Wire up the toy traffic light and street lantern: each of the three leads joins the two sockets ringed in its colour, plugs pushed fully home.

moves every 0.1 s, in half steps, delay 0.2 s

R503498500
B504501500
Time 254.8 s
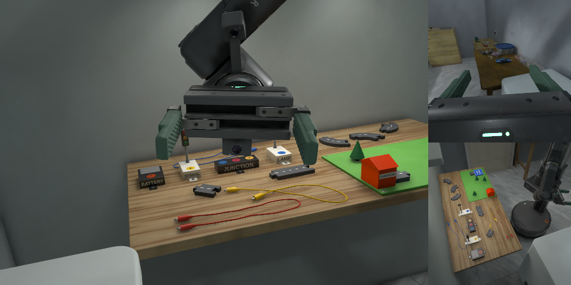C518 R503524320492507401401491508110e555442352

B515502500
B530504500
B544506501
B553508501
B558508501
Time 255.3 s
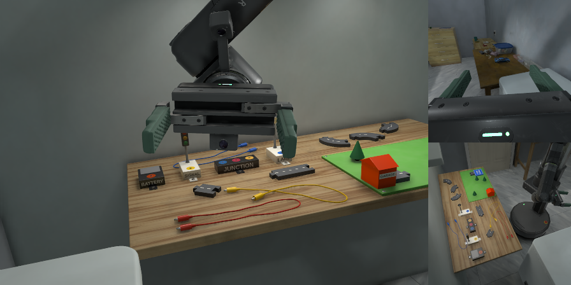C518 R497523326492507401401491508110e551442357

B559508500
B556508500
B549507501
B538506501
B525504500
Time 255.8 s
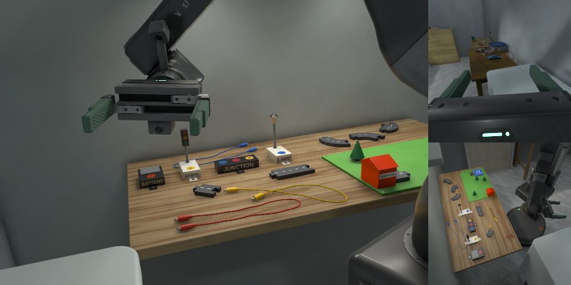C518 R476524349492507401401491507110e530442379

hold
hold
hold
hold
hold
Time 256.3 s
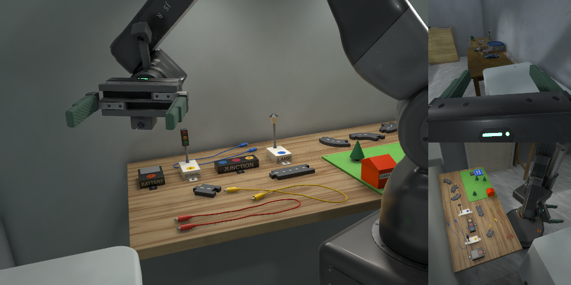C518 R470523354492507401401491507110e523442387

hold
hold
hold
R510504531510502498460
R519510565521502495460
R526512591528504493460
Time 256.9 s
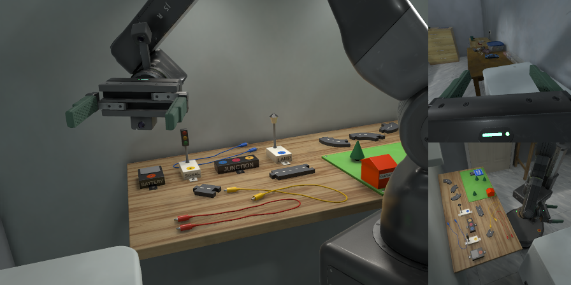C518 R470523355492507401401491507110e522442387

R527514602531504490500
R530516607533504490460
R530518610535504491460
R532518609535504491471
R530516610535506491500
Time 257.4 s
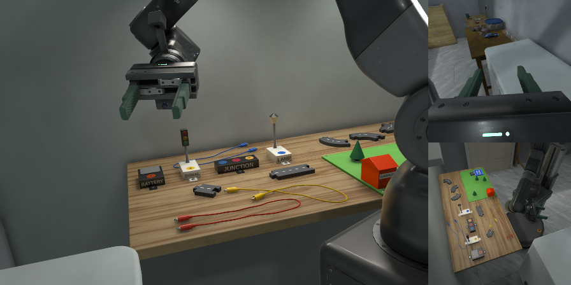C518 R476527379490532406400496509057e530439393

R530516610536506489500
R530516610536504489500
R530516610536504489500
R532516612536506489500
R532516612536506489500
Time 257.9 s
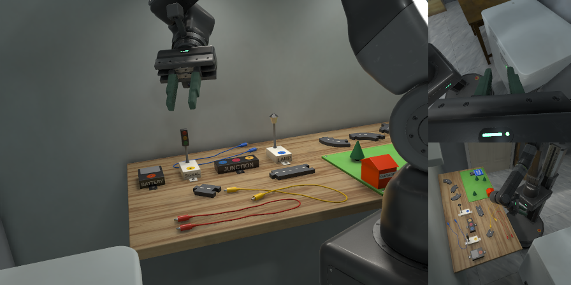C518 R483532408490561421401502514028e536438398

R532516612536506489500
R530516613536504489500
R532516614536504489500
R532518614536504489500
R530516613536506489500
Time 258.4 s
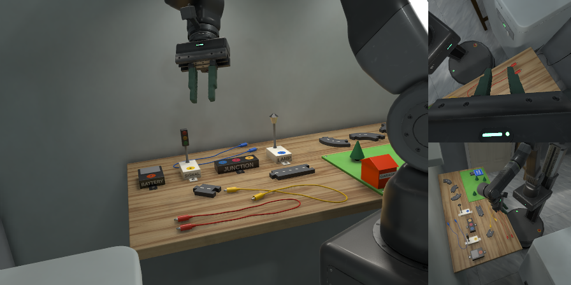C518 R492536439494583445402506520028e538440403

R530516613536506489500
R530518613536504489500
R532520614538504488500
R529520615538506488500
R529522615536506489500
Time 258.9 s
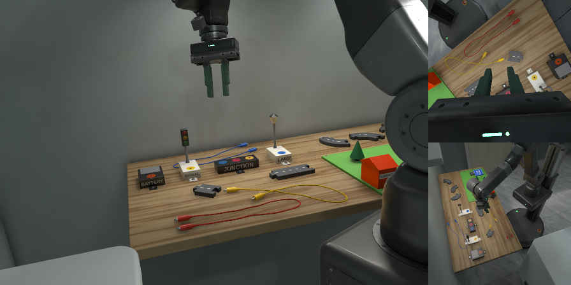C518 R500540470500597474404508527028e538443410

R529522612535504491500
R525522598534504492500
R520518580528504493500
R510512546517502496500
R502504515
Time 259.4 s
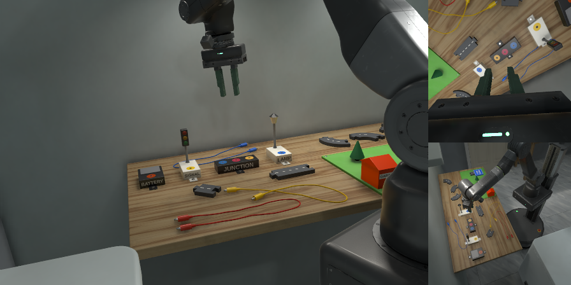C518 R508546500509599505406507534028e536449419

hold
hold
hold
hold
hold
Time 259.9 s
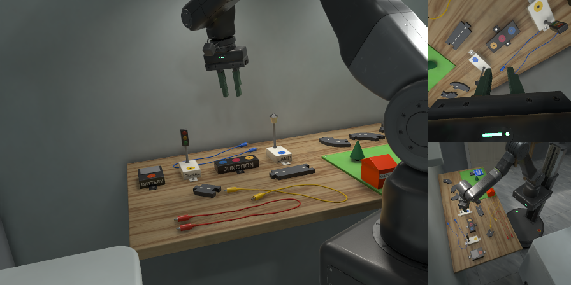C518 R509548506511599512407506536028e535451421

R501498496
hold
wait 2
R508520515505508497500
R515542532508518494500
R519558544512524492500
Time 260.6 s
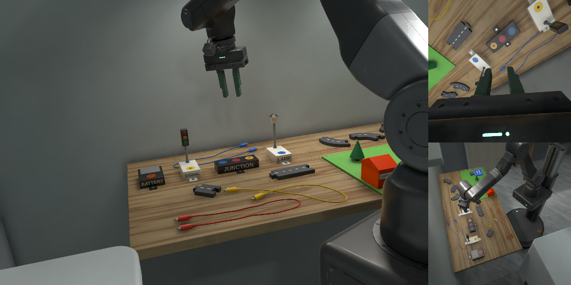C518 R509548506511599513407506536028e535450421

R521564551515528492500
R524568551515528492500
R524568551514528491500
R523568550516530491500
R523570550516530491500
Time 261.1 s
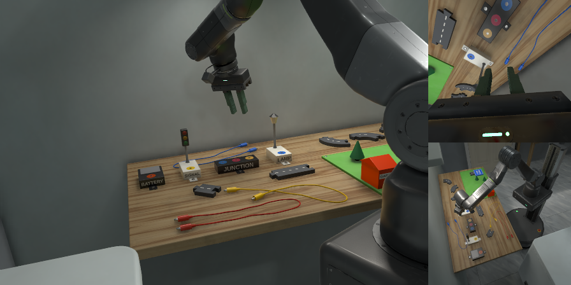C518 R514565519522595520419507558028e531461432

R524570548516528491500
R525568547516528491500
R522562541515524492500
R517550532512520495500
R511528518507512498500
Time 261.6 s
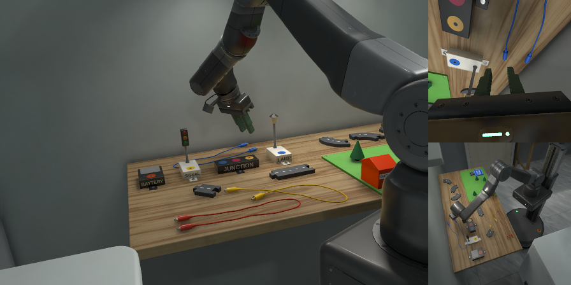C518 R521584532537590525438504578028e526479444

hold
hold
hold
hold
hold
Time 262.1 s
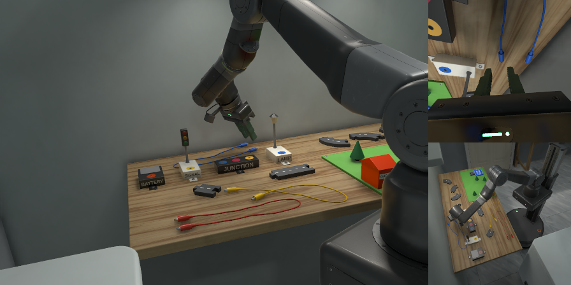C518 R522589536540588526444502583028e525487449

R503522503504504498500
R503544508505508497500
R502550507
R502540504503504500500
R503526500
R503518497
hold
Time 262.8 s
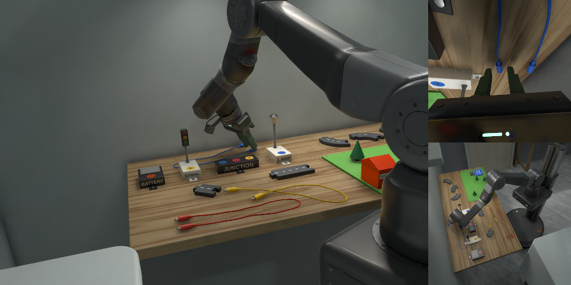C518 R523599537542587526447500585028e523494452

hold
hold
R499498499500500500472
hold
hold
R501498499
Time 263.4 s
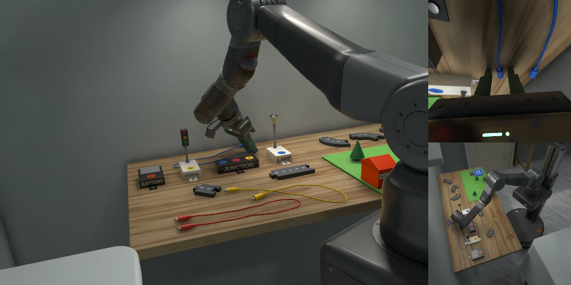C518 R523601537542587526448500585028e523496452

hold
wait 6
R501496499
hold
hold
hold
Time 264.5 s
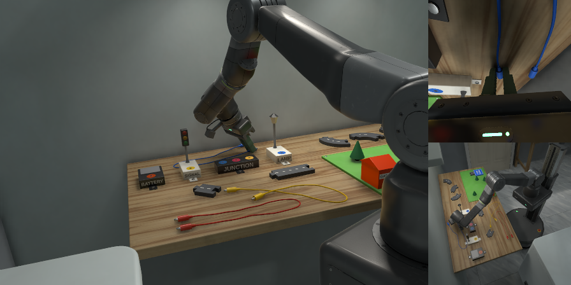C518 R523601537542587526448500585011e523496452

R497486495499502507500
R492470488497504516500
R489450479496508526500
R484442475495512533500
R483438474493514534500
R481442473493514534500
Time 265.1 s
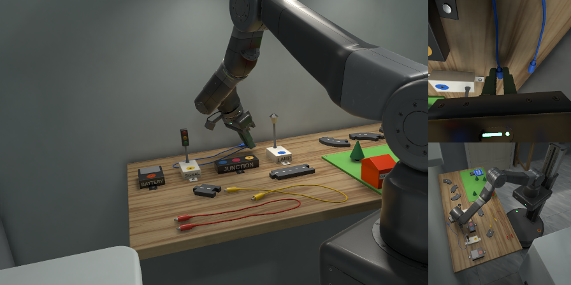C518 R521595535534591523451496587011e525489450

R481450470493512534500
R480456469494512537500
R478464467494512537500
R478470467492512536500
R478478464493512534500
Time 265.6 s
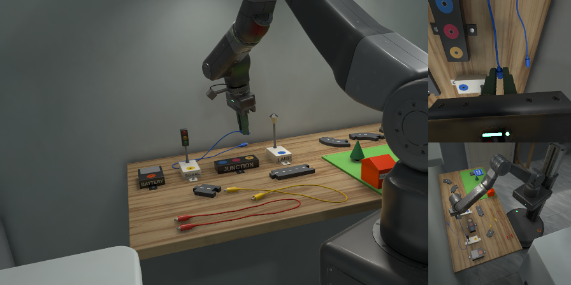C518 R516581528505599516465487593011e533473444

R477482463493514534500
R477488463492514536500
R477492466492512536500
R475494465494512537500
R477496463495512536500
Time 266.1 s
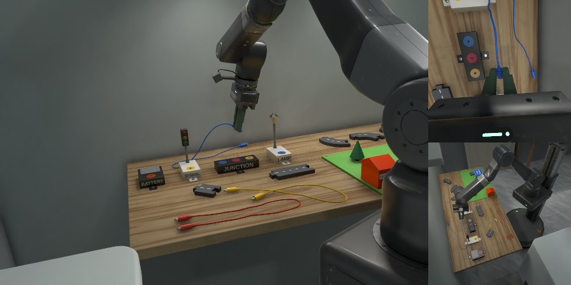C518 R510576519474596511481484597011e540463439

R477498463493514534500
R477498463492514536500
R478502467492514536500
R480506469492512536500
R483512471493512534500
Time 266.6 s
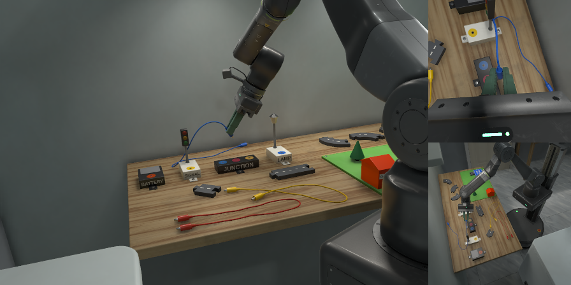C518 R504576510445583511499486599011e546460438

R486516474493514534500
R489520479492516536500
R492522485493514534500
R497520489496512529500
R497516492498510523500
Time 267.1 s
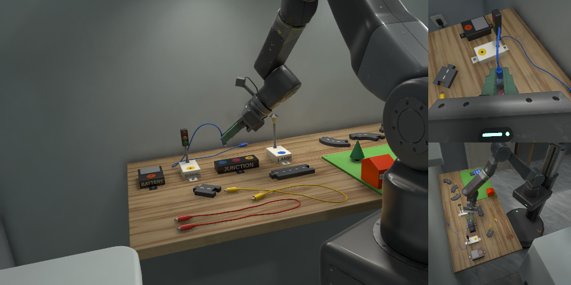C518 R499579503423563515515495599011e552463443

R498508493499506513500
R500502497
hold
hold
R497514497
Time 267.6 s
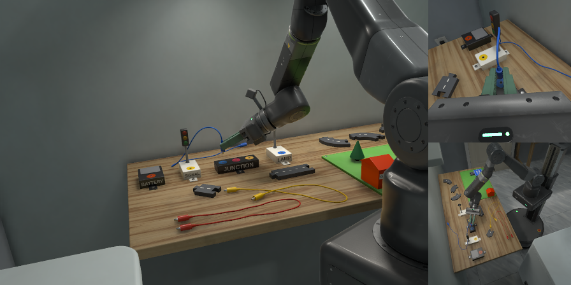C518 R498583501415549520523500597011e555469449

R494530497
R496530499
R499520499
R501514496
R501514496
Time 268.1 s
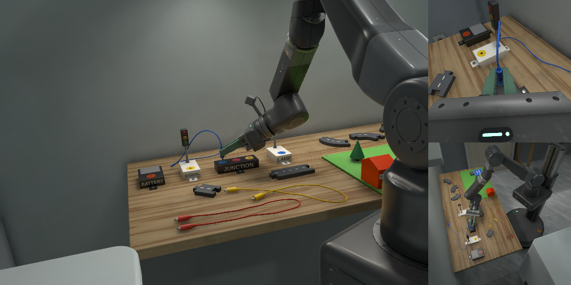C518 R498589502415550520523500597011e555473451

R500514497
R500518497
R501524499
R501528499
R500526497
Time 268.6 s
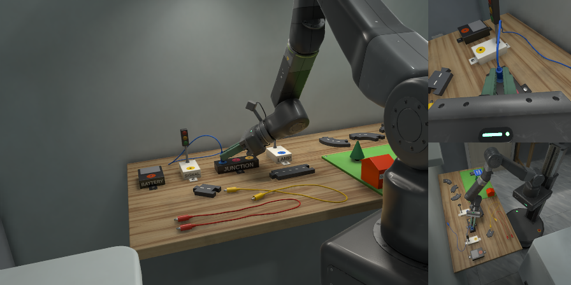C518 R498592501415549520523500597011e555476454

hold
hold
R500512497
R499498499
R498496496
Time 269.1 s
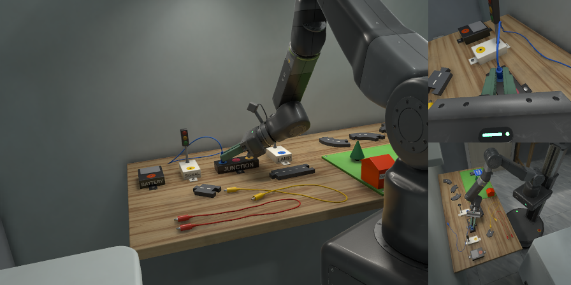C518 R498592501414547520523500597011e555477455

R500494497
R500494497
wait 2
R500500497
R500504497501500501513
hold
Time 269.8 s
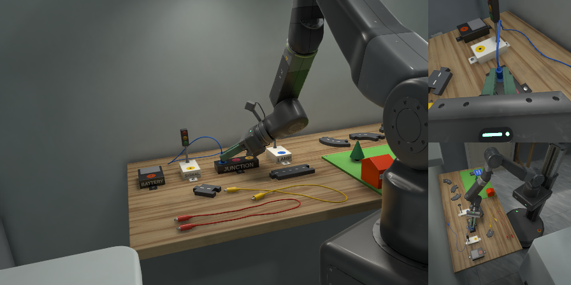C518 R498592501416550520523500597011e554475453

hold
hold
hold
hold
R503496497
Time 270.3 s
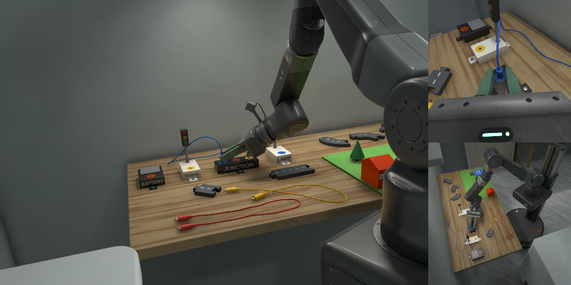C518 R498593501415549520523500597024e554476454

R512482495
R526468491
R542454489
R546450488
R532466491
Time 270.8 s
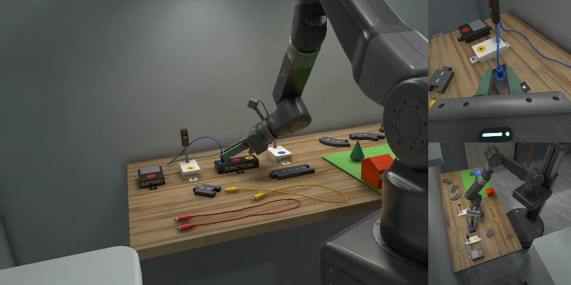C518 R500590501415550520523500597024e556473452

R511486494
hold
hold
R500494494508492500504
R498490490518486498500
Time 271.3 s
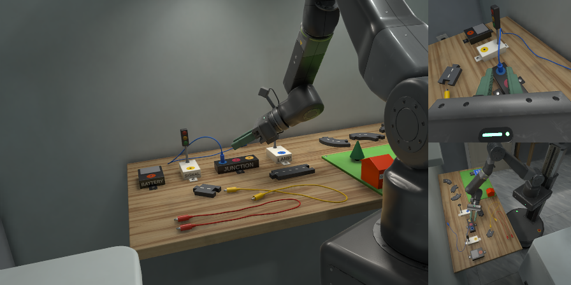C518 R507583499415550520523500597024e561467448

R496488486525482496500
R496486483528480496500
R498486482531478495500
R498488482531478495500
R498490482531478495500
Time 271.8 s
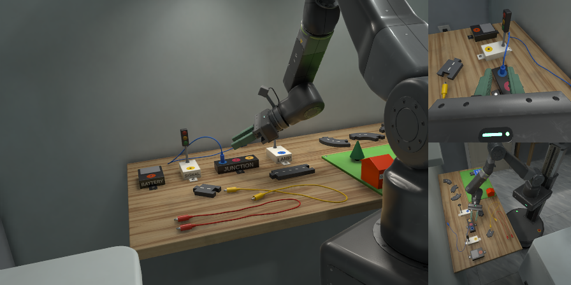C518 R506581497414549517510483598028e561466447

R498492482531478495500
R498492482531478495500
R498492482531478495500
R498492482529478494500
R498492482529476494500
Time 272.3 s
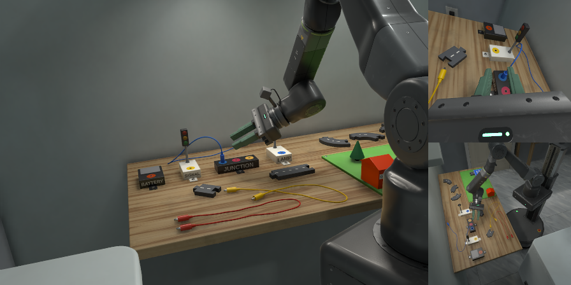C518 R506578492413548514489455589028e561464446

R498494482531476495500
R498496482531478495500
R498496482529478494500
R498496482529478494500
R499496483530476497500
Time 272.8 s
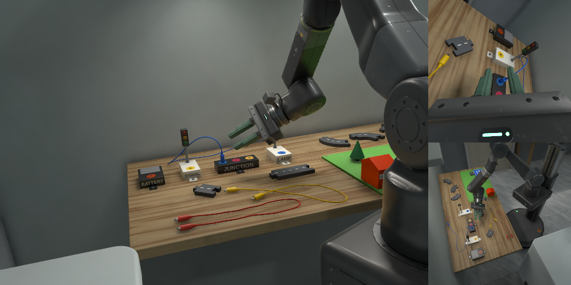C518 R505577488413549509470434568028e560462444

R499494483530476497500
R499496483531478495500
R498496482529478494500
R498498482528476496500
R498498482528476496500
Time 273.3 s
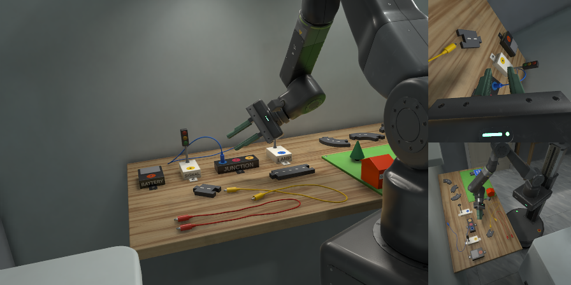C518 R505576484414551504455420539028e559460442

R499498483531476495500
R499498483531478495500
R499498483528478496500
R498498482528476496500
R499498483529476494500
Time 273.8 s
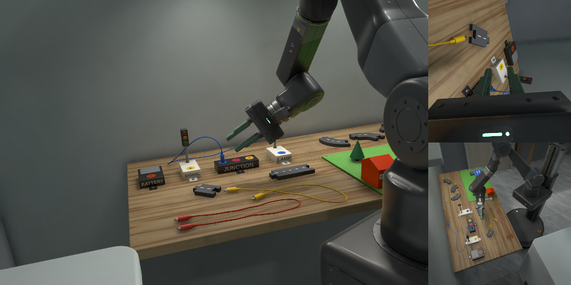C518 R505576480416554500446416505028e558458440

R499500483531476495500
R499500483530476497500
R496500483528476496500
R498498485528476496500
R499500483528476496500
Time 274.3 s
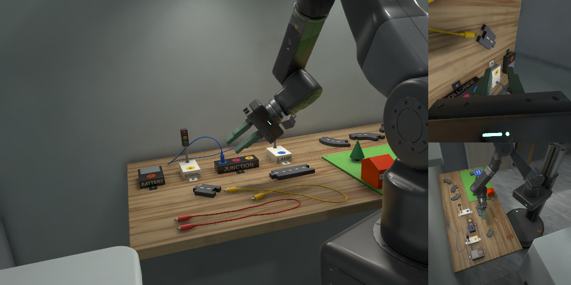C518 R504576476418558497446421470028e556456438

R499502483530476497500
R499504483530476497500
R498506485528476496500
R499506486528476496500
R499508486530476497500
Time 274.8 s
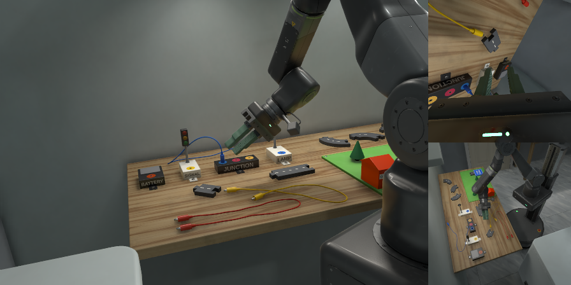C518 R504577472421562495453436439028e555455435

R499510486530476497500
R499514486528476496500
R499516486528476496500
R498520487528474496500
R498522487530474497500
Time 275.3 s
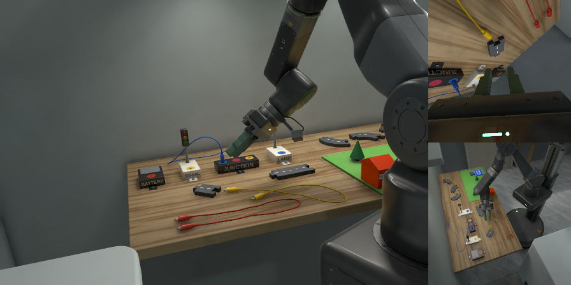C518 R503579469425566494468457416028e552454434

R499524489530476497500
R501524487527476497500
R499526489527474497500
R498528487527476497500
R499524489524480497500
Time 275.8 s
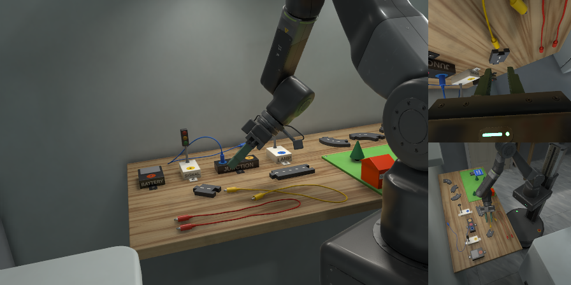C518 R503586466428570495489482402028e550456436

R501518493518484498500
R501508496
R500502497503498500500
hold
hold
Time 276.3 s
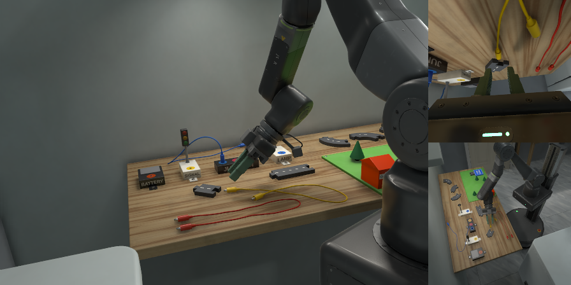C518 R503591464431572496505500400028e548459438

R501516499
R501534499
R501538499
R501530499
R501520499
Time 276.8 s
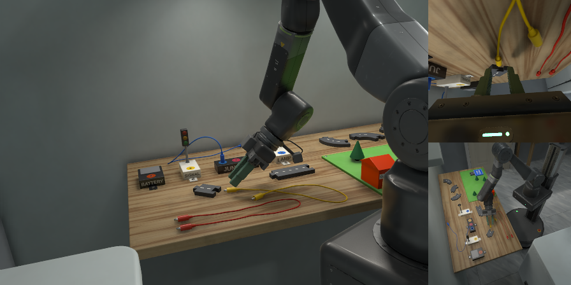C518 R503596464431572496506500400028e547462441

R501512499
R500504497
hold
hold
R500500500500500500472
hold
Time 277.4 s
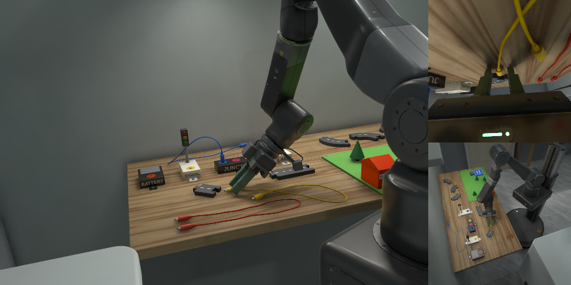C518 R503600464430572496505500400028e546466444

hold
R500498497
hold
hold
hold
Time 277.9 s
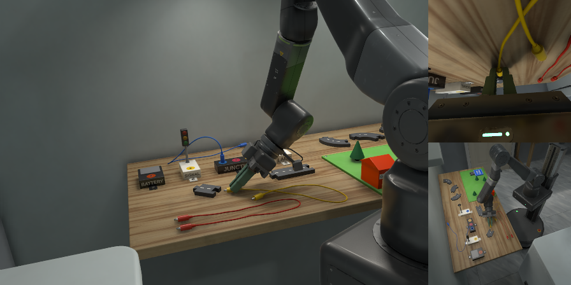C518 R503601464430572496505500400010e546466444

hold
R506488503504496496500
R512476505509490490500
R513464509515482484500
R515458513519478479500
R514454518519478476500
R511454518520480475500
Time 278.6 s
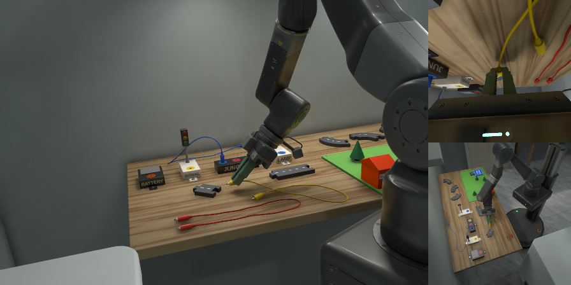C518 R505595466437578496515507401010e546461439

R508456518520480475500
R505458518520480475500
R505464521520480475500
R505468521521482473500
R505474521520482472500
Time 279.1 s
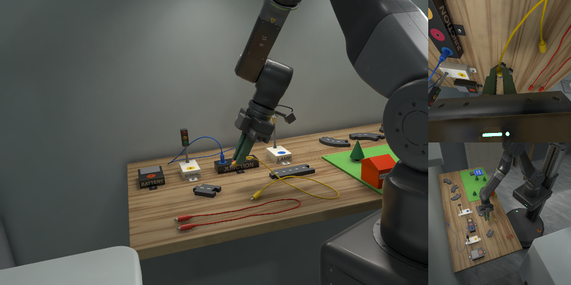C518 R508583471457590500537518409010e543450425

R504478520520482472500
R503482521520484472500
R504486522520484472500
R504490522520484472500
R504490522520484472500
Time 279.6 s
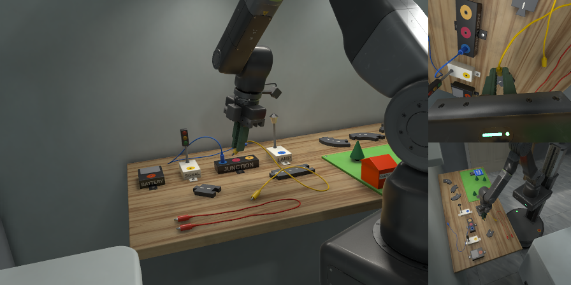C518 R509577477480597512556521420010e538446417

R503490521521486470500
R504492522521486470500
R503494521520486472500
R505494521520486472500
R504496520523484472500
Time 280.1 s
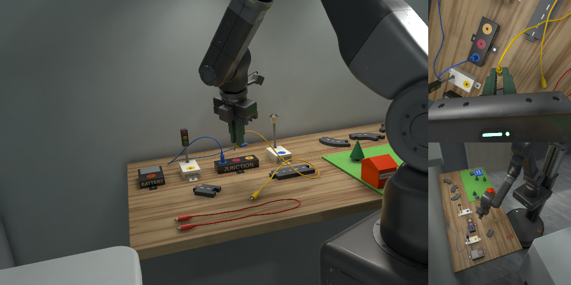C518 R509575484504596529572517433010e532448414

R504496520523484472500
R505496518523486472500
R505498518523486472500
R505500518523486475500
R505500518523486475500
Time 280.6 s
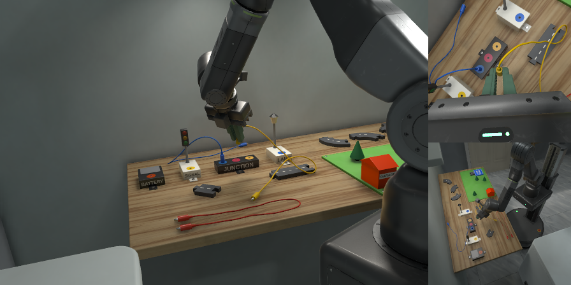C518 R510575489523585548583508445010e527451416

R506500514519488479500
R503500508515490484500
R504498504
hold
hold
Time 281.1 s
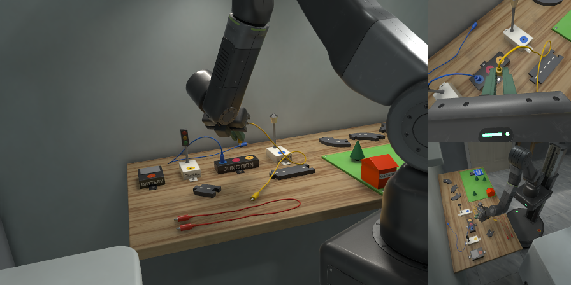C518 R511575493532570564590500455010e522456419

hold
hold
hold
hold
R514498529
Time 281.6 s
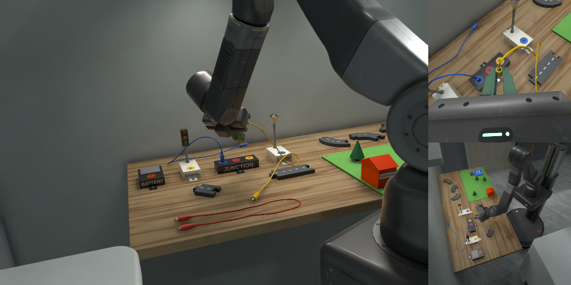C518 R511575493532570564590500455010e522456419

R529502558
R535516566
R528528552503500500500
R517534529
R506536508
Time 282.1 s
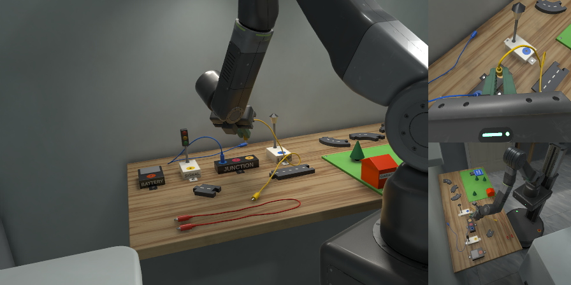C518 R517577504532570564589500455010e525459426

R500524497
hold
hold
hold
hold
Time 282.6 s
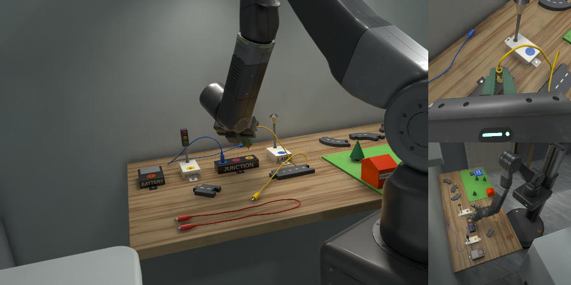C518 R518584506532569565590500455010e525465431

hold
R501502499
R501516499
R503530500499500499500
R501530501
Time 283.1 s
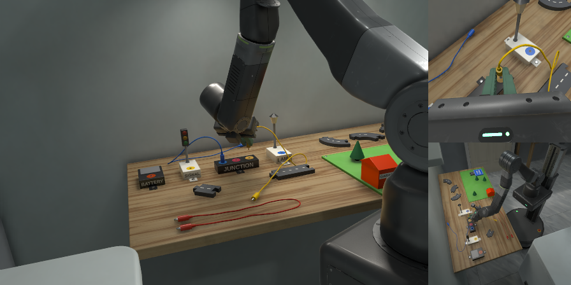C518 R518584506532569565590500455010e525465432

R501520499
R501516499
R501514499
R501514499
R501520499
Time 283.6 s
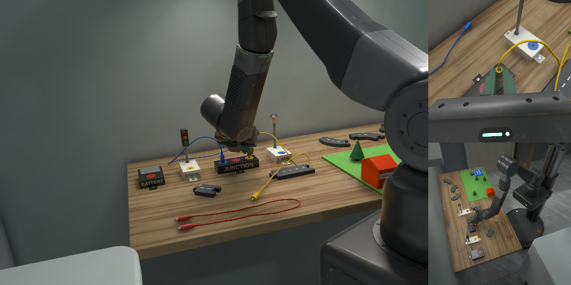C518 R518591506533569564589499455010e523469435

R501528499
R501534499
R501530499
hold
hold
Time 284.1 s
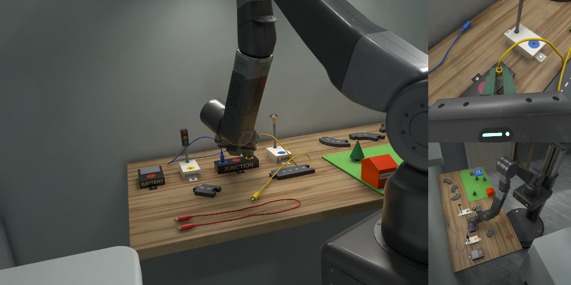C518 R518592506533567566589500455010e522472436

hold
R503534500
R503538500
hold
hold
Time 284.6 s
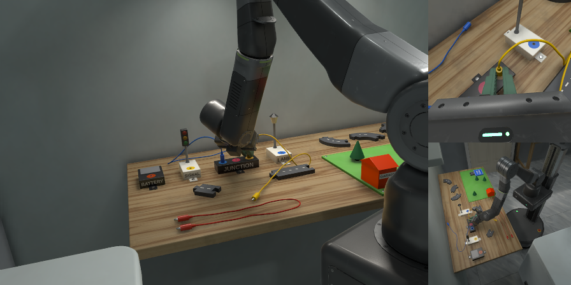C518 R518592506533567567589500455010e522472437

hold
R503518500
R503500500
R503496500
hold
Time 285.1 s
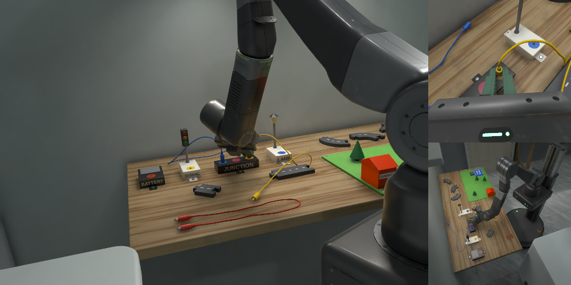C518 R518592506533568566589500455010e522472436

R501496499
hold
hold
R501500499
R501504499501500501514
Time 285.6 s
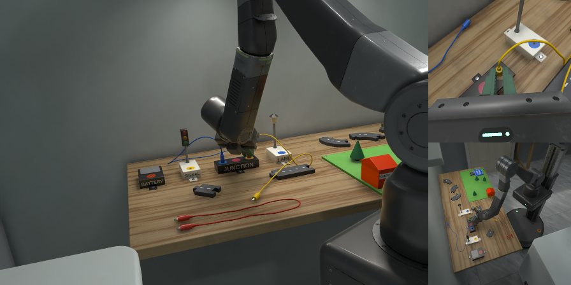C518 R518592506532570564590499455010e523471436

hold
hold
hold
hold
R497484492
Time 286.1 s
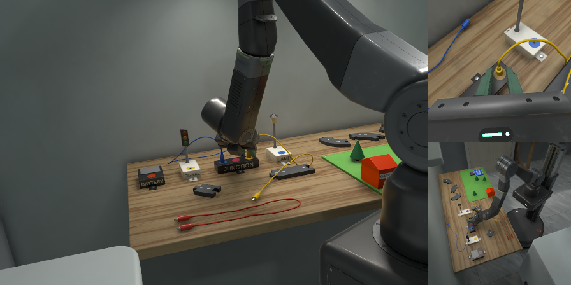C518 R518593506532570564590500455024e523471436

R490466481
R485448468
R484438461
R487454470
R495480488
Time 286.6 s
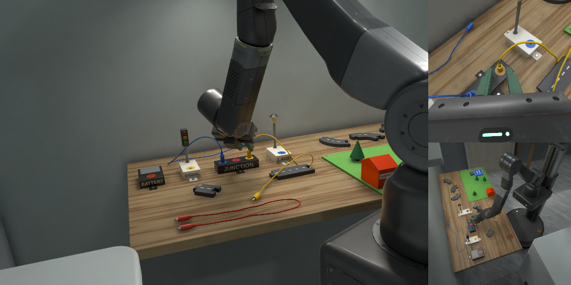C518 R516585502532569565590500456024e523466431

R501498499
hold
R500498497500500500504
R494498486495504506500
R484496473488508513500
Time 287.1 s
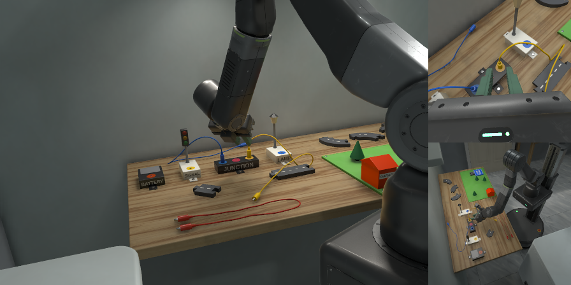C518 R514581499532570564590500455024e523461426

R476494457483512519500
R472494448480514522500
R469494445480514525500
R469494445479514527500
R469494445479516527500
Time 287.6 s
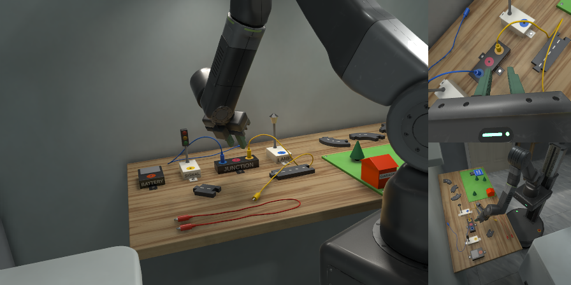C518 R509580490526582552584507447028e522457420

R471494445479516527500
R470496444479516527500
R470496444479514527500
R470496444477514525500
R470494444477516525500
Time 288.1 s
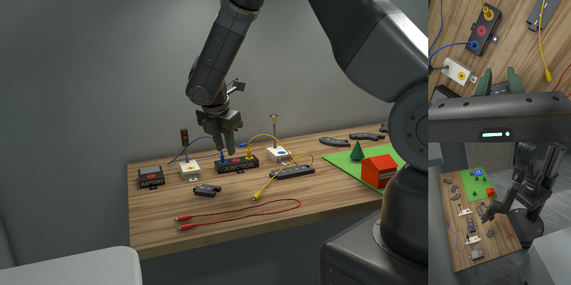C518 R500579475509594532573515434028e524450411

R470496446478516528500
R471498445478514528500
R471496445479514527500
R470496444477516525500
R470498446477516525500
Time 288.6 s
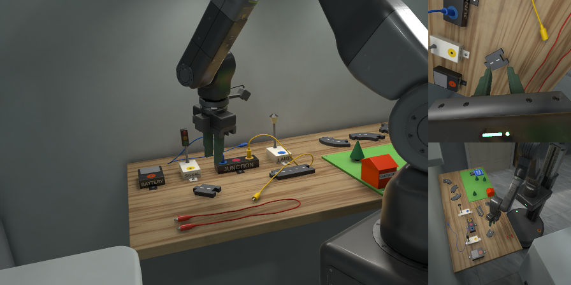C518 R492578461488598513559517421028e527446406

R472500448479514527500
R472504448477514528500
R472506448476514527500
R470514449477514525500
R472524451479516527500
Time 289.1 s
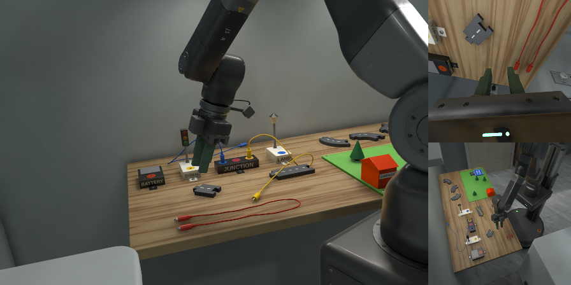C518 R483578447465594497544513411028e529444405

R473536452477516525500
R475544456477516525500
R481546464480514522500
R489542474485512519500
R493526483491506510500
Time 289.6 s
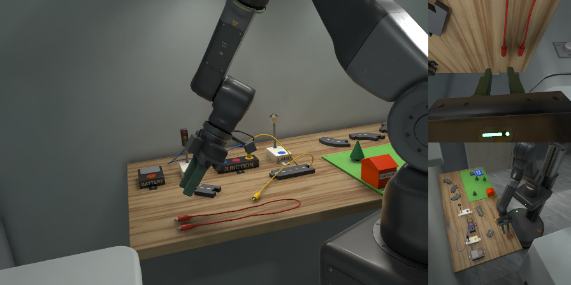C518 R475587434443581486528503404028e526450413

hold
hold
hold
hold
hold
R501500499
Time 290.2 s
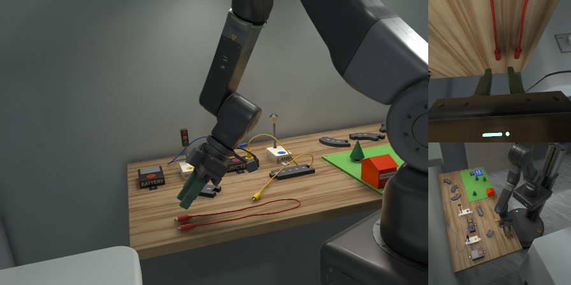C518 R474592432438577484524500403028e524455419

R503500500
R503500500
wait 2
R501518499
R501534499
R503538500
R503530500
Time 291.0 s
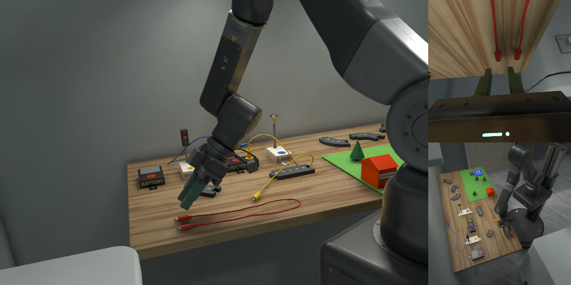C518 R474593432438577484524500403028e523457421

R501520499
R501512499
hold
hold
hold
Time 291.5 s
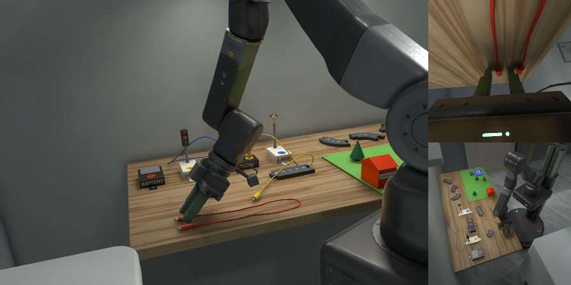C518 R474601432438577484524500403028e520463426

R500498500501500501472
hold
hold
hold
hold
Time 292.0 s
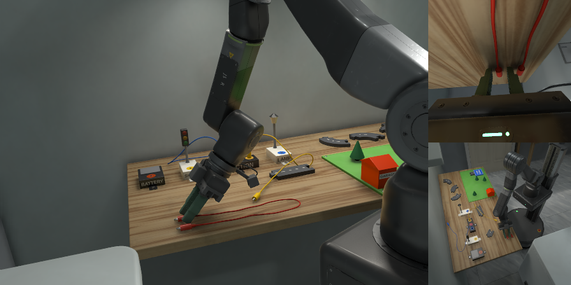C518 R474601432438577485524500403015e520463426

hold
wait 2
R506480511505496497500
R513458525511492491500
R518434537519486485500
R518422546524482482500
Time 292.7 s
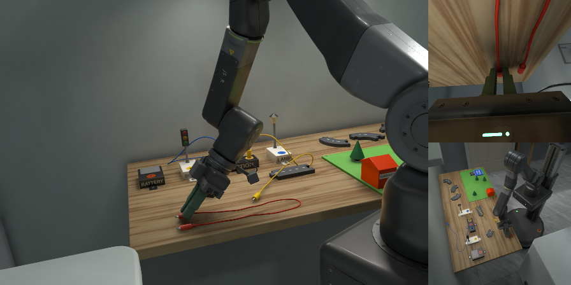C518 R475598434439578485526502404010e521462425

R518424549527480481500
R520434547527480479500
R520448547528482477500
R518460546528482477500
R517474544528482477500
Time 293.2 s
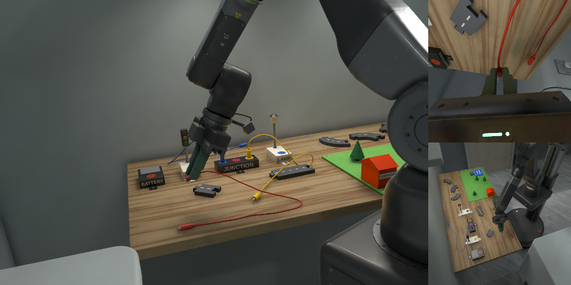C518 R480580446455589495544517412010e529447410

R517482544527482476500
R515488543527482476500
R514492545527482476500
R517496544526482477500
R517498544526482477500
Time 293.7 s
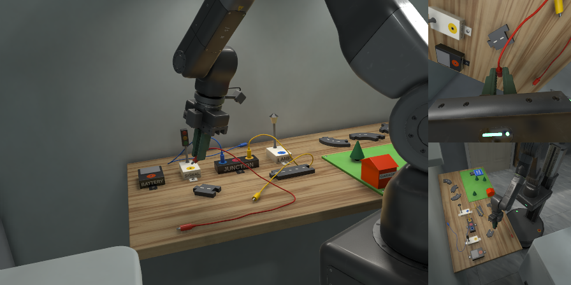C518 R484574458475596512562525426010e529444404

R517498544526482477500
R517496544527482476500
R517498544527482476500
R517498544526482477500
R515498546526480477500
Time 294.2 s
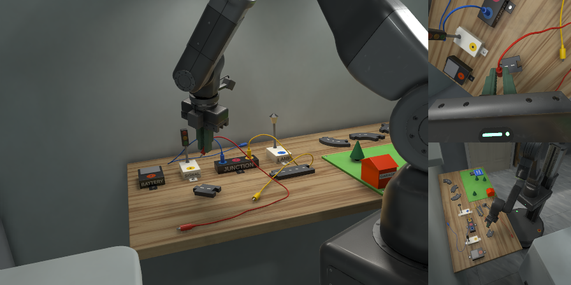C518 R488574471493595532579525444010e525446405

R517498547526480477500
R515500546526480477500
R515500546526480477500
R517502544526480477500
R519502544527480479500
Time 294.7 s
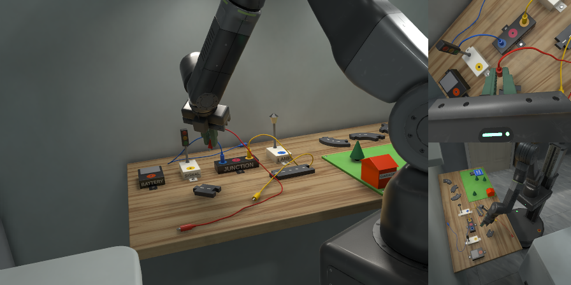C518 R492574483505585552592517465010e523450410

R518500546527480479500
R516500542526480480500
R513502533520482483500
R510502525516486488500
R506498514509492492500
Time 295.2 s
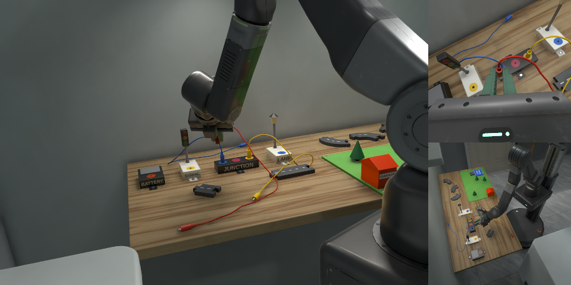C518 R496575495509569572599504484010e523456420

hold
hold
hold
R526500516
R550502528
R556514531501500501500
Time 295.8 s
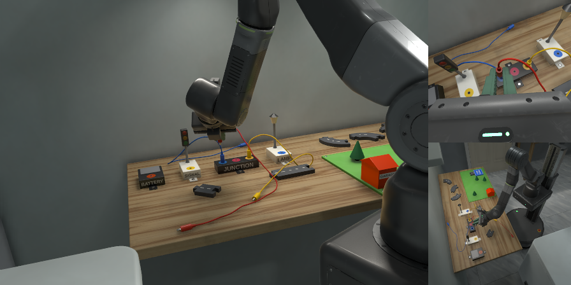C518 R497575497509564576599500489010e524458423

R544530523
R523538513
R509536502
R500520497
hold
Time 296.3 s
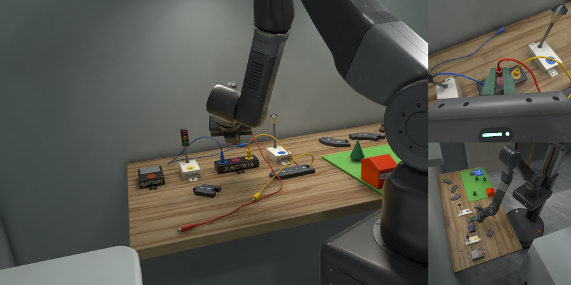C518 R508581504508564576599500489010e530461432

hold
hold
hold
hold
hold
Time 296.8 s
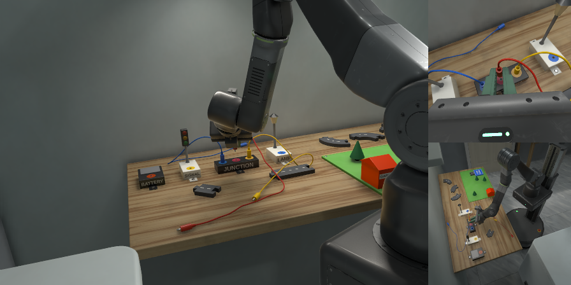C518 R508584504508564576599500489010e530463433

hold
R501514499
R501530499501500499500
R500530500
R500520500
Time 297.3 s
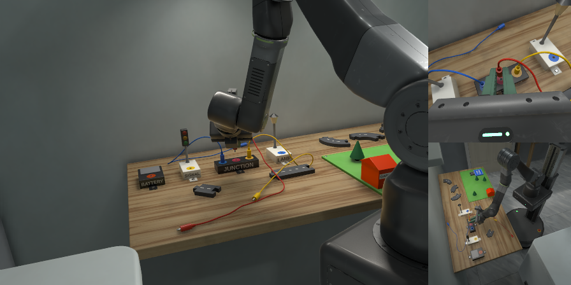C518 R508585504508564576599500489010e529464434

R501514499
R503516497
R501516499
R501516499
R501522499
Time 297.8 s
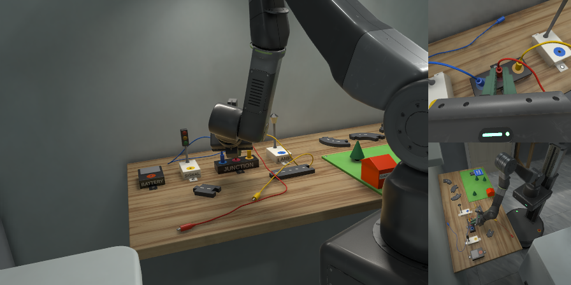C518 R508591504509563577599500489010e527469437

R501526499
R501526499
hold
hold
R500512500
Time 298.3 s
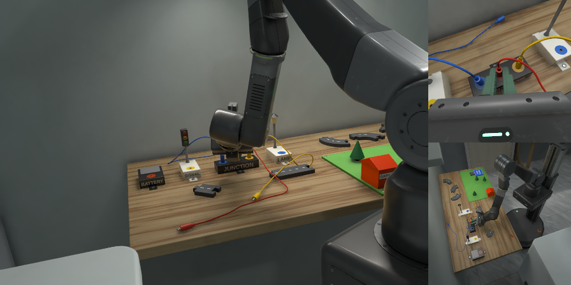C518 R508592504509561579599500489010e526471439

R500498500
R501494499
R501494499
hold
hold
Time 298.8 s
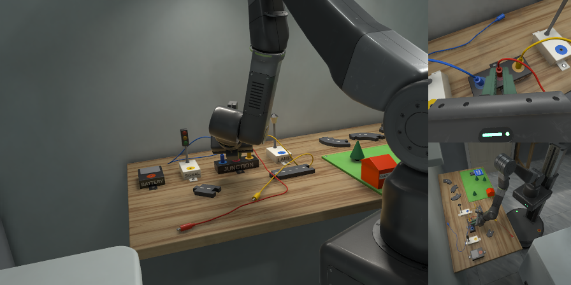C518 R508592504509564576599499489010e527470438

R501498499
R501502499501500501514
R501504499
hold
hold
R500496497
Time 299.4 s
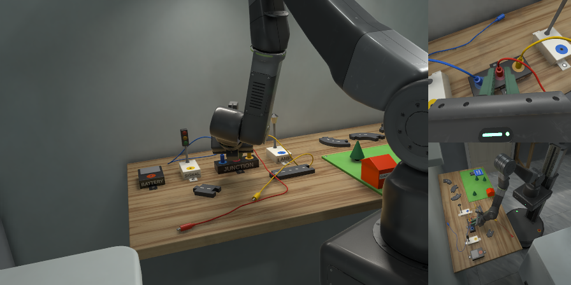C518 R508593504508564577599500489024e527470438

R499480486
R499462475
R496446462
R495442455
R497462468
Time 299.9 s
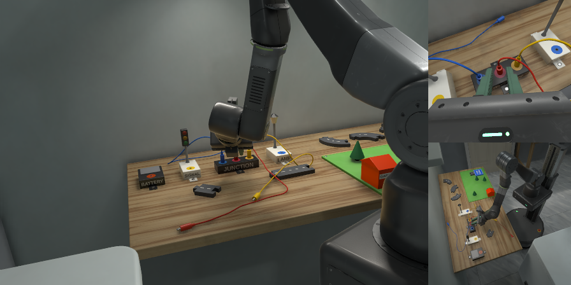C518 R508588501508564577599500489024e527467436

hold
hold
hold
R502496489492506503504
R503494479482514505500
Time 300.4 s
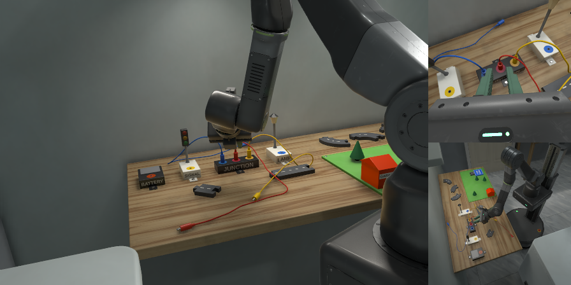C518 R507582496508564577599500489024e528460429

R504492471476518508500
R502492467472518510500
R504494466471518512500
R505494464472518513500
R508496464474518514500
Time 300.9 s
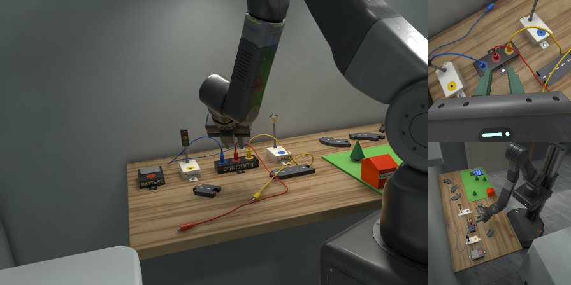C518 R507580489513578562597503476028e527455422

R509498463474518514500
R512498462474518514500
R512500460475518516500
R513502458473518516500
R515500460471516517500
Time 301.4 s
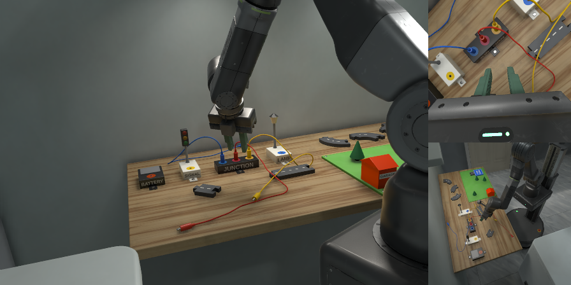C518 R509579480509592539591508459028e528450415

R513500458471516517500
R515502457471516517500
R513502458470516519500
R513502461470516519500
R512502462471514520500
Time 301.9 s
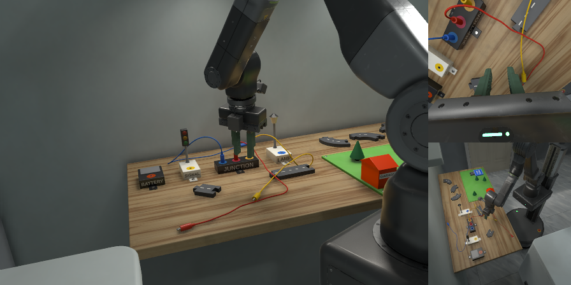C518 R513580469498599514582510444028e533446412

R513504461471514520500
R514508464471514520500
R511512467470514522500
R511518470470514522500
R510524471471514520500
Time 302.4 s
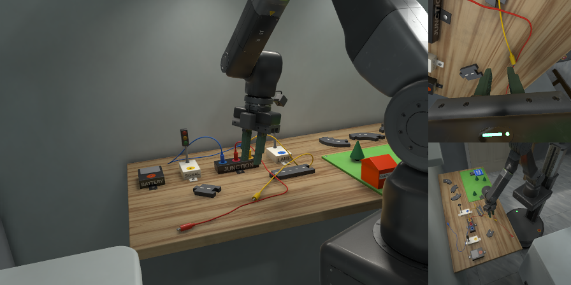C518 R516582460480597489572507431028e540446417

R510530474473514521500
R509532475473514521500
R507530480478512518500
R505524486485508514500
R504512493491504508500
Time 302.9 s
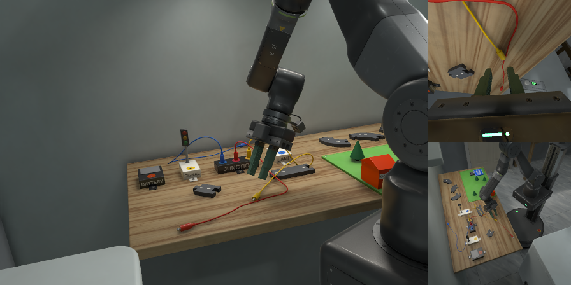C518 R518589453459586469561501421028e545453430

hold
hold
hold
R500506497501488499500
R497512497500474500500
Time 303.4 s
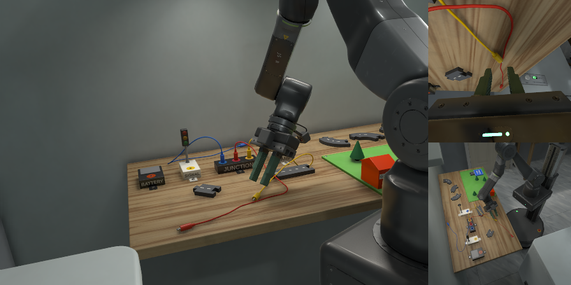C518 R519592452454582466559500419028e547457436

R497514497500468500500
R497512497500468500500
R497512497500468500500
R499514499500468500500
R499516499500472500500
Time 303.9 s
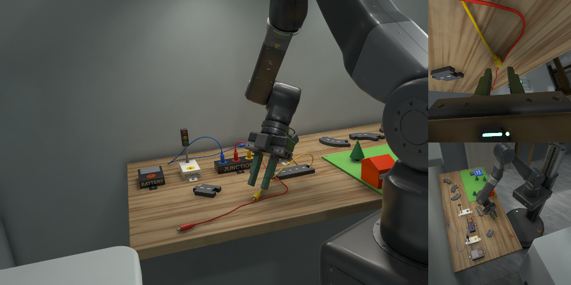C518 R518595452463582455577500436028e543461438

R497518497501480501500
R499520499501490501500
R501520499
R501512499
hold
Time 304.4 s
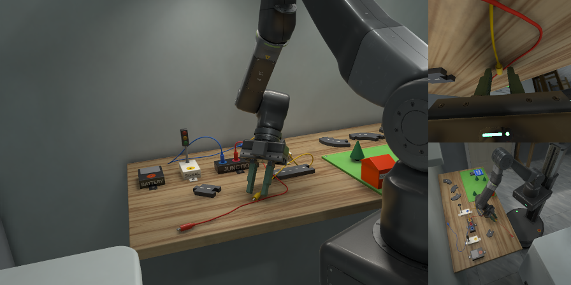C518 R517600452472582450587500451028e537467441

R500502497501500499472
hold
hold
hold
hold
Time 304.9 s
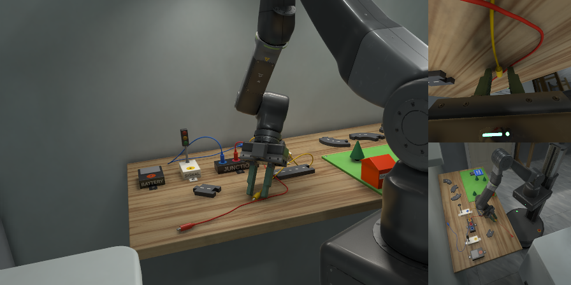C518 R517601452472582450587500452028e537468442

hold
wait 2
R492486506507498498500
R484466512517496493500
R477444517526496489500
R473430524533496487500
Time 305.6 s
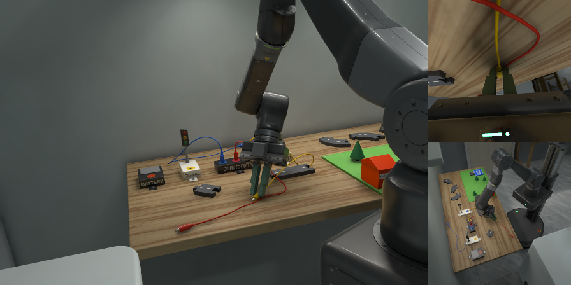C518 R517600452473583451588500452011e537467441

R469428529535494485500
R468436530535494485500
R465448533535494485500
R464460535536494487500
R462470536536494487500
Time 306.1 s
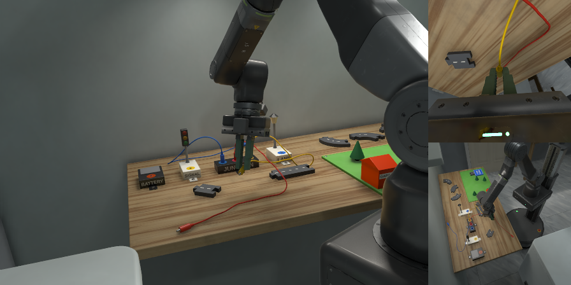C518 R509583459486596476590502457011e534451422

R461476538536494487500
R458484541536494487500
R458488541536494487500
R458492541536492487500
R457496542538492488500
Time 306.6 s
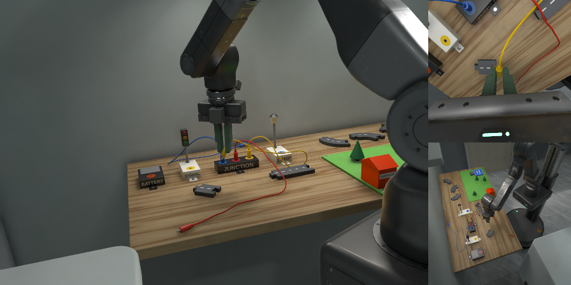C518 R499576470500600508593503463011e528448411

R457498542538494488500
R458500541538494488500
R458502541538492488500
R461506540536492487500
R465510539538492488500
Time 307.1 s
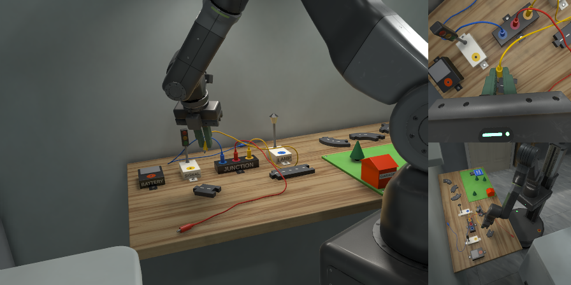C518 R487575481510591540595503470011e519453410

R468516536536492489500
R472524531536492489500
R476528527536492489500
R481528521531492493500
R488522513522492496500
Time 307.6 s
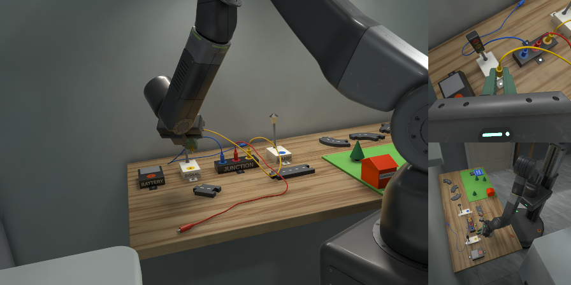C518 R477579491516571568597500477011e508464415

R497512506513496498500
R501502501506498500500
hold
hold
hold
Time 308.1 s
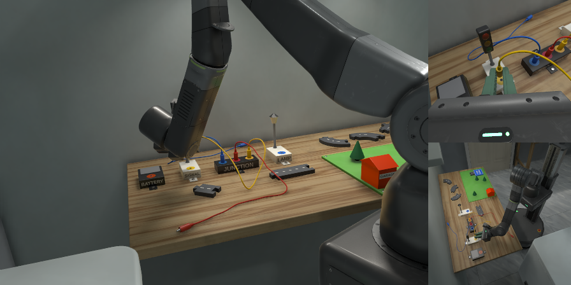C518 R474584494515557581598500482011e503473419

hold
R503498500
hold
hold
R503498500
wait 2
R503516500500500497500
R504532501
R501532501
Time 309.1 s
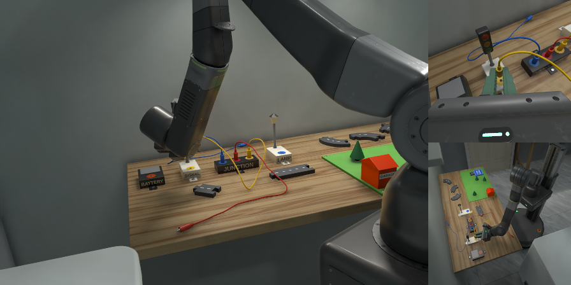C518 R474584494514557581598500482011e503473419

R503520500
R501514499
R501514499
R501514499
R501518499500500500500
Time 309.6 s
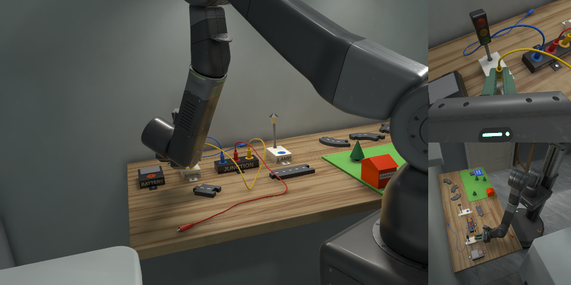C518 R474590495515557581598499482011e501478421

R500524500
R501526499
R503528500
hold
hold
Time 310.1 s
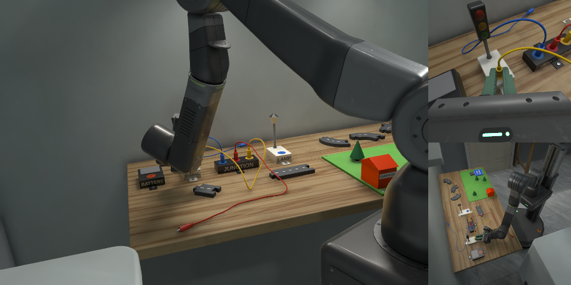C518 R474593494516555582598498482010e499481422

R503512500
R503498500
R504496501
R503494500
hold
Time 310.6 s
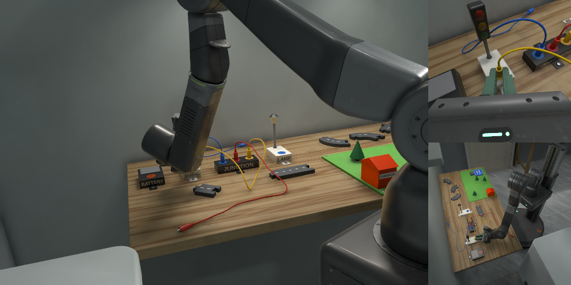C518 R474593494516556581598498482010e500480422

hold
R503500500
R503504500501500501514
hold
hold
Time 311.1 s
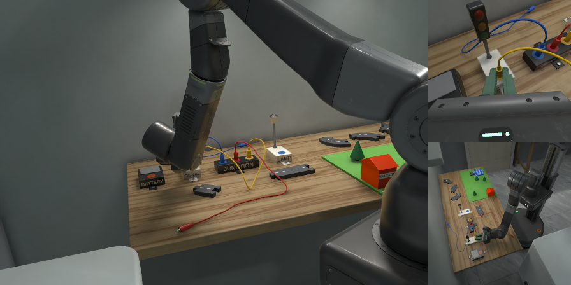C518 R474593495515557581598499482010e500479422

hold
hold
hold
R501496496
R499482486
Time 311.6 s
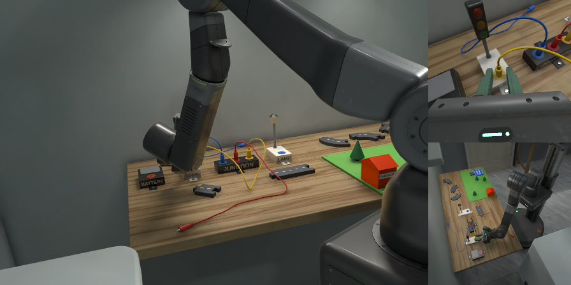C518 R475593495515557581598499482024e500480423

R497466473
R493450459
R492446455
R497464468
R501486487
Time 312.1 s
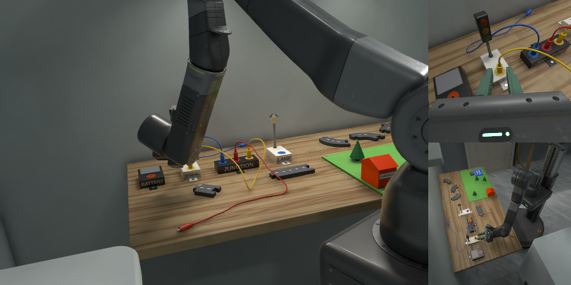C518 R473585488515557581598499483024e501474417

hold
hold
R502498489492504503504
R501496474482510511500
R501494463477514517500
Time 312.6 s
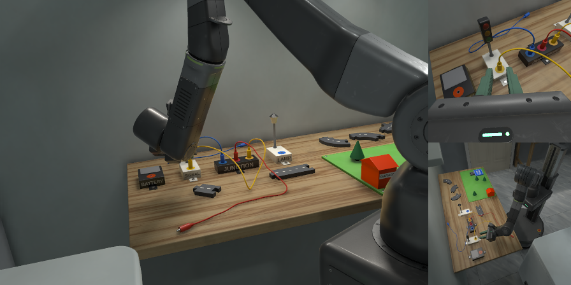C518 R473582485515558580598499482024e501470414

R503494457473514519500
R505496456471514520500
R503498454471516520500
R502500456471516520500
R502500456471514520500
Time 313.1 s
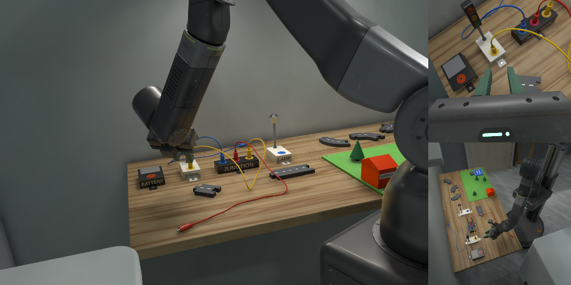C518 R473581475513577563595509469028e505463407

R505500456473514521500
R506500454473516521500
R507502453471516520500
R504500453471514520500
R504500453471514520500
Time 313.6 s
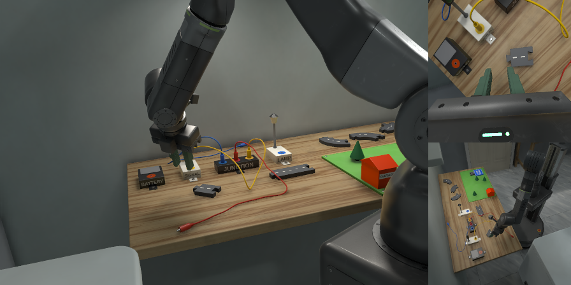C518 R473582463504592540587516453028e510456403

R506500452473516521500
R506498452473516521500
R506496452473516521500
R506494452471516520500
R506490452471516520500
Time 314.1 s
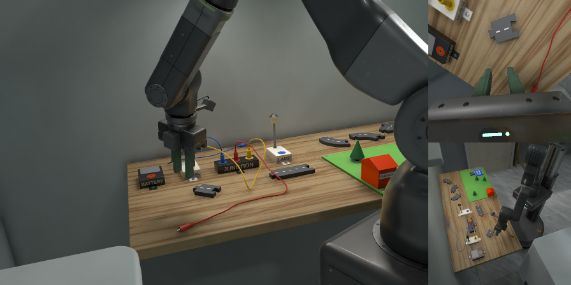C518 R474582451489598516576519437028e516450400

R506490452473514521500
R506492452473514521500
R504494453472516523500
R503500454472516523500
R503510454472514523500
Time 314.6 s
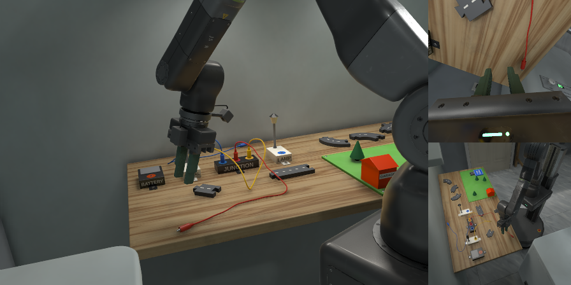C518 R475580438471595494563515423028e522446401

R505520456471514520500
R505532459471516520500
R503540460473516521500
R502540467478512518500
R503534476484510515500
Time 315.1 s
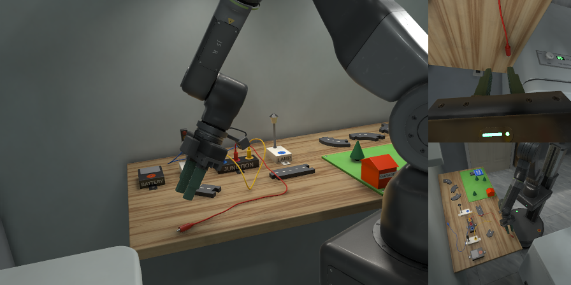C518 R476586426450584477548505413028e524448408

R504520487
hold
hold
hold
hold
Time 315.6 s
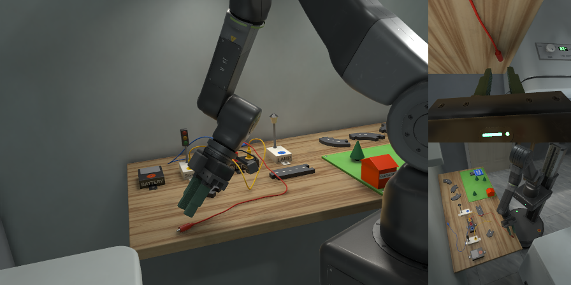C518 R476592422442577473543501410028e522455418

hold
R500500497
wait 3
R501512499499488501500
R503526497499478501500
R501532499500476500500
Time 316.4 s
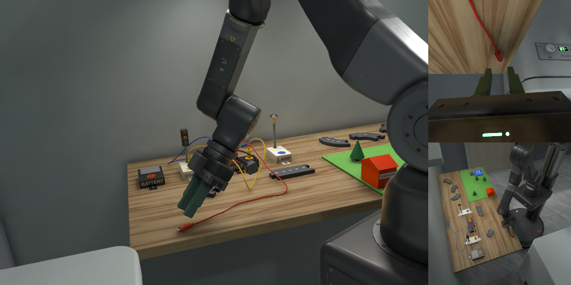C518 R476592422442577473543500410028e522455418

R500528497500482500500
R500524497500490500500
R501520499
hold
R501502499
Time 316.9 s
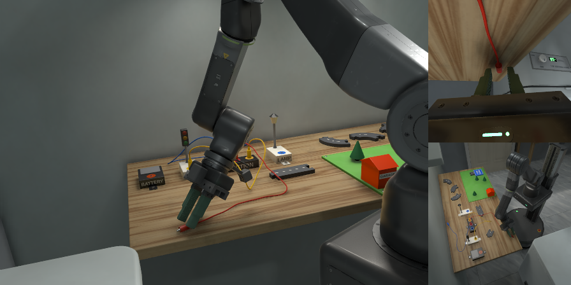C518 R476599422447576463557500418028e517463423

hold
R501500499500500500472
hold
hold
hold
hold
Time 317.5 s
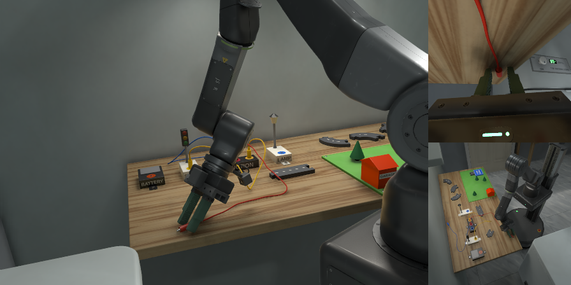C518 R476601422447576463558500418028e516464424

hold
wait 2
R500488503496506499500
R498474509490512496500
R494462516483520495500
R490454520477526493500
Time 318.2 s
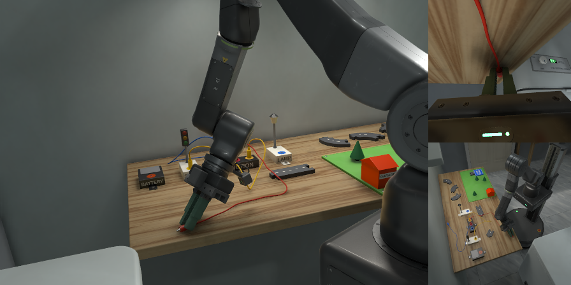C518 R476600422447576463556499417010e517464424

R488452522475528491500
R488454522477528493500
R490458523476528494500
R490460523476528494500
R488464522474530493500
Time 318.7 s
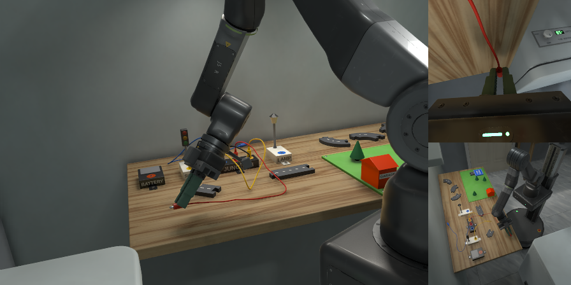C518 R473589427443572461535479409010e522458422

R488466522474530493500
R487468523476528494500
R487472523476528494500
R488476522476528494500
R489480525476528494500
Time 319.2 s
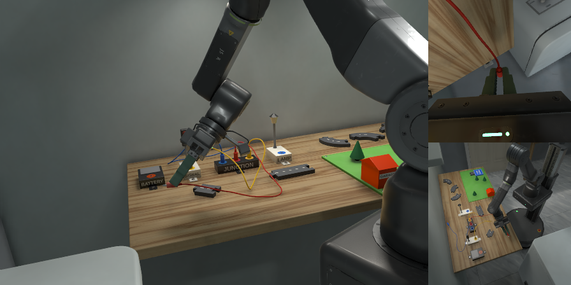C518 R470580434437567461508456411010e527455421

R489484525476528494500
R490486523474528493500
R490488523474528493500
R489490525476528494500
R487492523476528494500
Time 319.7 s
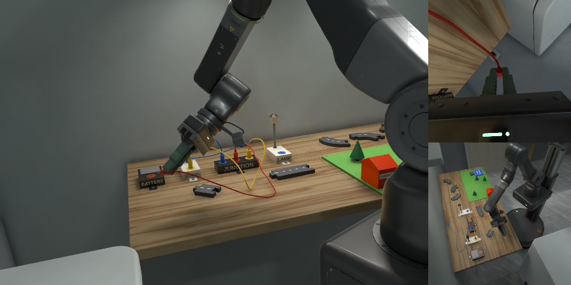C518 R466575441431562463483436425010e529455423

R487492523476528494500
R489492525476528494500
R489494525476528494500
R490496523474528493500
R490496523473528494500
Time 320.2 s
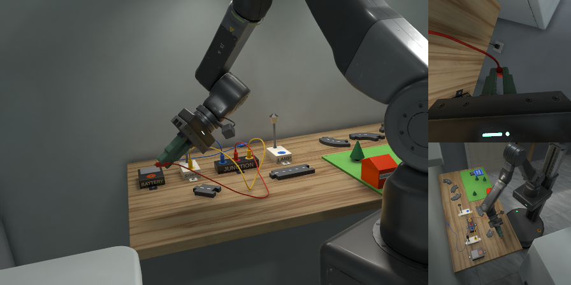C518 R463573447425558468462423449010e529456425

R490496523474528496500
R490496523476528494500
R490496523476528494500
R489496525474528496500
R489498525473526494500
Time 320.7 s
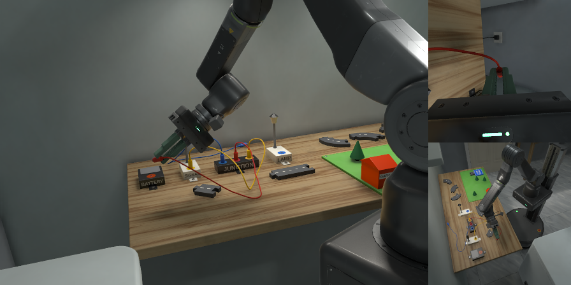C518 R460572454421555474448417481010e530458427

R490498523473526494500
R491498522476528494500
R490498523476528494500
R490498523474528496500
R490500523473528494500
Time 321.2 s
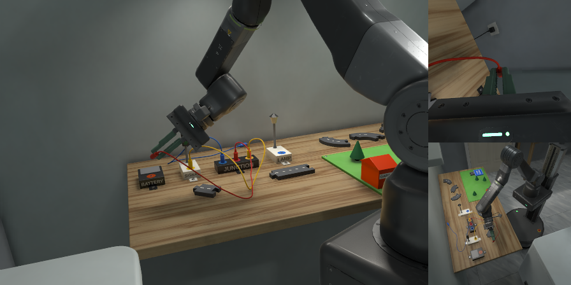C518 R457572461418554481443419515009e529459429

R490502523473526494500
R488502522474526496500
R490502523474528496500
R491502522474528496500
R491502522474526496500
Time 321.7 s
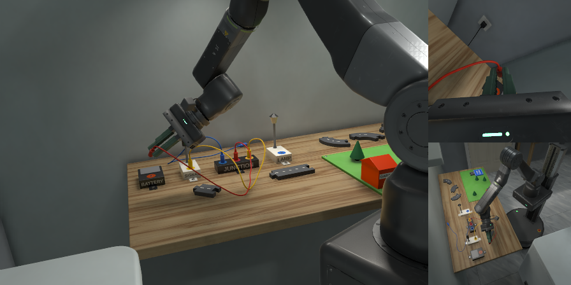C518 R453572468417555489447430549009e528461430

R491504522473526494500
R491506522473528494500
R493508520474528496500
R494508522474526496500
R494508522473526494500
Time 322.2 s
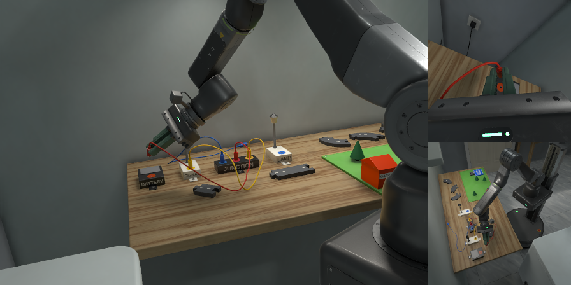C518 R451574474418557496461449576009e527462431

R493510520473528494500
R494512519474528496500
R494516519474526496500
R495518520474526496500
R497520519473526494500
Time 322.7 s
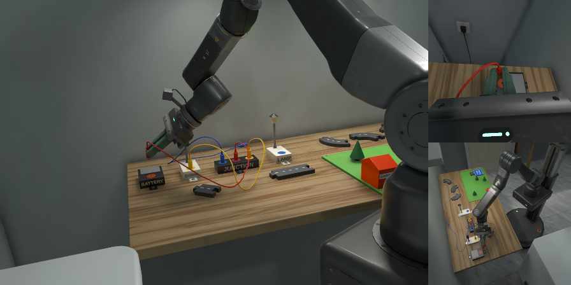C518 R449577480420560502481471594009e525465431

R497520516471526496500
R496520513479522497500
R499516510484516497500
R500508506490508499500
hold
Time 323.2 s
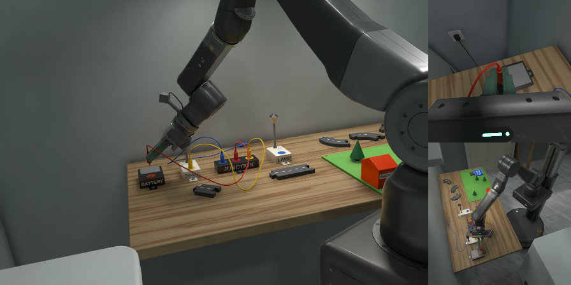C518 R447583485423564505502496600009e522469434

hold
hold
hold
R501514499
R500528497501500499500
R500530500
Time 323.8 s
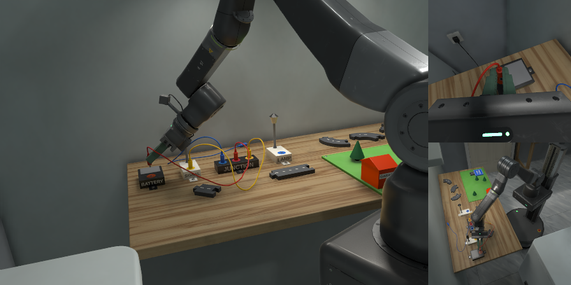C518 R447584486424564505506500600009e521470434

R500520500
R501514499
R501512499
R501514499
R503516497
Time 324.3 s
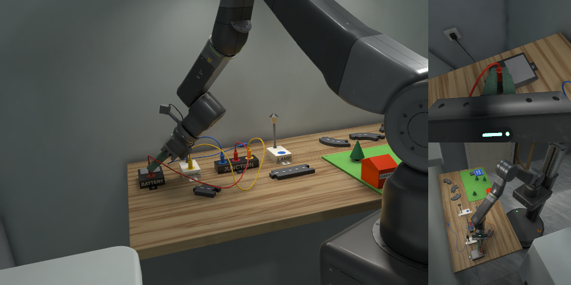C518 R447591486424565505506500600009e519474437

R503524497
R503528497
R503526497
hold
hold
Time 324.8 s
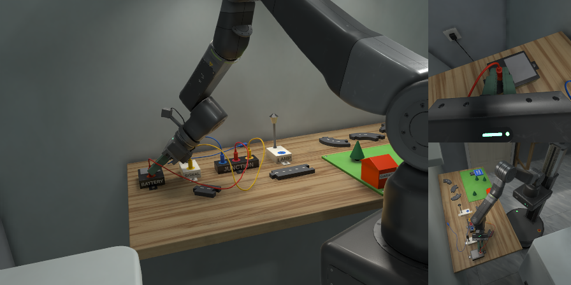C518 R447593486423563505506499600010e519477438

R500510497
R500498497
R500494497
hold
hold
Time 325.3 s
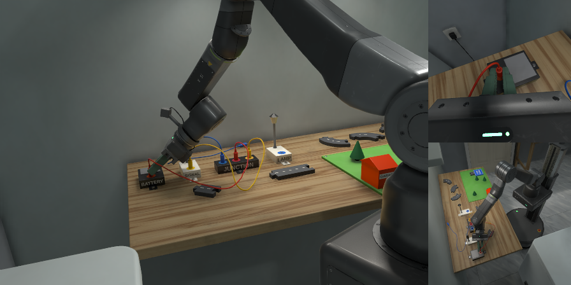C518 R447593486424565505506500600010e519476438

R501498499
R501502499500500503514
R501504499
hold
hold
hold
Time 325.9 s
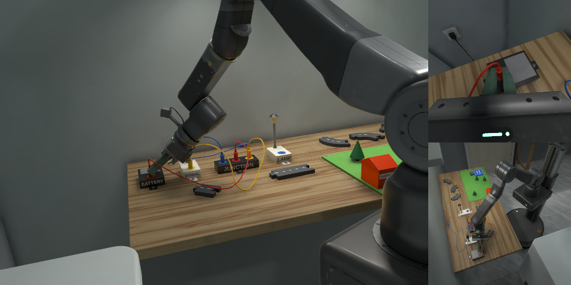C518 R447593486424564505506499600010e519476438

hold
R504494498
R514480496
R525462496
R538446496
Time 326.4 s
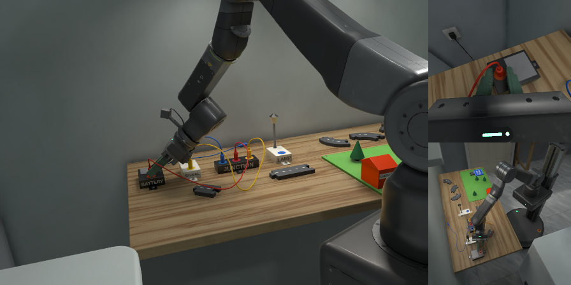C518 R447593486424564505506500600024e519476438

R542440498
R531460498
hold
hold
hold
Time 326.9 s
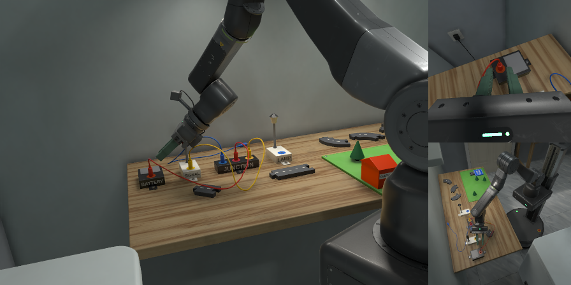C518 R455581485424564505506499600024e526466434

hold
hold
R501472496507496493540
R503446494513490485540
R507428504517484478540
R515430522518482473540
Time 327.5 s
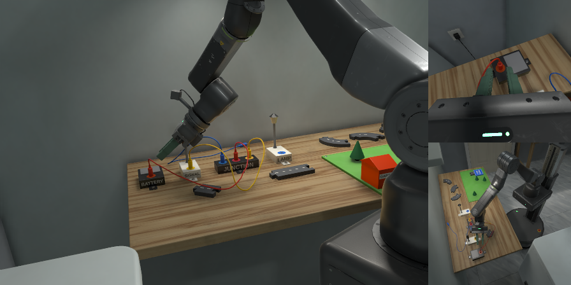C518 R455580485425566505505498600024e526465433

R523438540518482473533
R536450553517484472500
R549466562515484471500
R557478565517484469500
R566494564515486468500
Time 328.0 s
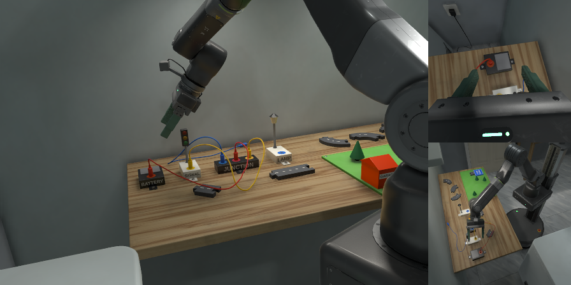C518 R460563493441580506487483598081e528456424

R572504564514486469500
R576516562512488468500
R577522561512490465500
R575528557511490464500
R575530557511490464500
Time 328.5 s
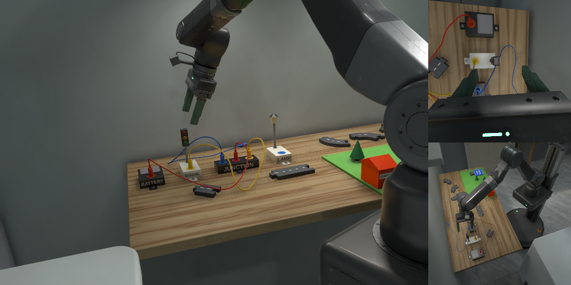C518 R478562510465593511468477592081e530460430

R575532557509492465500
R575534557509492465500
R573536557509490465500
R568538556509490465500
R564542552511492464500
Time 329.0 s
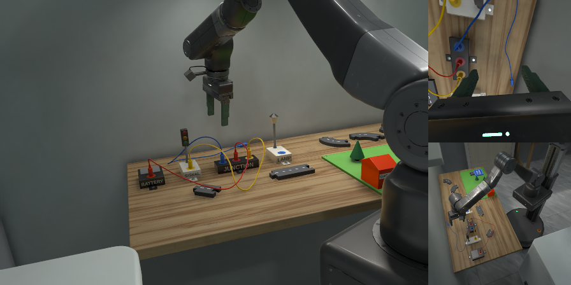C518 R498570526495598518453482587081e529469439

R561548549509492463500
R554554548508492464500
R546560544508492467500
R532556534507494471500
R521544521507494477500
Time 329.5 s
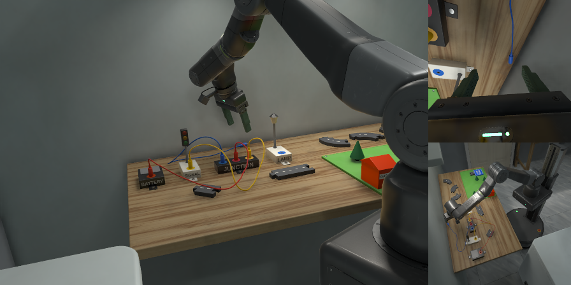C518 R515583541526593526442494581081e526485449

R509524511
hold
R501498499500500500500
hold
hold
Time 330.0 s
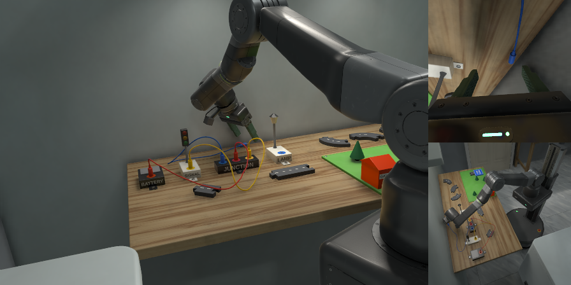C518 R520592547539587531438500579081e524497453

hold
hold
hold
R498496496
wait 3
R501516501501502499500
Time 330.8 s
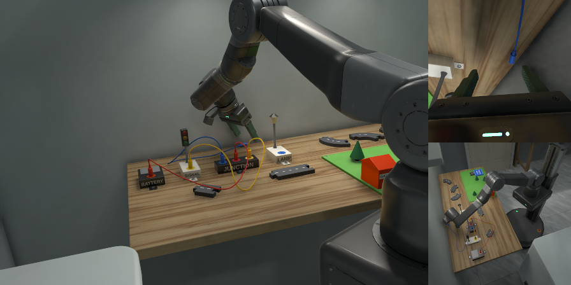C518 R520592546539587531439500579081e524497453

R501534501
R500540500500502500500
R501530499
R501520499
R501510499
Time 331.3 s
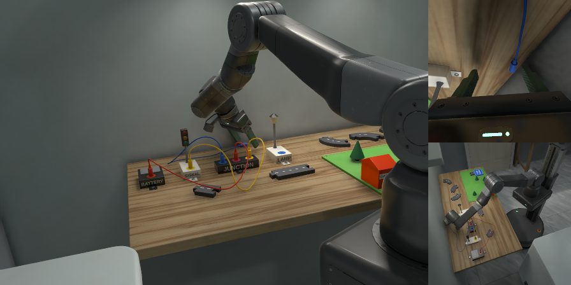C518 R520599547540587530440500580081e523501454

R501504499
hold
R500500497500500500460
R500500497500500500460
R500500497500500500460
R500500497500500500460
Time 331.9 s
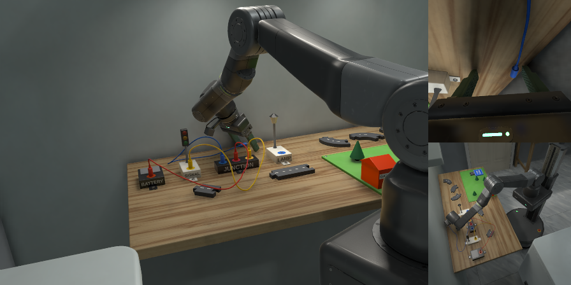C518 R520601547540587530440500580081e523503455

R501500499500500500460
R501500499500500500460
hold
hold
hold
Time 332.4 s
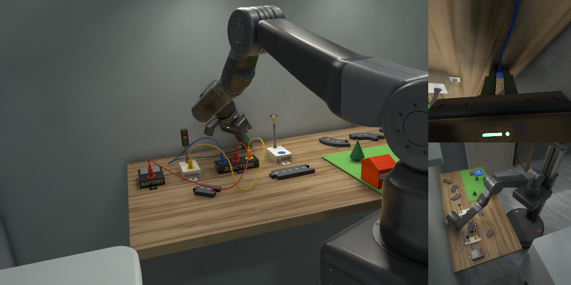C518 R520601547540587530440500580012e523503455

hold
R502486491499504507500
R502470486499508516500
R503450479500512524500
R504442471499516528500
R505438467499518531500
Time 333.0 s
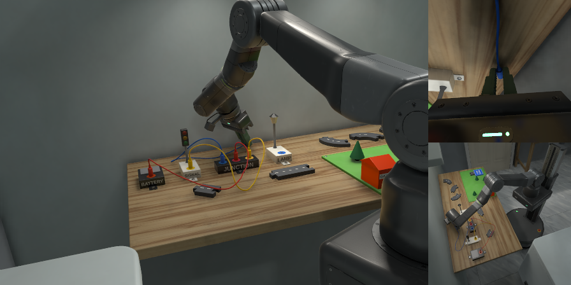C518 R520598545535589529443496582011e524499454

R505442464500520533500
R504450463499518534500
R503456460498518533500
R506464457499518531500
R506470454499518531500
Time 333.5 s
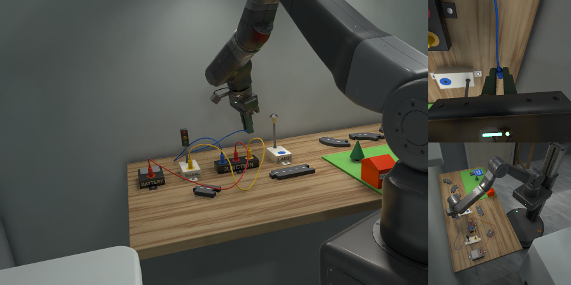C518 R521583536511596524461482590011e533478448

R507476453498518533500
R509480451498518533500
R509484451498518533500
R509486454498518533500
R510488456499518531500
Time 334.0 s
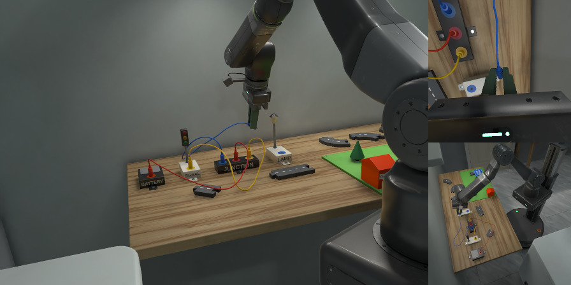C518 R523577524486596524484474595011e542463440

R515492457499520531500
R518494459498520533500
R522496466498520533500
R527496473497520530500
R530498478497520530500
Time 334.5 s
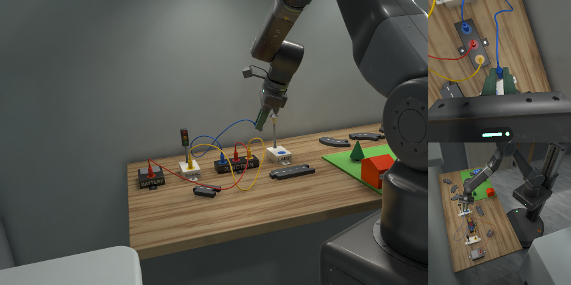C518 R527575513463589527509474596011e552454434

R533500484499520531500
R533502490500520530500
R532506494500522530500
R531510495500522533500
R530514500500520533500
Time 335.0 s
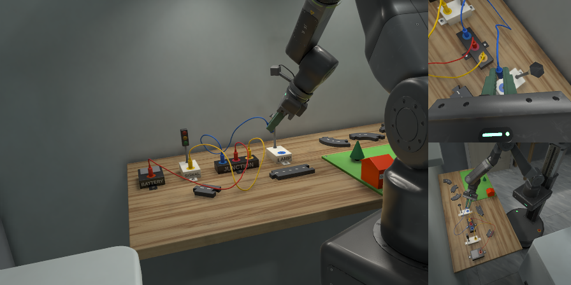C518 R535575509446576536534481592011e564452435

R526516501502520531500
R520520505500522530500
R516522509500520530500
R510522509501516525500
R506518508502514518500
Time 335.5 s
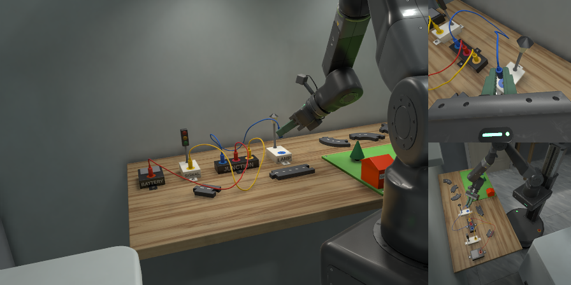C518 R542580510435559548555494583011e576458442

R503508503502508510500
hold
hold
hold
R497516497
R496532496499500501500
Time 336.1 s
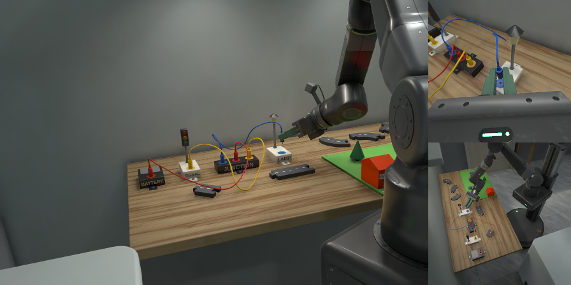C518 R544583512432550554562500578011e582465447

R497530497
R500520497
R500514497
R500514497
R499514499
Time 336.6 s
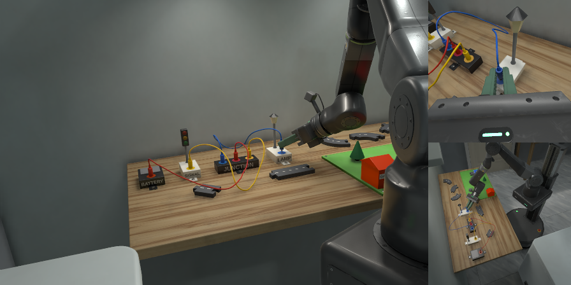C518 R543590512432550553562501578011e582470451

R501516499
R501522499
R501526499
R500526497498500496500
hold
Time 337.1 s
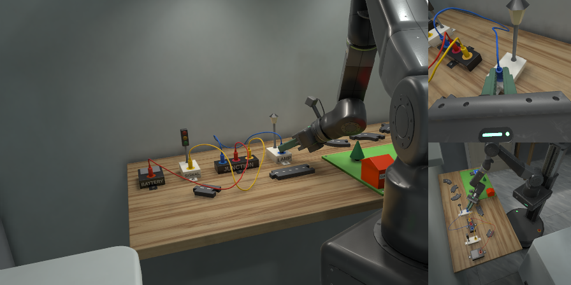C518 R543592512431548554562501579011e583473453

hold
R499512499
R496498499
R496496499
hold
hold
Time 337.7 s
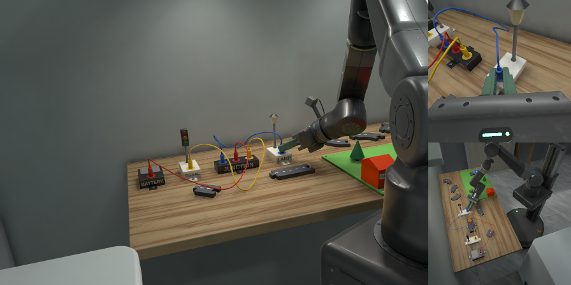C518 R543592512432550553562501579011e583473453

R499500499
R499504499500500500513
hold
hold
hold
hold
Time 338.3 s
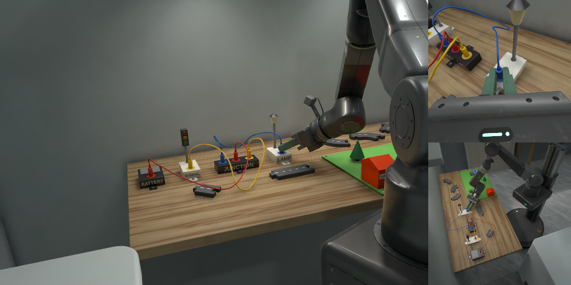C518 R543592512432551553562501579011e582472453

hold
R501496496
R511482488
R520466480
R532452473
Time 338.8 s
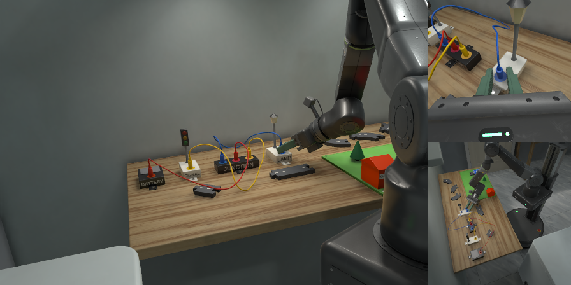C518 R543593512432551553562501579024e582473453

R538450467
R526466477
hold
R499498499
hold
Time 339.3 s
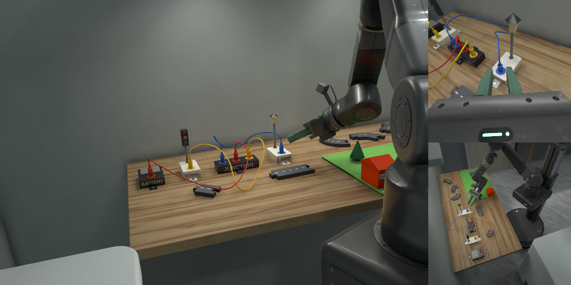C518 R550583506432551553562501578024e586463445

R501494496
R511472488
R523448480501500501540
R532430473501500501540
R534424471500500500540
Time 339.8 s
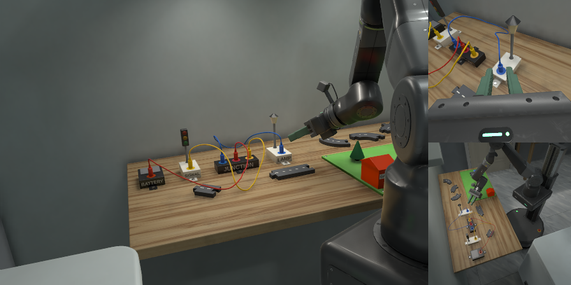C518 R551581505432551553562501579024e587461443

R528430474500500500540
R523444477500500500540
R513468488500500500537
R504488496
R499498499
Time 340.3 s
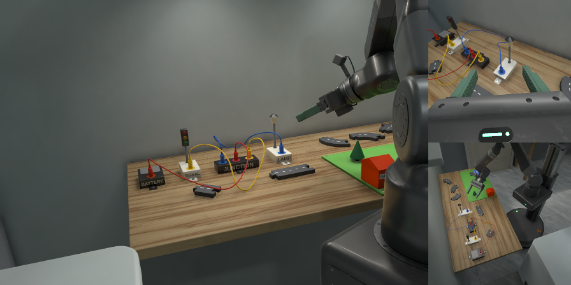C518 R559563499432550553562501578094e588448428

hold
hold
hold
hold
hold
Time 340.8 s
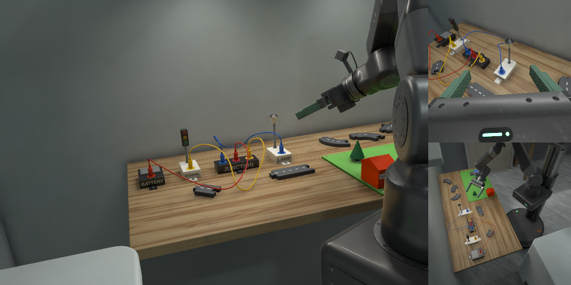C518 R560562498432550553562501578110e588447427

hold
hold
hold
hold
hold
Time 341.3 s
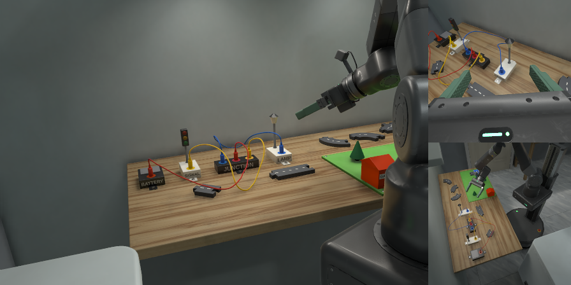C518 R560562499432550553562501578110e588447427

done
